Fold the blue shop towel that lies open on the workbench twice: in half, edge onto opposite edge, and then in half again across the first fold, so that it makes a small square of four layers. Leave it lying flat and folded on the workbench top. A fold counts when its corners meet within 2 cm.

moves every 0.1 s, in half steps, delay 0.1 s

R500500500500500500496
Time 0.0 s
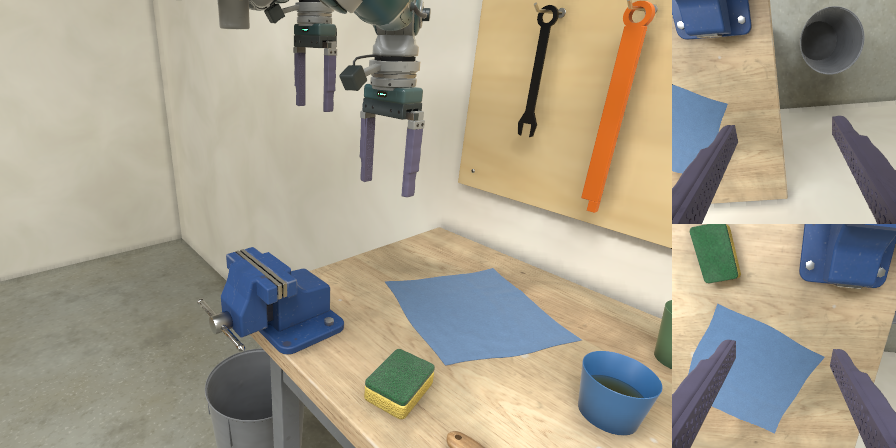C523 R524550409500600500438500579080e504481358 L493529467500600500438500578080e459473510

R505494511500498500500
R512486530502492499487
R520476556502486499500
R527468575502482499485
R533460588503478498500
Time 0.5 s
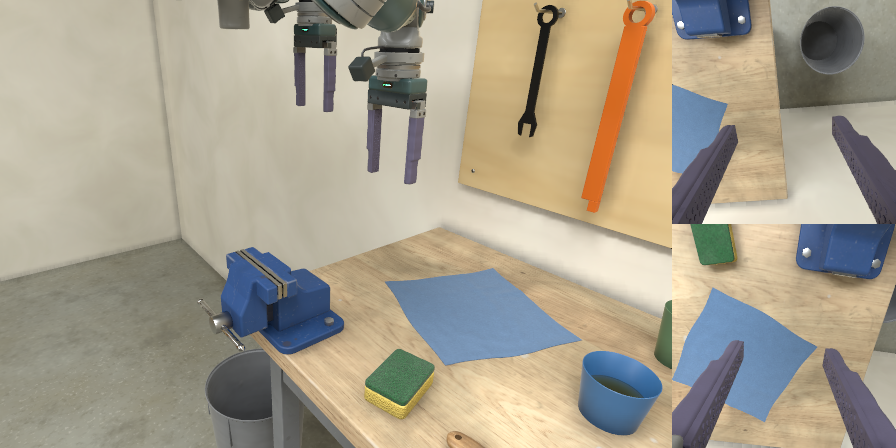C523 R527547417501600501433500574063e507484362 L493529467500600500438500578080e459473510

R534458594505476497485
R533458592505474497500
R534460590505470497489e540498581
R529466574504472495500e537486564
R524474558504478495500e528486549
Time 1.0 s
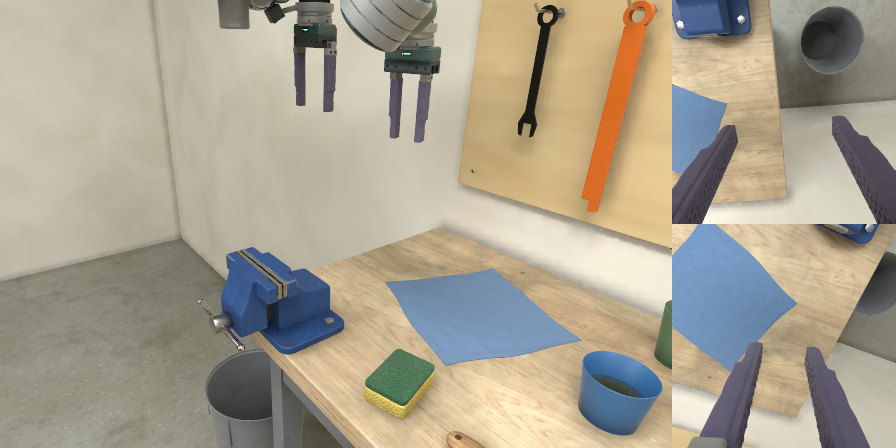C523 R535536440502600504418499557036e517489383 L493529467500600500438500578080e459473510

R512484535503486498500
R505492516
hold
hold
R500502500
R500506500 L500504500
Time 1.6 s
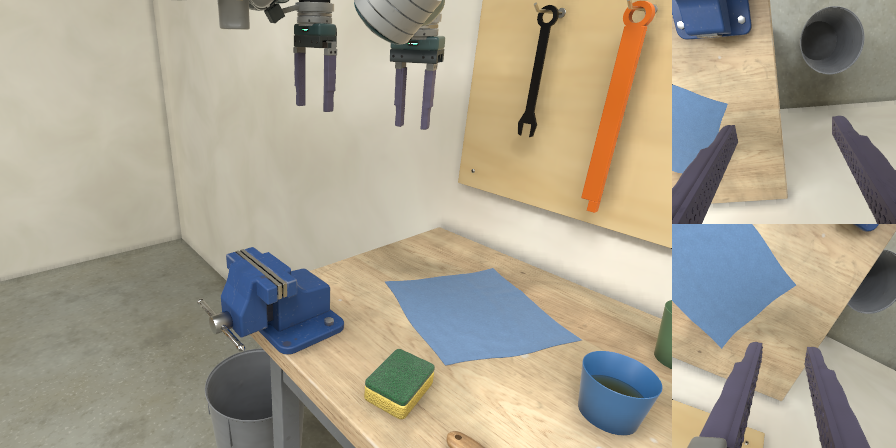C523 R538534446503600506413500550036e521487390 L493529467500600500438500578080e459473510

R500512500e500512500 L500512500e500512500
R500522500e501522502 L500522500e500522500
R500530500e501532502 L500530500e500532500
R500536500e501536502 L500536500e500538500
R500544500e500542500 L500546500e500544500
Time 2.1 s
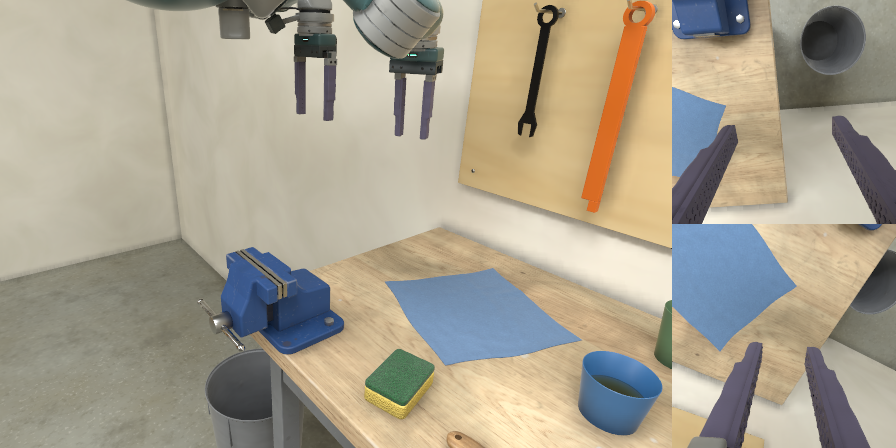C523 R538538446503600506413500550036e521491390 L493533467500600500438500578080e459477510

R500552500e500546500 L500552500e499548498
R500556500e497548499 L500556500e497550499
R500550500e498546501 L500550500e500548500
R500542500e500544500 L500542500e500542500
R500540500e500542500 L500540500e500542500
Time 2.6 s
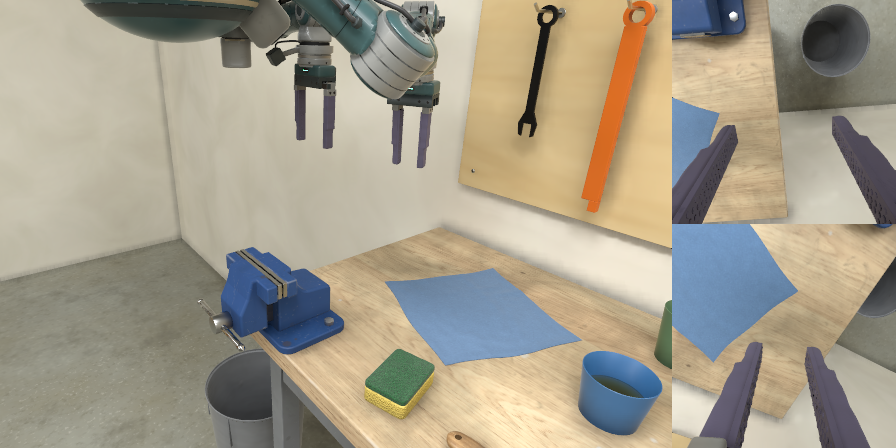C523 R538551446503600506413500550036e520502390 L493547467500600500438500578080e458489510

R500544500e500542500 L500542500e500542500
R500542500e501542502 L500542500e500542500
R500544500e500544500 L500544500e500542500
R500542500e500542500 L500542500e500542500
R500542500e500542500 L500540500e500542500
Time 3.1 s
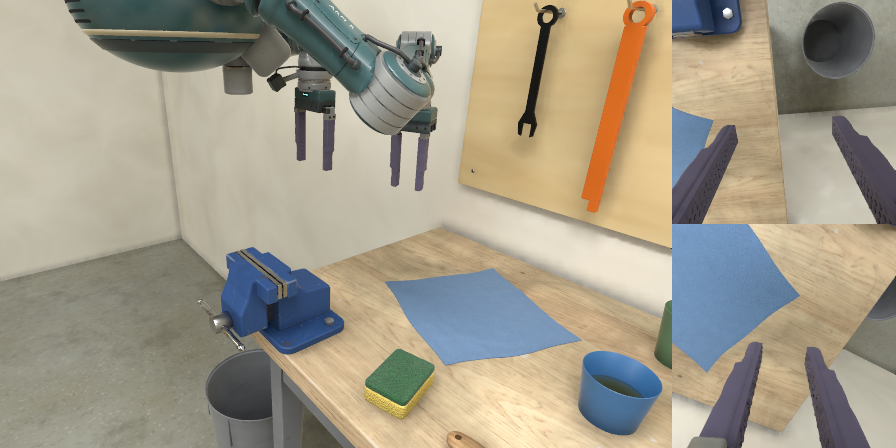C523 R538563446503600506413500550036e520513390 L493559467500600500438500578080e458500510

R500538500e501540502 L500538500e500540500
R500538500e501540502 L500540500e500540500
R500540500e501542502 L500542500e500542500
R500544500e500544500 L500544500e500544500
R500544500e500544500 L500544500e500544500
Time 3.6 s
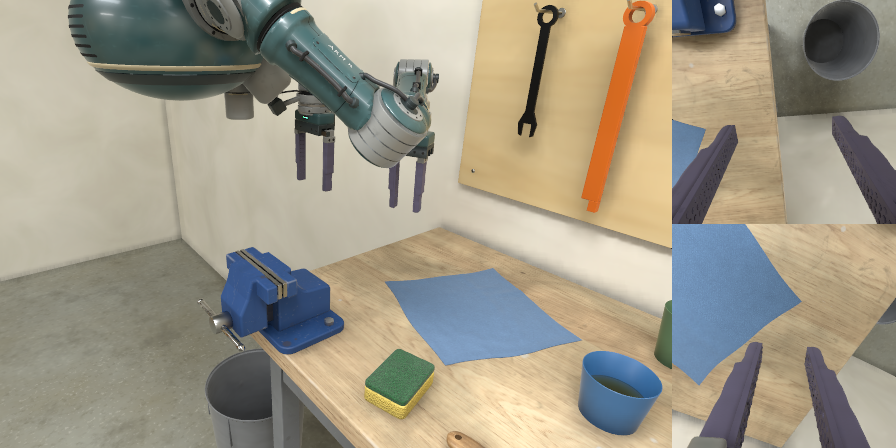C523 R538572446503600506413500550036e520524390 L493568467500600500438500578080e458511510

R500546500e500544500 L500544500e500544500
R500542500e500544500 L500542500e500544500
R500542500e500544500 L500542500e500544500
R500544500e500544500 L500544500e500544500
R500546500e500544500 L500546500e500544500
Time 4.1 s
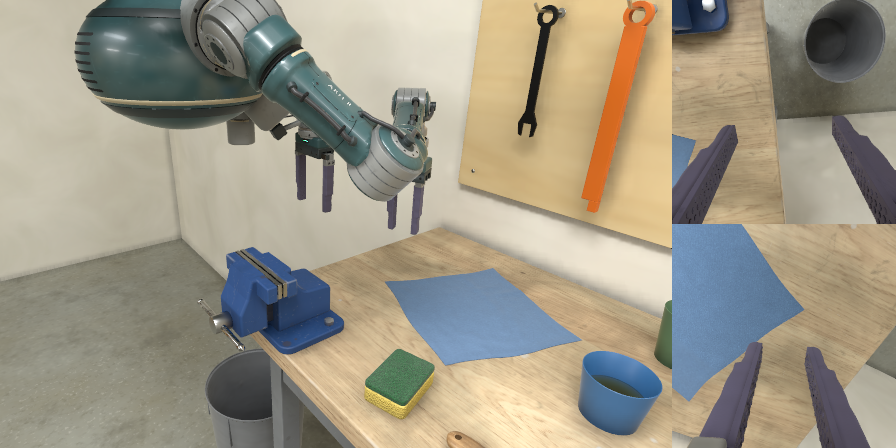C523 R538585446503600506413500550036e520536390 L493580467500600500438500578080e458522510

R500544500e500544500 L500544500e500544500
R500542500e501544502 L500542500e500544500
R500542500e501544502 L500542500e500542500
R500544500e500544500 L500544500e500542500
R500546500e500544500 L500546500e500544500
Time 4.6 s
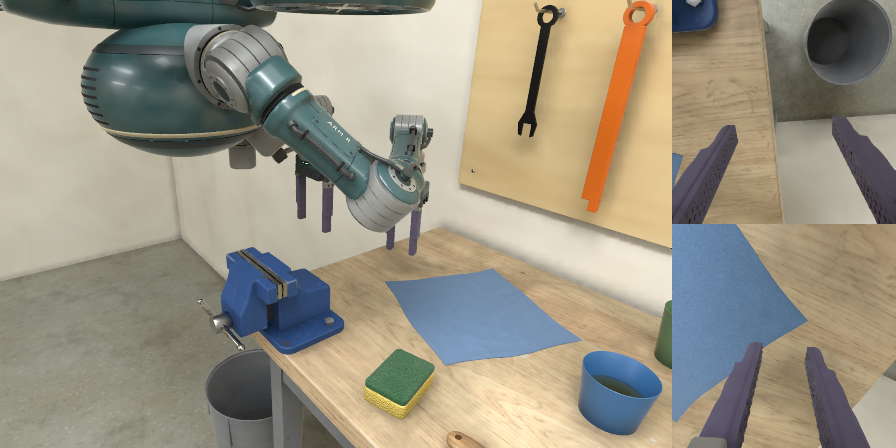C523 R538596446503600506413500550036e520547390 L493592467500600500438500578080e459533510

R500544500e500542500 L500544500e500544500
R500542500e500542500 L500542500e500544500
R500538500e501540502 L500538500e500540500
R500532500e503538501 L500532500e501538502
R500524500e504534502 L500524500e503530501
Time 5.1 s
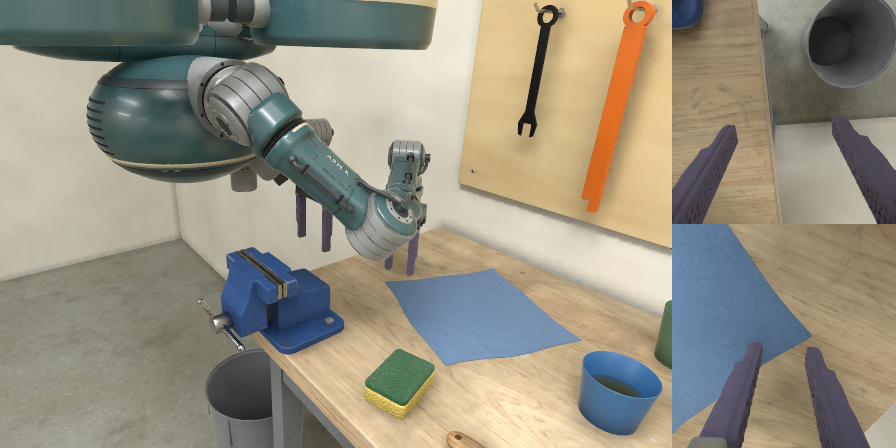C523 R538607446503600506413500550036e520558390 L493603467500600500438500578080e458545510

R500516500e503522501 L500516500e503520501
hold
hold
hold
L500502500
hold
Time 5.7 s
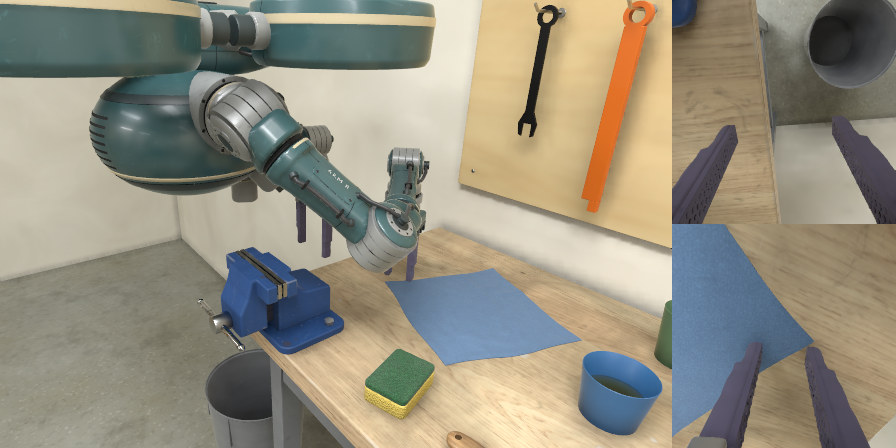C523 R538609446503600506413500550036e521563390 L493605467500600500438500578080e459549511

hold
R500506500
R499514498499498498500
R499520498
R499518498
R502514499
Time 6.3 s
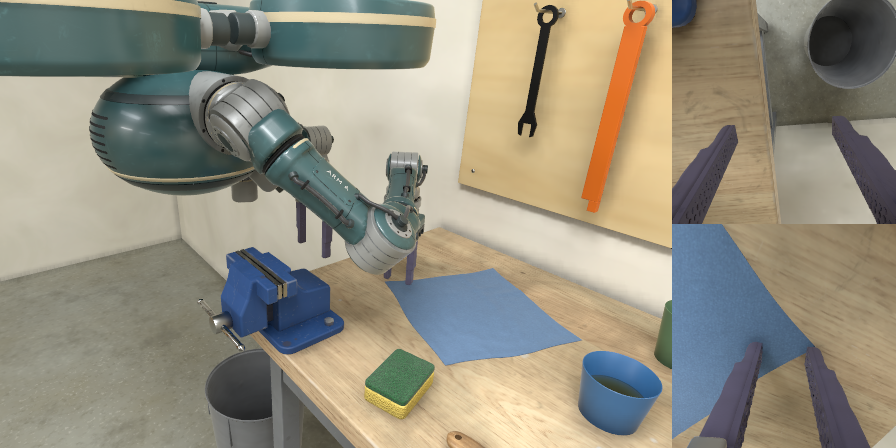C523 R538611446504600506413501549036e520563390 L493605467500600500438500578080e459549510

R502510499
R500508500
R498506501
R498508501
hold
R498506501
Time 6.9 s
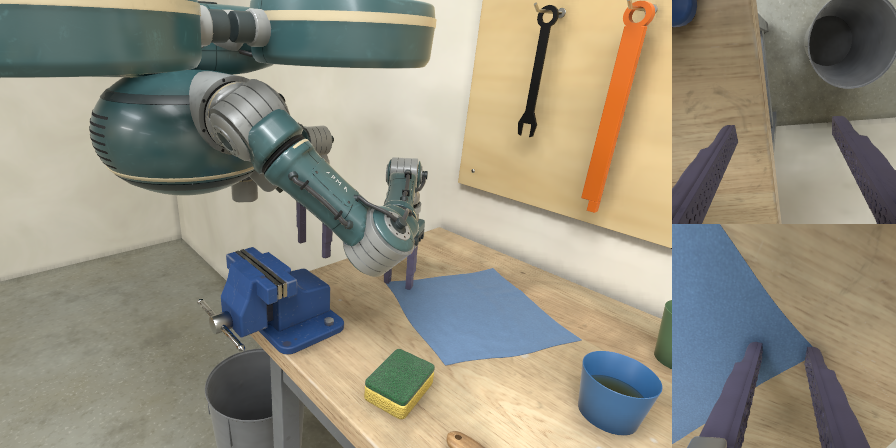C523 R538614446504600506413501549036e520564390 L493605467500600500438500578080e459549510

hold
hold
R500506500500500500491
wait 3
R499504498
R499504498
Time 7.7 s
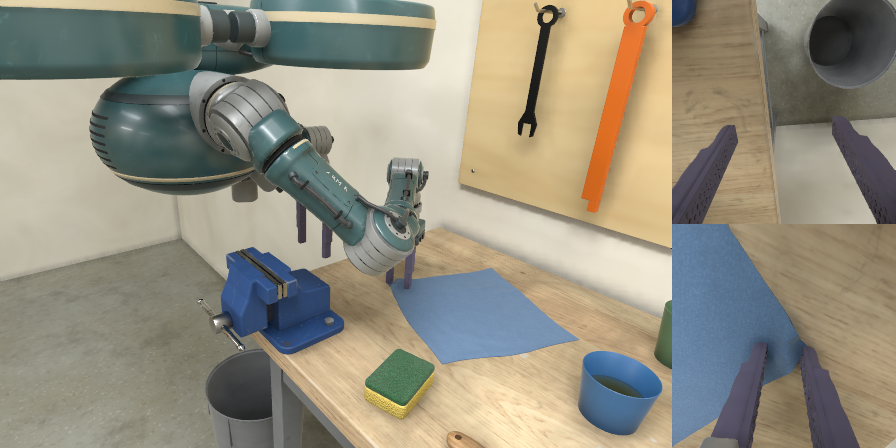C523 R538614446503600506413500549027e520564390 L493605467500600500438500578080e459549510

R499504498500500500493
R502506496
R506506494499500498493
R507504493
R507504496500500500494
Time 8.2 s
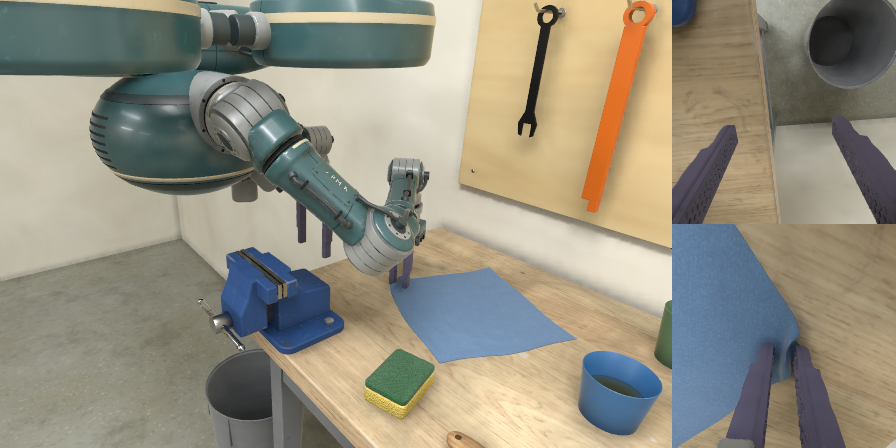C523 R538614445504600506413500549014e520563389 L493605467500600500438500578080e459549510

R509506495
R507506493500500500495
R507504493
R506504494
R506506494
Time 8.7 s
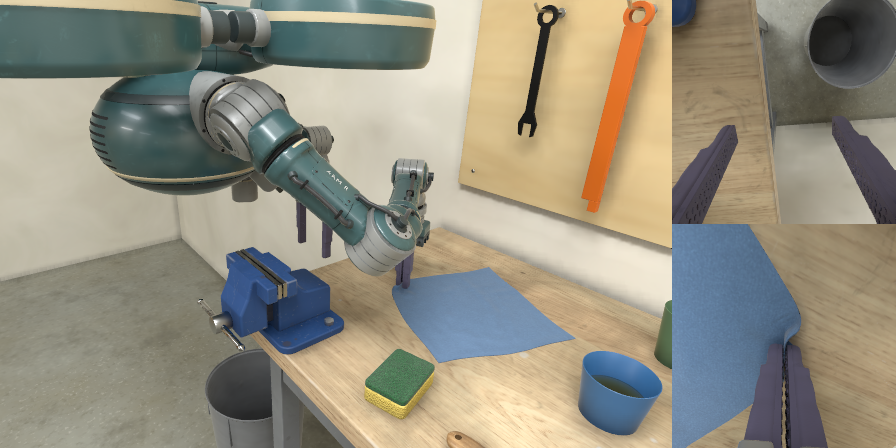C523 R540614444503600507413500549002e520563389 L493605467500600500438500578080e459549510

R507506496
hold
R501506497
hold
hold
R510488494499502503500
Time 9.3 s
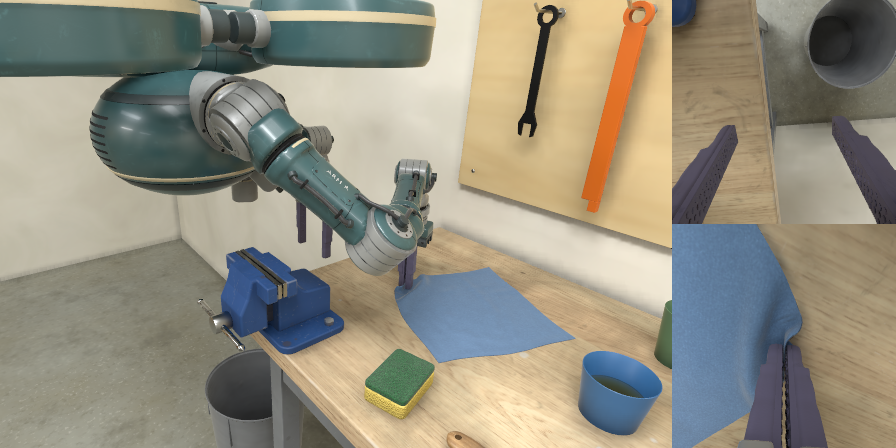C523 R541614444504600507413500549002e520563388 L493605467500600500438500578080e459549510

R523476488500502504500
R539464483503506505500
R549460477504512507500
R558470469506524510500
R564484463509534511500
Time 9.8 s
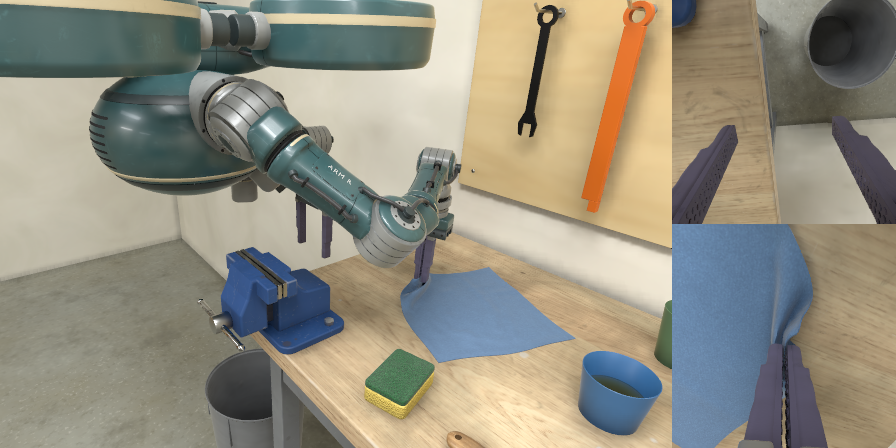C523 R550607440499600509416495554002e523559387 L493605467500600500438500578080e459549510

R564494459508542509500
R562498452506546506500
R558500446504552502500
R551502438502554499500
R541500433499558498500
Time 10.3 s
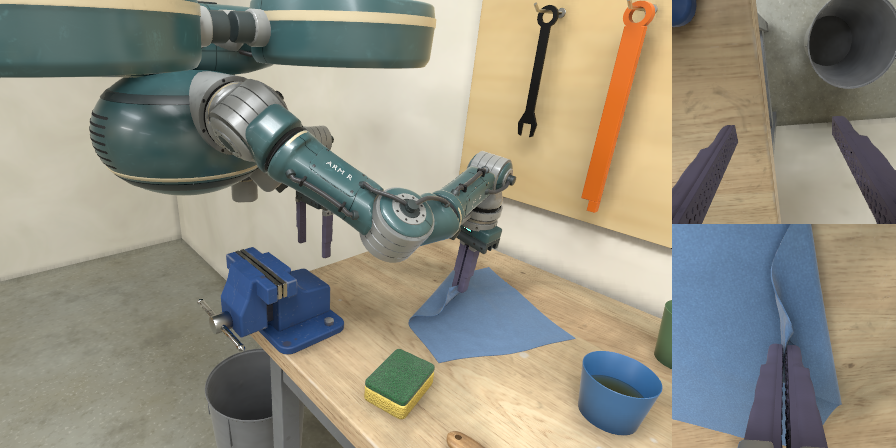C523 R565605427498599516445486582002e525555383 L493605467500600500438500578080e459549511

R529500428499558498500
R513500429499558498500
R498500431498554501500
R485500441498548501500
R478500453500542500500
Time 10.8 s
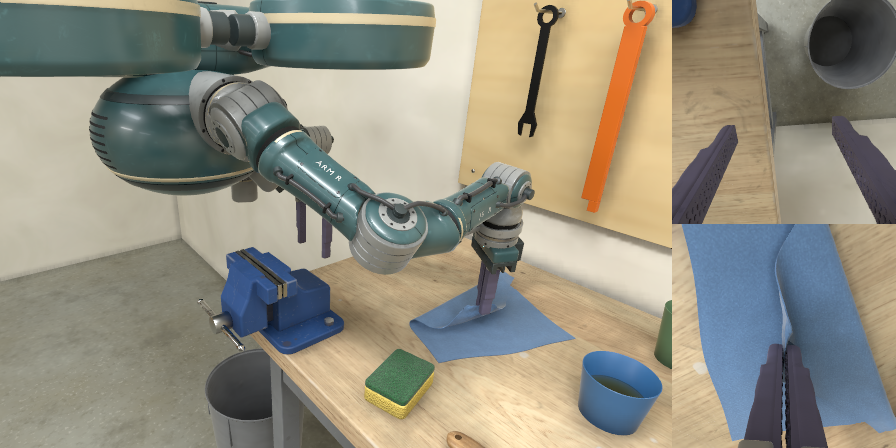C523 R570605411506599515486486598002e520553372 L493605467500600500438500578080e459549511

R475502466500534500500
R475500475501528502500
R479500480500526500500
R480500482500524500500
R478502483500522500500
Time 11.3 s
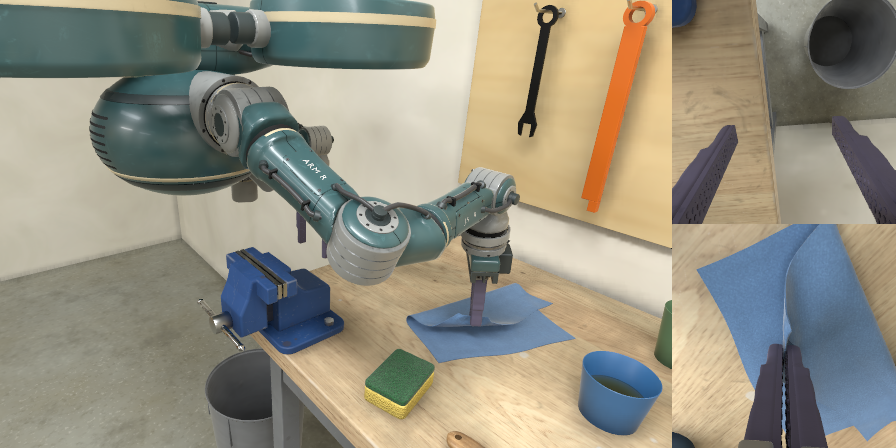C523 R564605402510599512516486598002e514551361 L493605467500600500438500578080e459549510

R479500485500522500500
R478500488498522501500
R479500489499520503500
R479502489501520502500
R479502489500520500500
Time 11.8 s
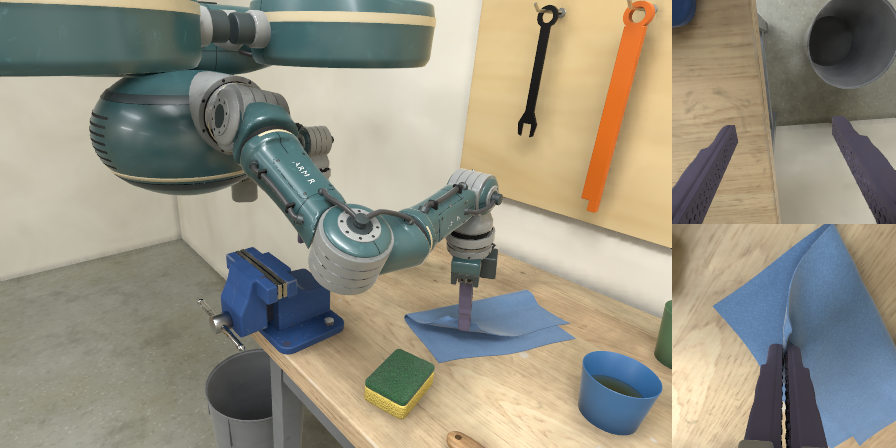C523 R558605398512599510537486592002e509551358 L493605467500600500438500578080e459549510

R479502489500520500500
R480500491500518500500
hold
R494500499
hold
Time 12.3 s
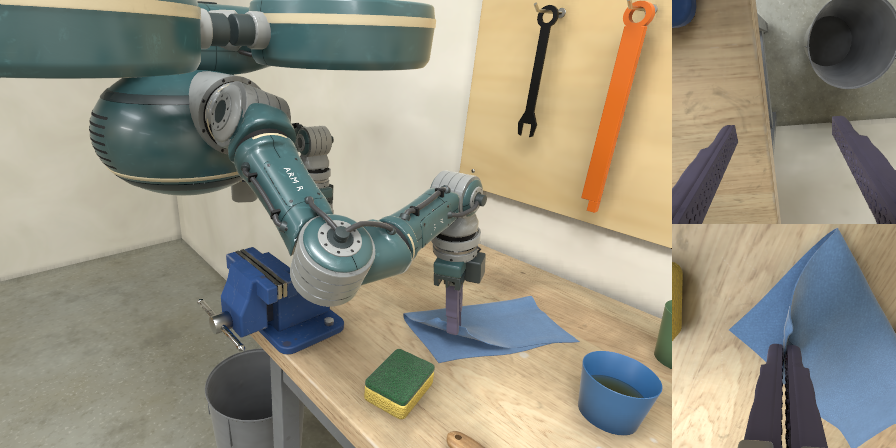C523 R553605396513599508549486586002e504554356 L493605467500600500438500578080e459549510

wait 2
R500508500500502500500
R500518500
R499522498
R499520498500500500520
R499512498
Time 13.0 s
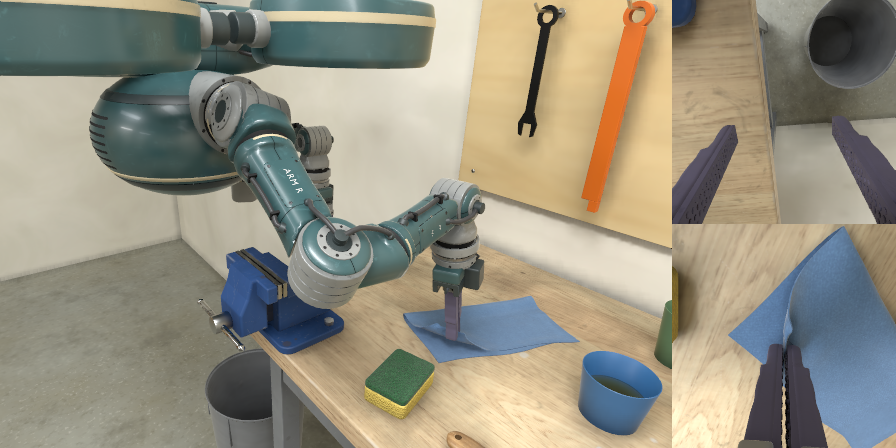C523 R553609396513599508549486586002e503555356 L493605467500600500438500578080e459549510

hold
hold
hold
hold
hold
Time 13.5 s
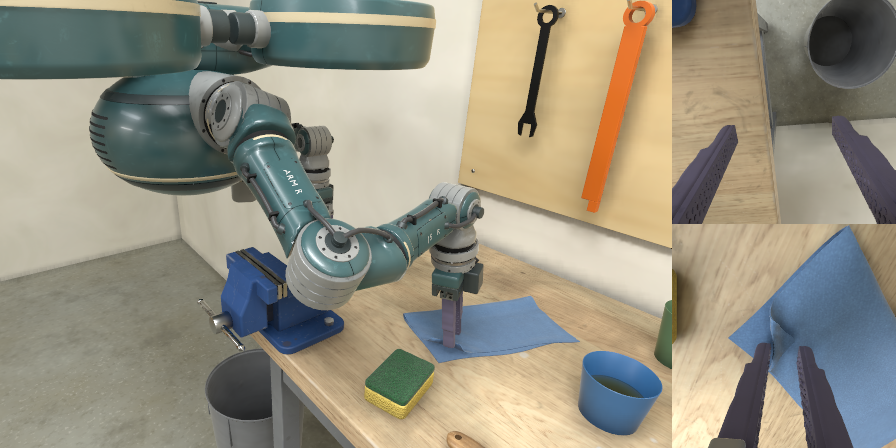C523 R553610396513599508549486586022e503555356 L493605467500600500438500578080e459549510

R500498500498500501500
R499496498495502503500
R494492490490502506500
R492488486488500507497
R500482504486498508500
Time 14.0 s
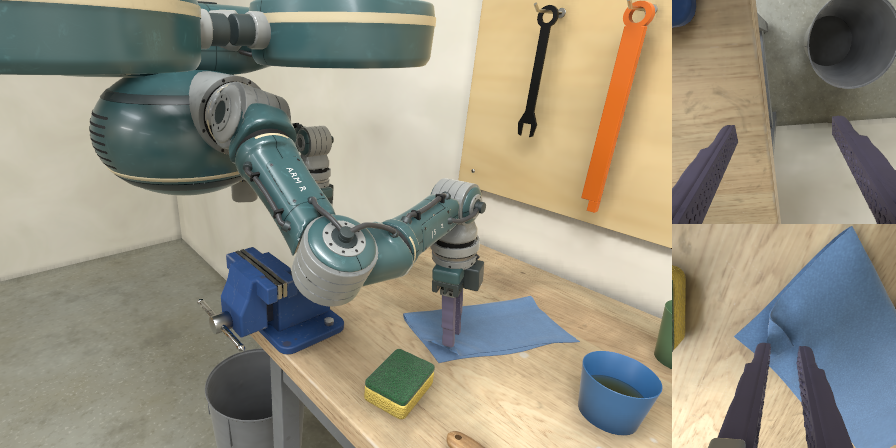C523 R552608395510599503551492586022e504554356 L493605467500600500438500578080e459549510

R515478528486500508478
R525484541486502508500
R526498543486500508500
R517516536487498506500
R508528525490498504500
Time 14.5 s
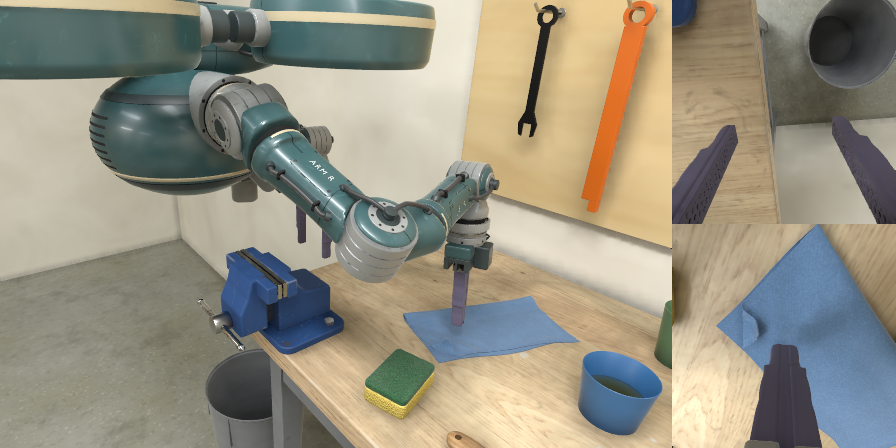C523 R557606402503600491550506586000e516552366 L493605467500600500438500578080e459549510

R503536512495500503500
R501534506498500501513
R502524503
R500514500502500499526
R497506495
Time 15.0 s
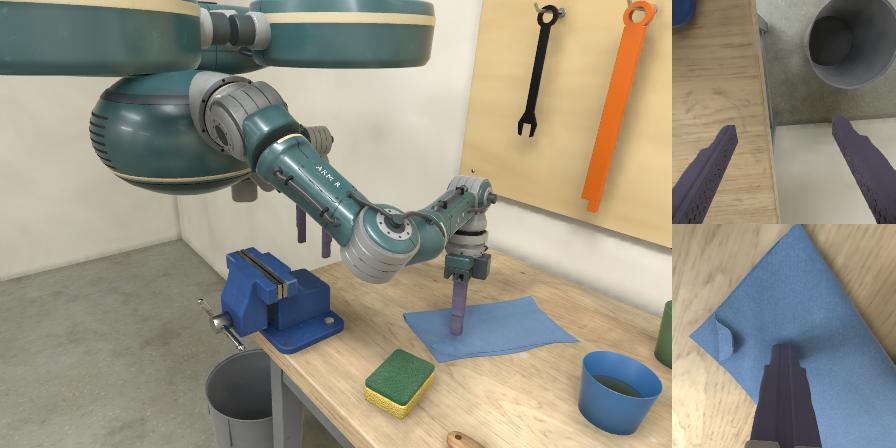C523 R558613405501599487550511586000e518557373 L493605467500600500438500578080e459549510

R494502490502500499538
R493502488505500497500
R492504486507500496533
R491504485507500496500
R492504486505500497528
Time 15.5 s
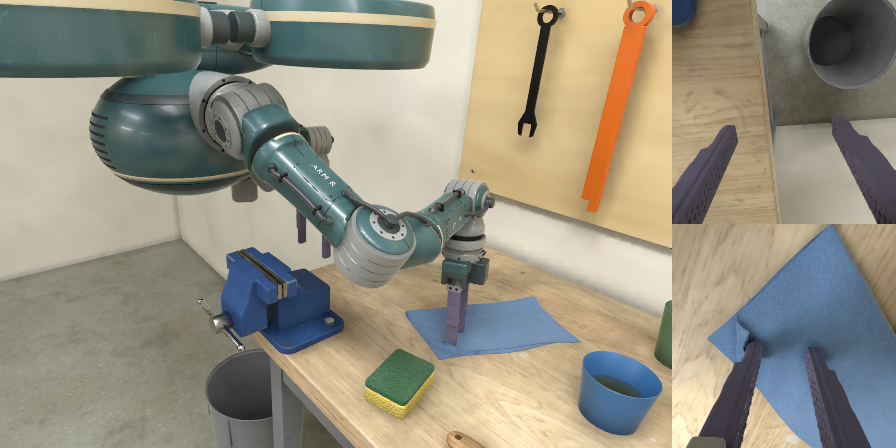C523 R556613402503600491550506586041e516555368 L493605467500600500438500578080e459549510

R490504487
R490502487502500499523
R490502487
R491502489
R492502486501500502500
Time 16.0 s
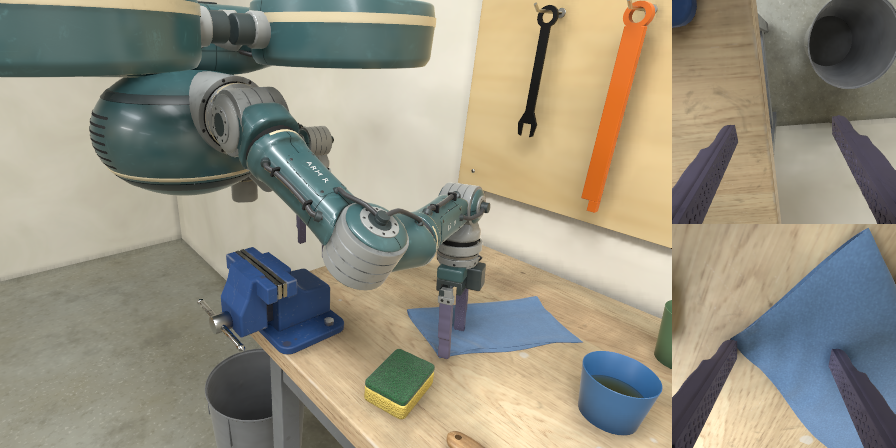C523 R554613399505600494550503586078e513553362 L493605467500600500438500578080e459549510

R491502485503500501500e494482483
R493502488503500498500
R497502495503500498500
R499502498503500498500
hold
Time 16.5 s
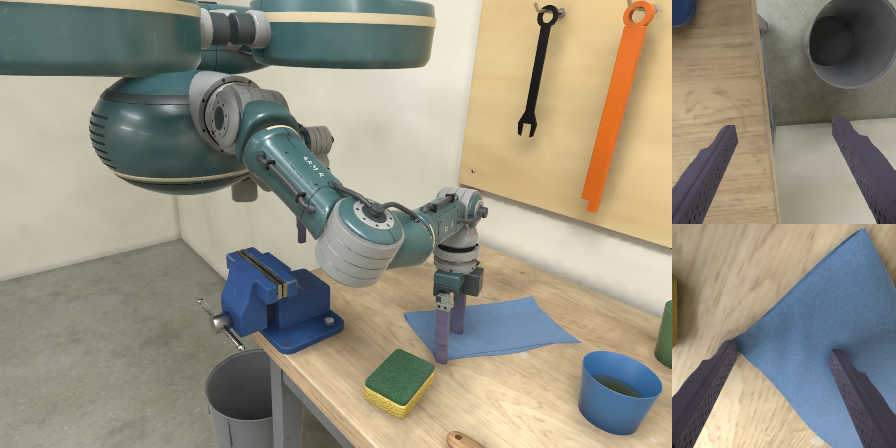C523 R553614396506600497550500586078e511549358 L493605467500600500438500578080e459549510

hold
hold
R498494501501498502490
R496488500502494503490
R489488497504486510468
R483494492506478513500
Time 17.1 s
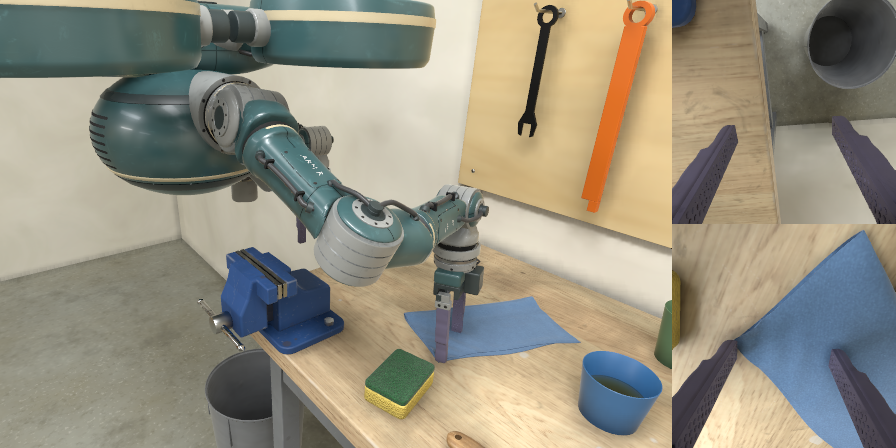C523 R553613396506600497550499587078e511549358 L493605467500600500438500578080e459549510

R480498491505474516500
R478502490505478516500
R485506495504486510500
R493512497
R500512500
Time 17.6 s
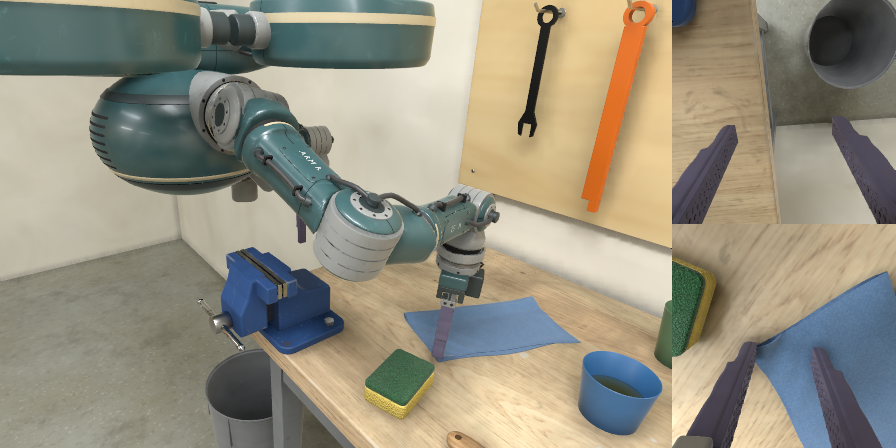C523 R548612394494600502533500595046e510546356 L493605467500600500438500578080e459549510

R500510500
R500506500
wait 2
R500506500500500500490
R500506500500500500490
R500506500500500500490
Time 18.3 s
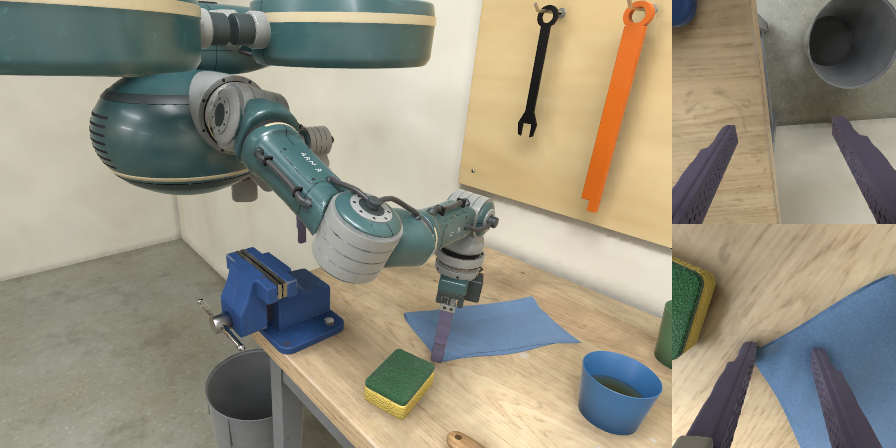C523 R548614394494600502532500595046e510547356 L493605467500600500438500578080e459549510

hold
hold
R497508502
R498508504501500502493
R499508506
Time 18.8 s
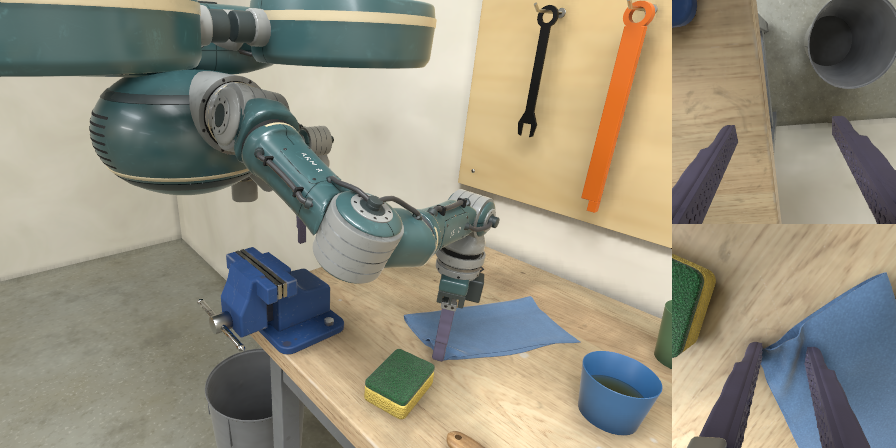C523 R548614394494600502532500595036e510547357 L493605467500600500438500578080e459549510

R499506510501500502490
R500506512500500500490
R499508510500500500490
R501508509503500501490
R501508509501500502490
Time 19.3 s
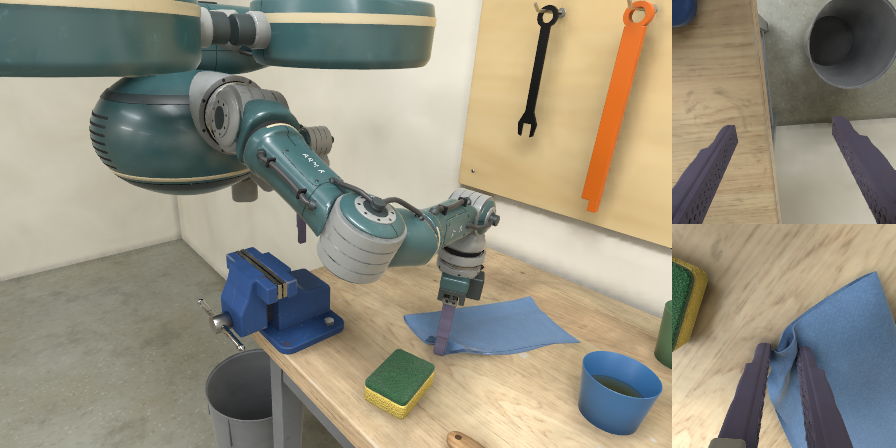C523 R549614396494600501532501595022e511548358 L493605467500600500438500578080e459549510

R499506510
R499508510500502500495
R499508510502500499495
R499508510
R500506512
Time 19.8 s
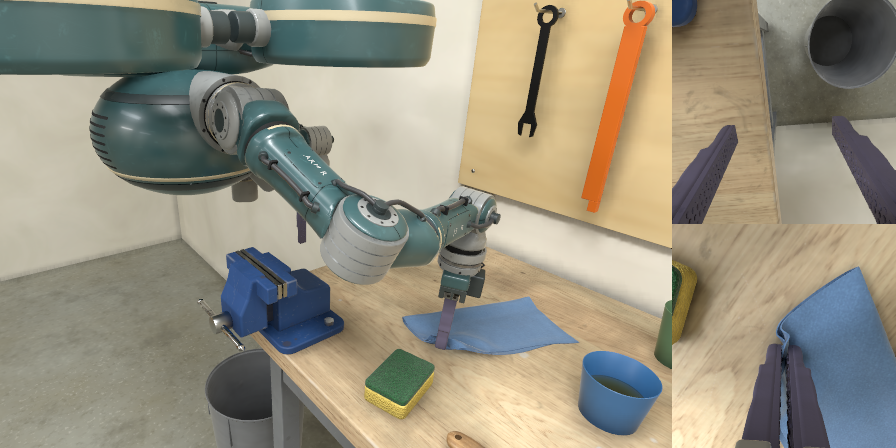C523 R549614398494600502532500595004e512549359 L493605467500600500438500578080e459549510

R499506510
hold
hold
hold
R504490510502500503500
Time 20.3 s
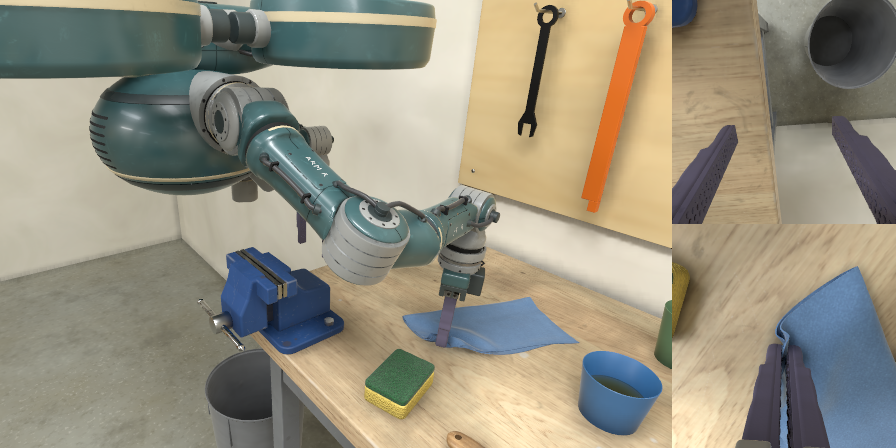C523 R550614399494600502532500595004e513550360 L493605467500600500438500578080e459549510

R507478519501502506500
R517466527502508508500
R523460530502514508500
R525464529505520509500
R520474525504522507500
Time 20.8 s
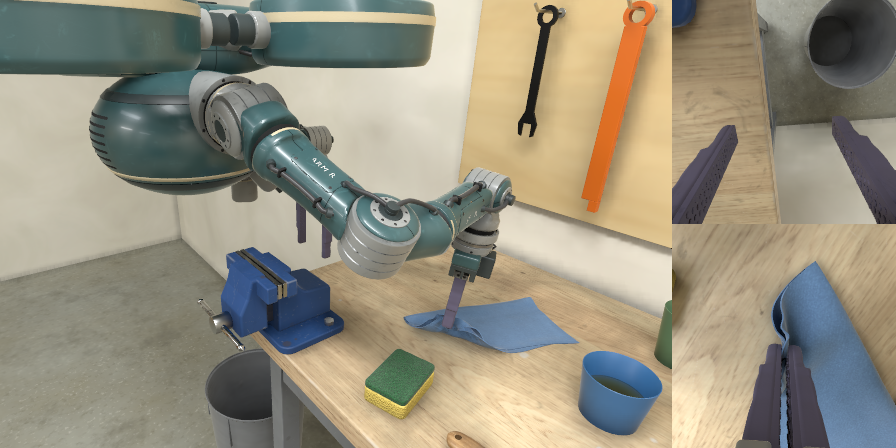C523 R554607404489599504538500592004e517551365 L493605467500600500438500578080e459549510

R511488514502516503500
hold
hold
R500500500500500500500
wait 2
R509500511502508503500
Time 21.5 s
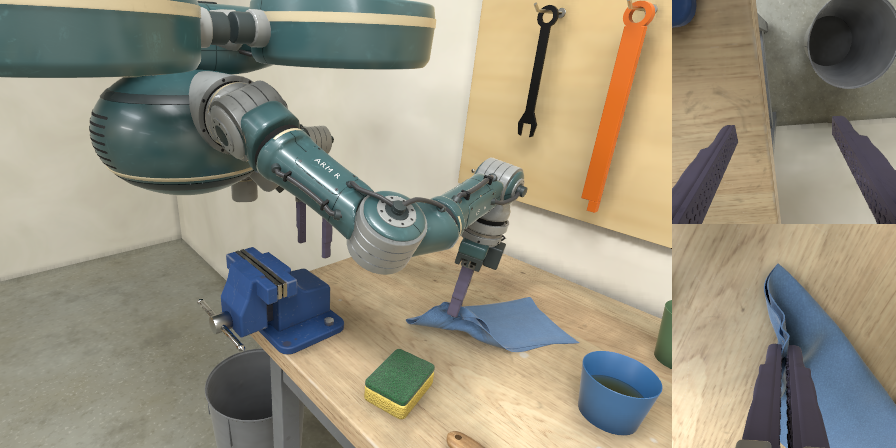C523 R556604407487599507546500589004e520551369 L493605467500600500438500578080e459549510

R518500522504520507500e516496523
R526500531505538509500e518498529
R534498533507552507500
R538500531508558509500
R541500529510562508500
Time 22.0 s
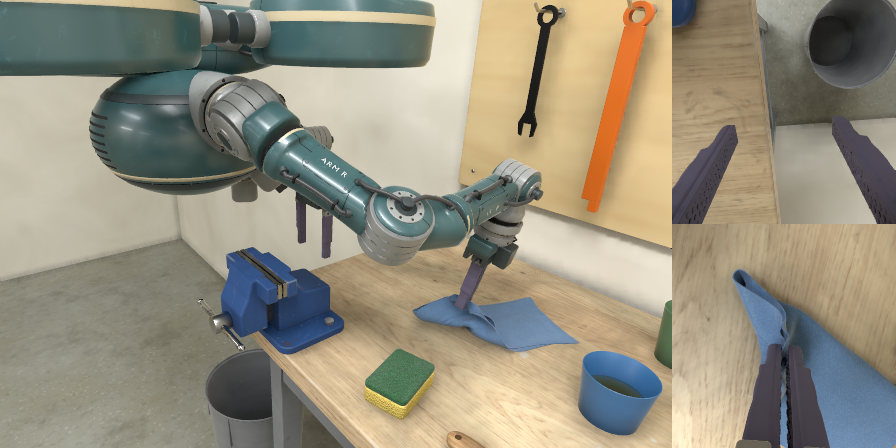C523 R561604412484598514566500575004e523552375 L493605467500600500438500578080e459549510

R542500523510562505500
R544498518510562505500
R545498512511562503500
R546500510511562503500
R544502503510564501500
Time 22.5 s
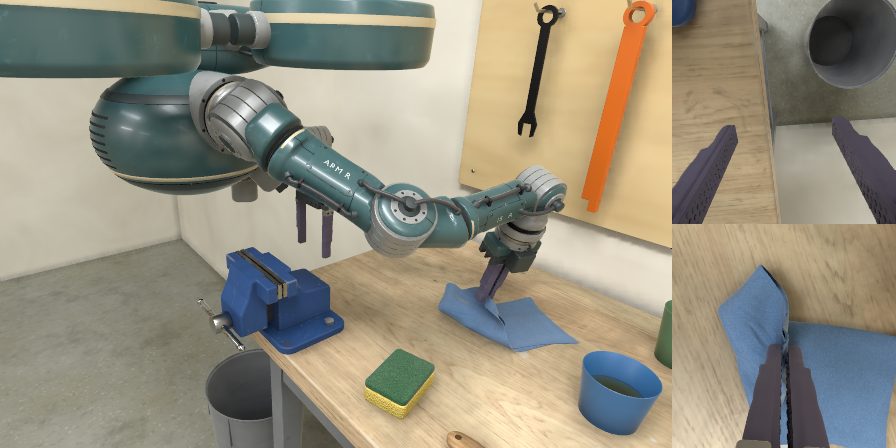C523 R573604418492594532597500524004e525552381 L493605467500600500438500578080e459549510

R546502502512564500500
R541504498511558498500
R536508497508552498500
R530508496506544499500
R527508495507540500500
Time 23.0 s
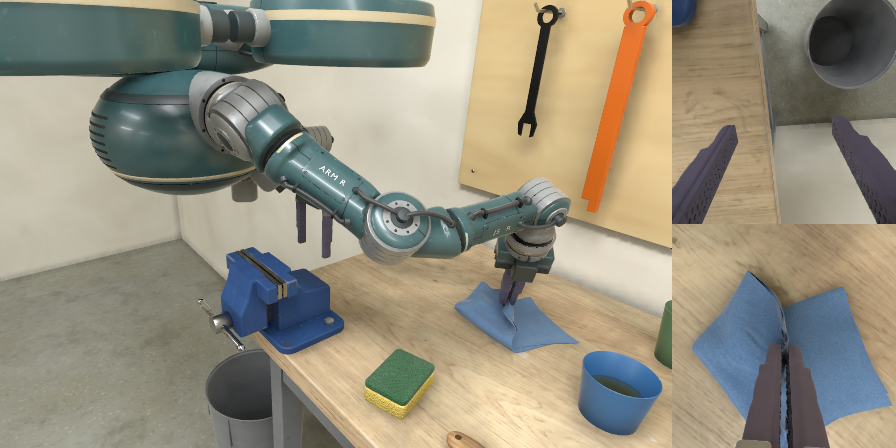C523 R583605418511591540596500473004e523555380 L493605467500600500438500578080e459549510

R525506494508540502500
R524508493509538504500
R521508492508536502500
R519508493508532502500
R511506495506520501500
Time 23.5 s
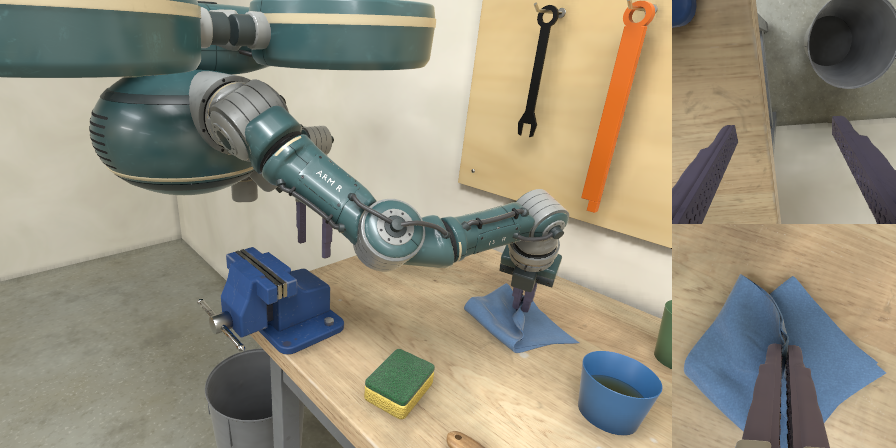C523 R589607416523588541582505443004e522557379 L493605467500600500438500578080e459549510

hold
hold
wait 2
R507500493500504500500
R515500486500508500500
R520500483500510500500
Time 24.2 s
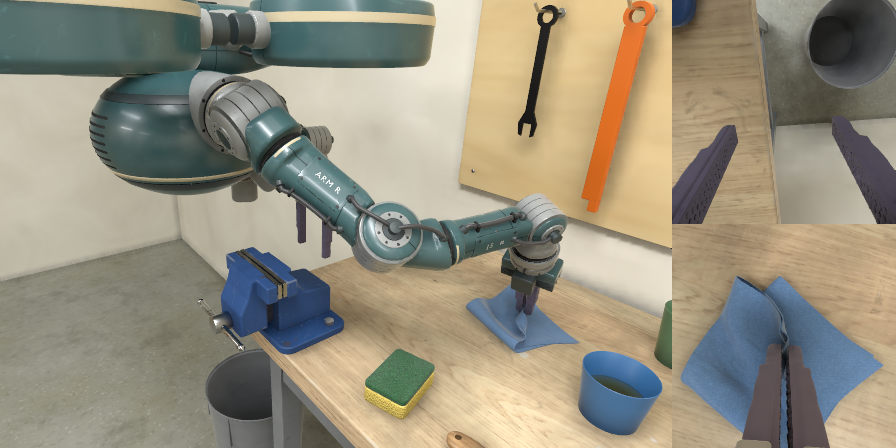C523 R590607415525588541578507438004e521558379 L493605467500600500438500578080e459549510

R518500484498508501500
R513500490498506501500
R504500495
hold
hold
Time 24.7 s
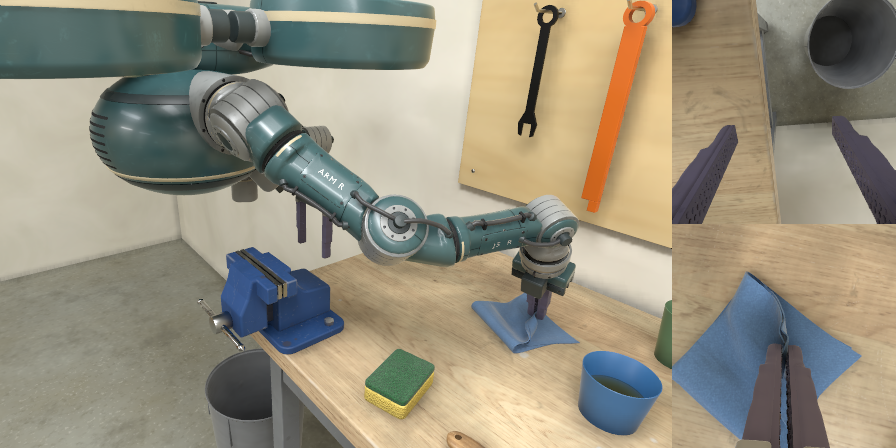C523 R594607412527588539574507433004e523556381 L493605467500600500438500578080e459549510

hold
hold
R506500501
R509500504500500500518
hold
R504500502
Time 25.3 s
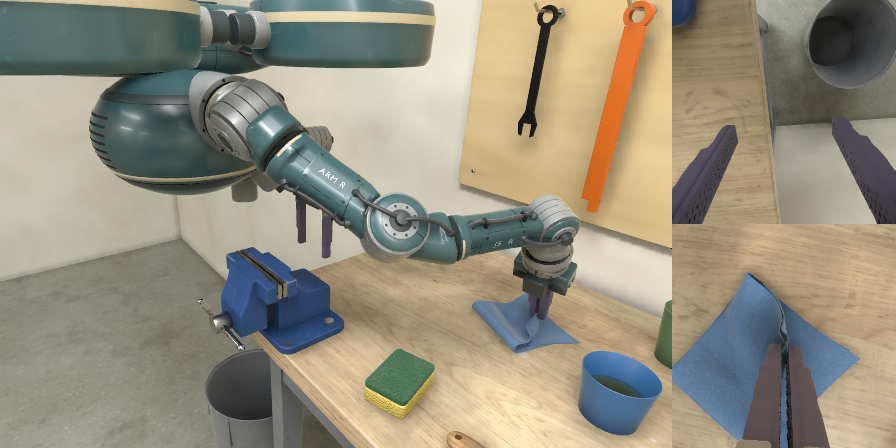C523 R595607412527588539574507433006e524555382 L493605467500600500438500578080e459549510

hold
hold
hold
hold
R500498500501500497500
R501496497500500496500
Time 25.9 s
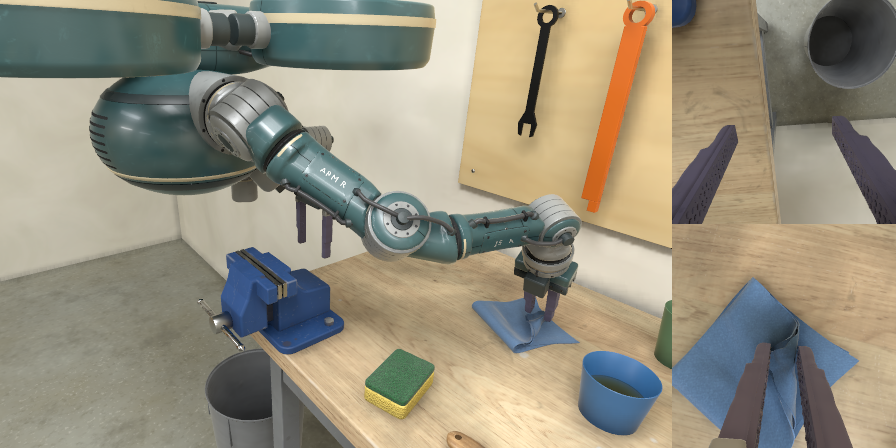C523 R595607413527588539574507433022e524555382 L493605467500600500438500578080e459549510

R508492490498500492500
R514488489495500489497
R500480500495500489497
R478476518495500489478
R466486528495500489500
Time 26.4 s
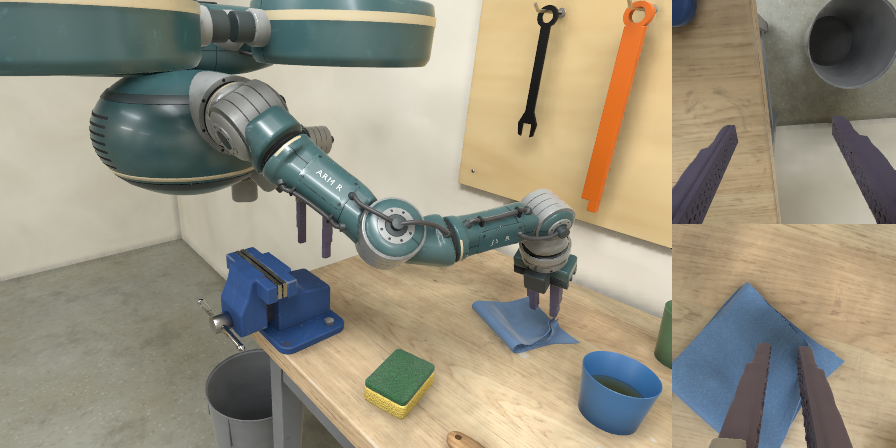C523 R596604412534587536574499433022e522556379 L493605467500600500438500578080e459549510

R465502531497500488500
R473522521498498489500
R483538510498498492500
R493540504
R496536505499500498513
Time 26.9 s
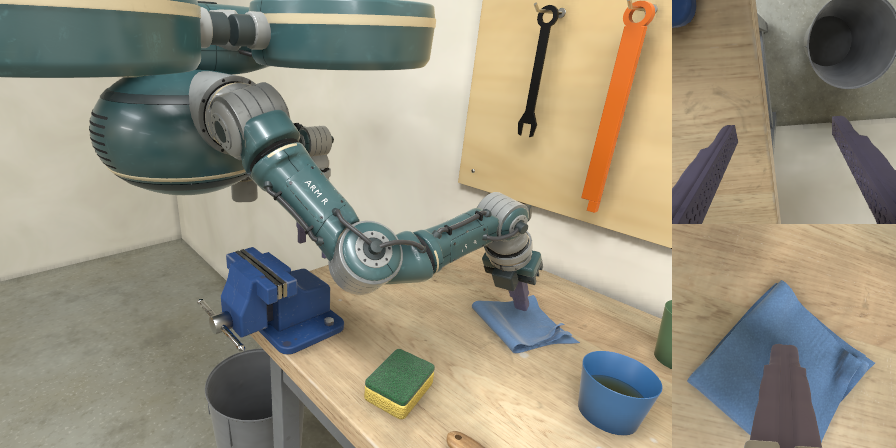C523 R589608417542585533574490434000e514563375 L493605467500600500438500578080e459549510

R498524501
R500516500500500500526
R504506495503500501500
R509500492504500500539
R512502488506500501500
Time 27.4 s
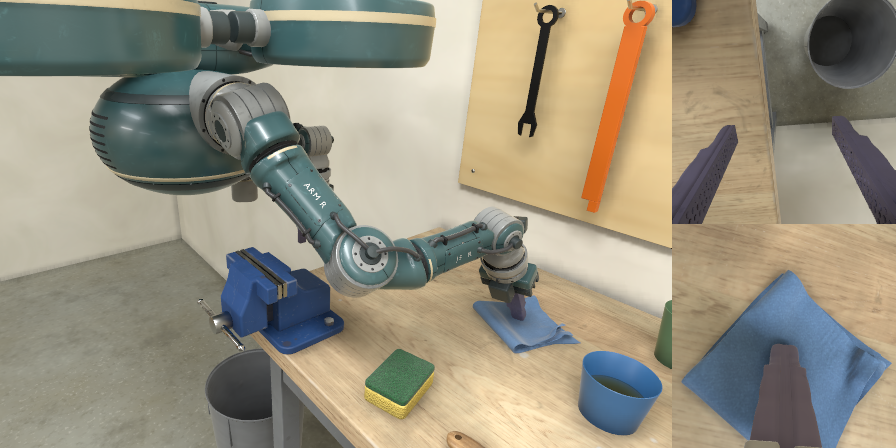C523 R589612417542584534574490433000e513565376 L493605467500600500438500578080e459549510

R512500488507500503540
R513502490508500505540
R511502491507500503540
R511502491506500501540
R511502491504500500540
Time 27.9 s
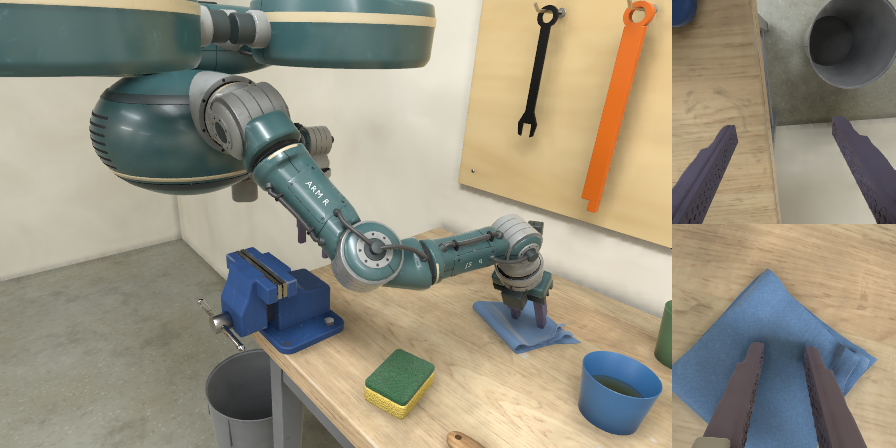C523 R593612414540583539574496433038e515563376 L493605467500600500438500578080e459549510

R511502491503500501536
R510502489502500499500
R508502490502500499500
R508502490503500498500
R506504494504500502500
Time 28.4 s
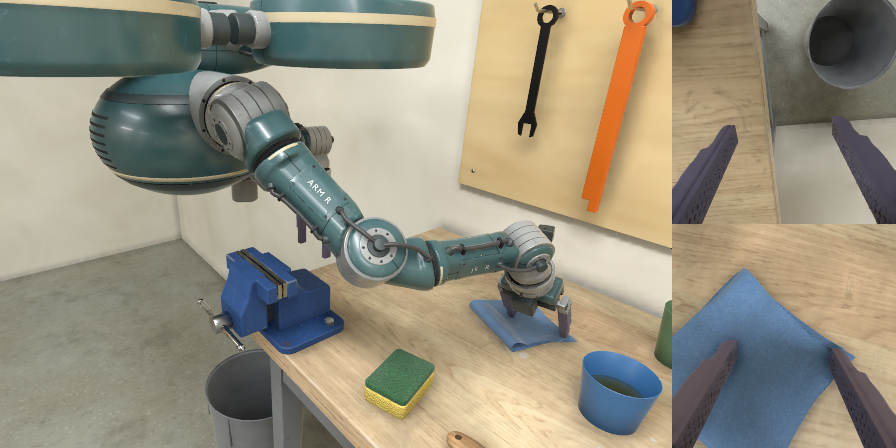C523 R595612412541581542574497433078e516562377 L493605467500600500438500578080e459549510

R503504498505500504500
hold
R499504498501500502500
R499504498
R499504498499500503500
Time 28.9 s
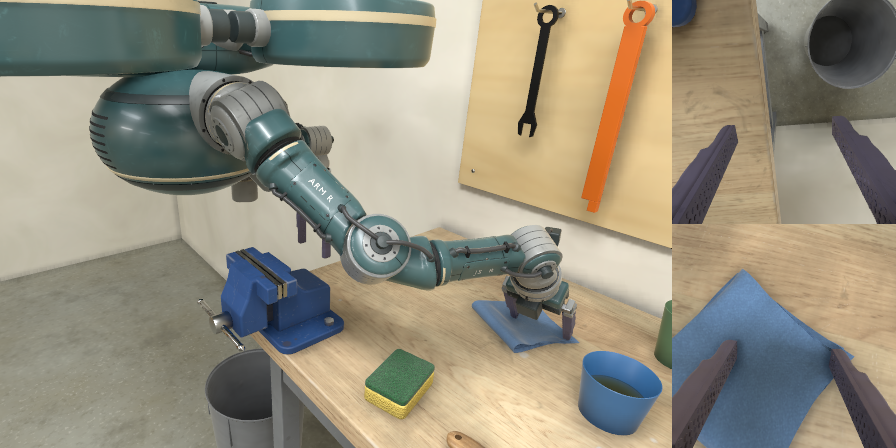C523 R596612411540580544574500433078e517561378 L493605467500600500438500578080e459549510

hold
hold
R497486499
R496466500
R491442501
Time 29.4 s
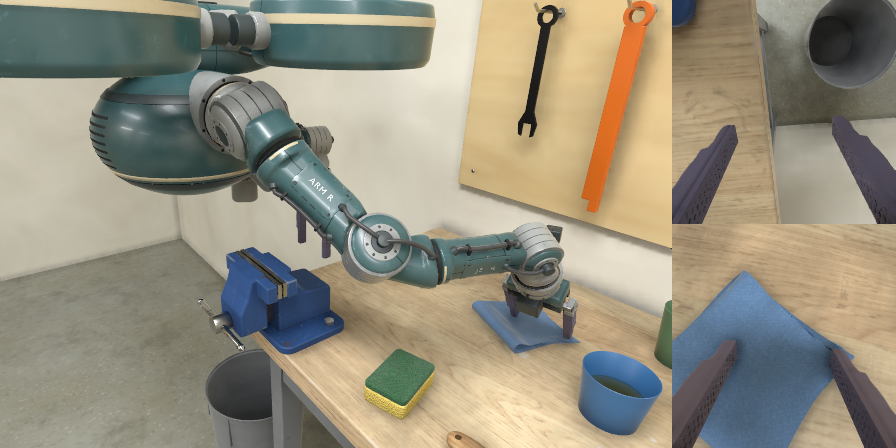C523 R596611411539581544574501433078e518561377 L493605467500600500438500578080e459549510

R486426499
R477420497
R473424498
R471438499e492482467
R477456497
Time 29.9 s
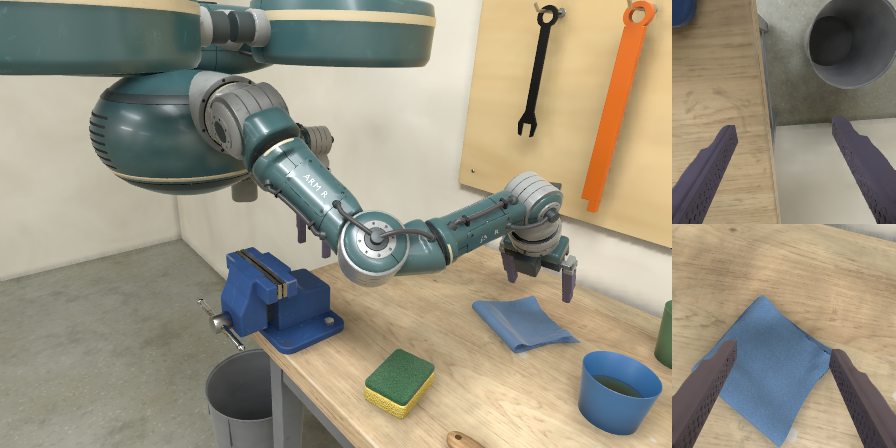C523 R592594411539581544574500433078e516558371 L493605467500600500438500578080e459549510

R486476499
hold
hold
hold
R491480489
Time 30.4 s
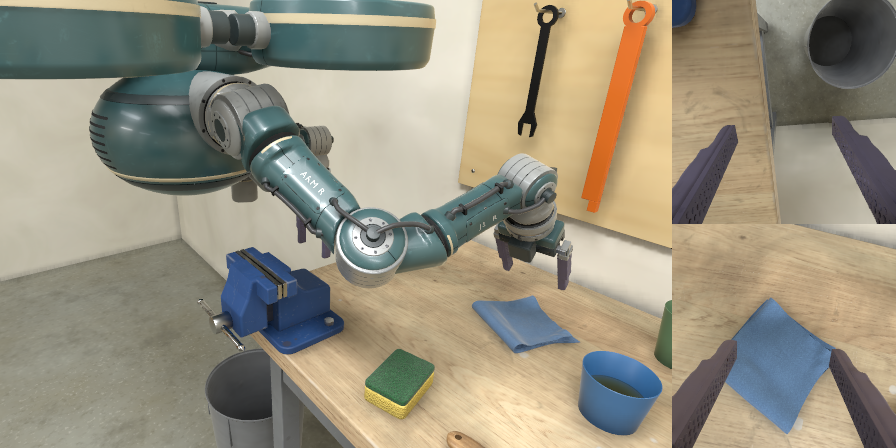C523 R589588410539581544574501433078e515556367 L493605467500600500438500578080e459549510

R482460478
R478450471
R480456475
R486472485
R494490494
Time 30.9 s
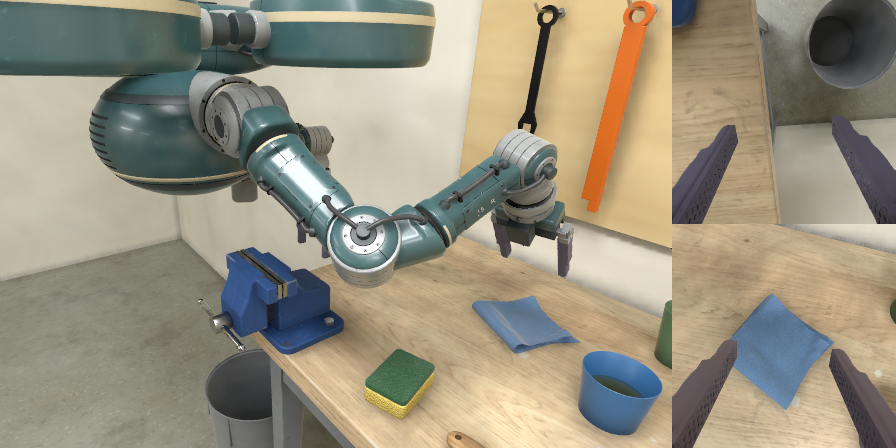C523 R585579406539581544574501433078e513553363 L493605467500600500438500578080e459549510

hold
hold
hold
hold
hold
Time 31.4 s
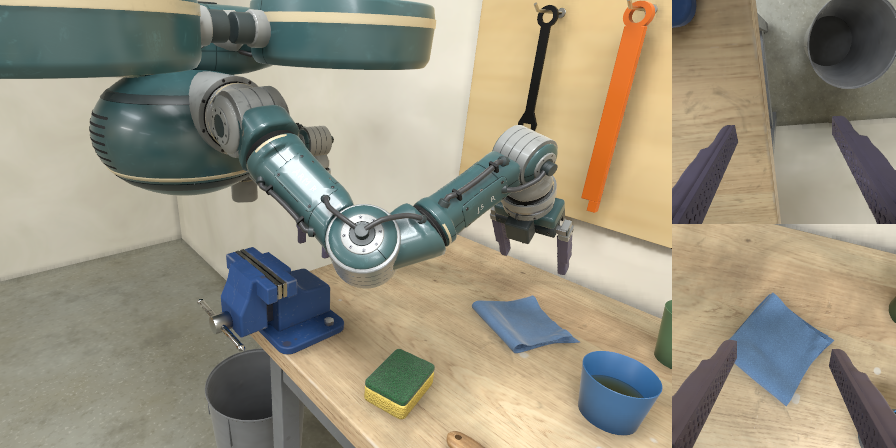C523 R584578405539581544574501433078e513553363 L493605467500600500438500578080e459549510

hold
hold
hold
hold
hold
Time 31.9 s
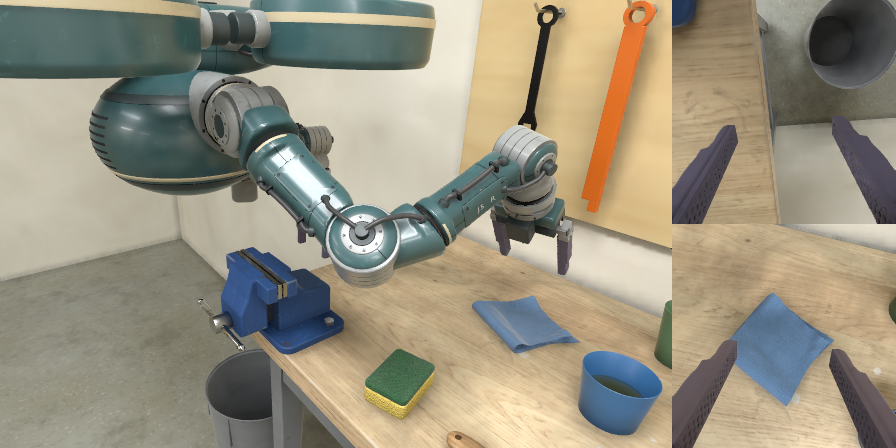C523 R584578405539581544574501433078e513553363 L493605467500600500438500578080e459549510

done
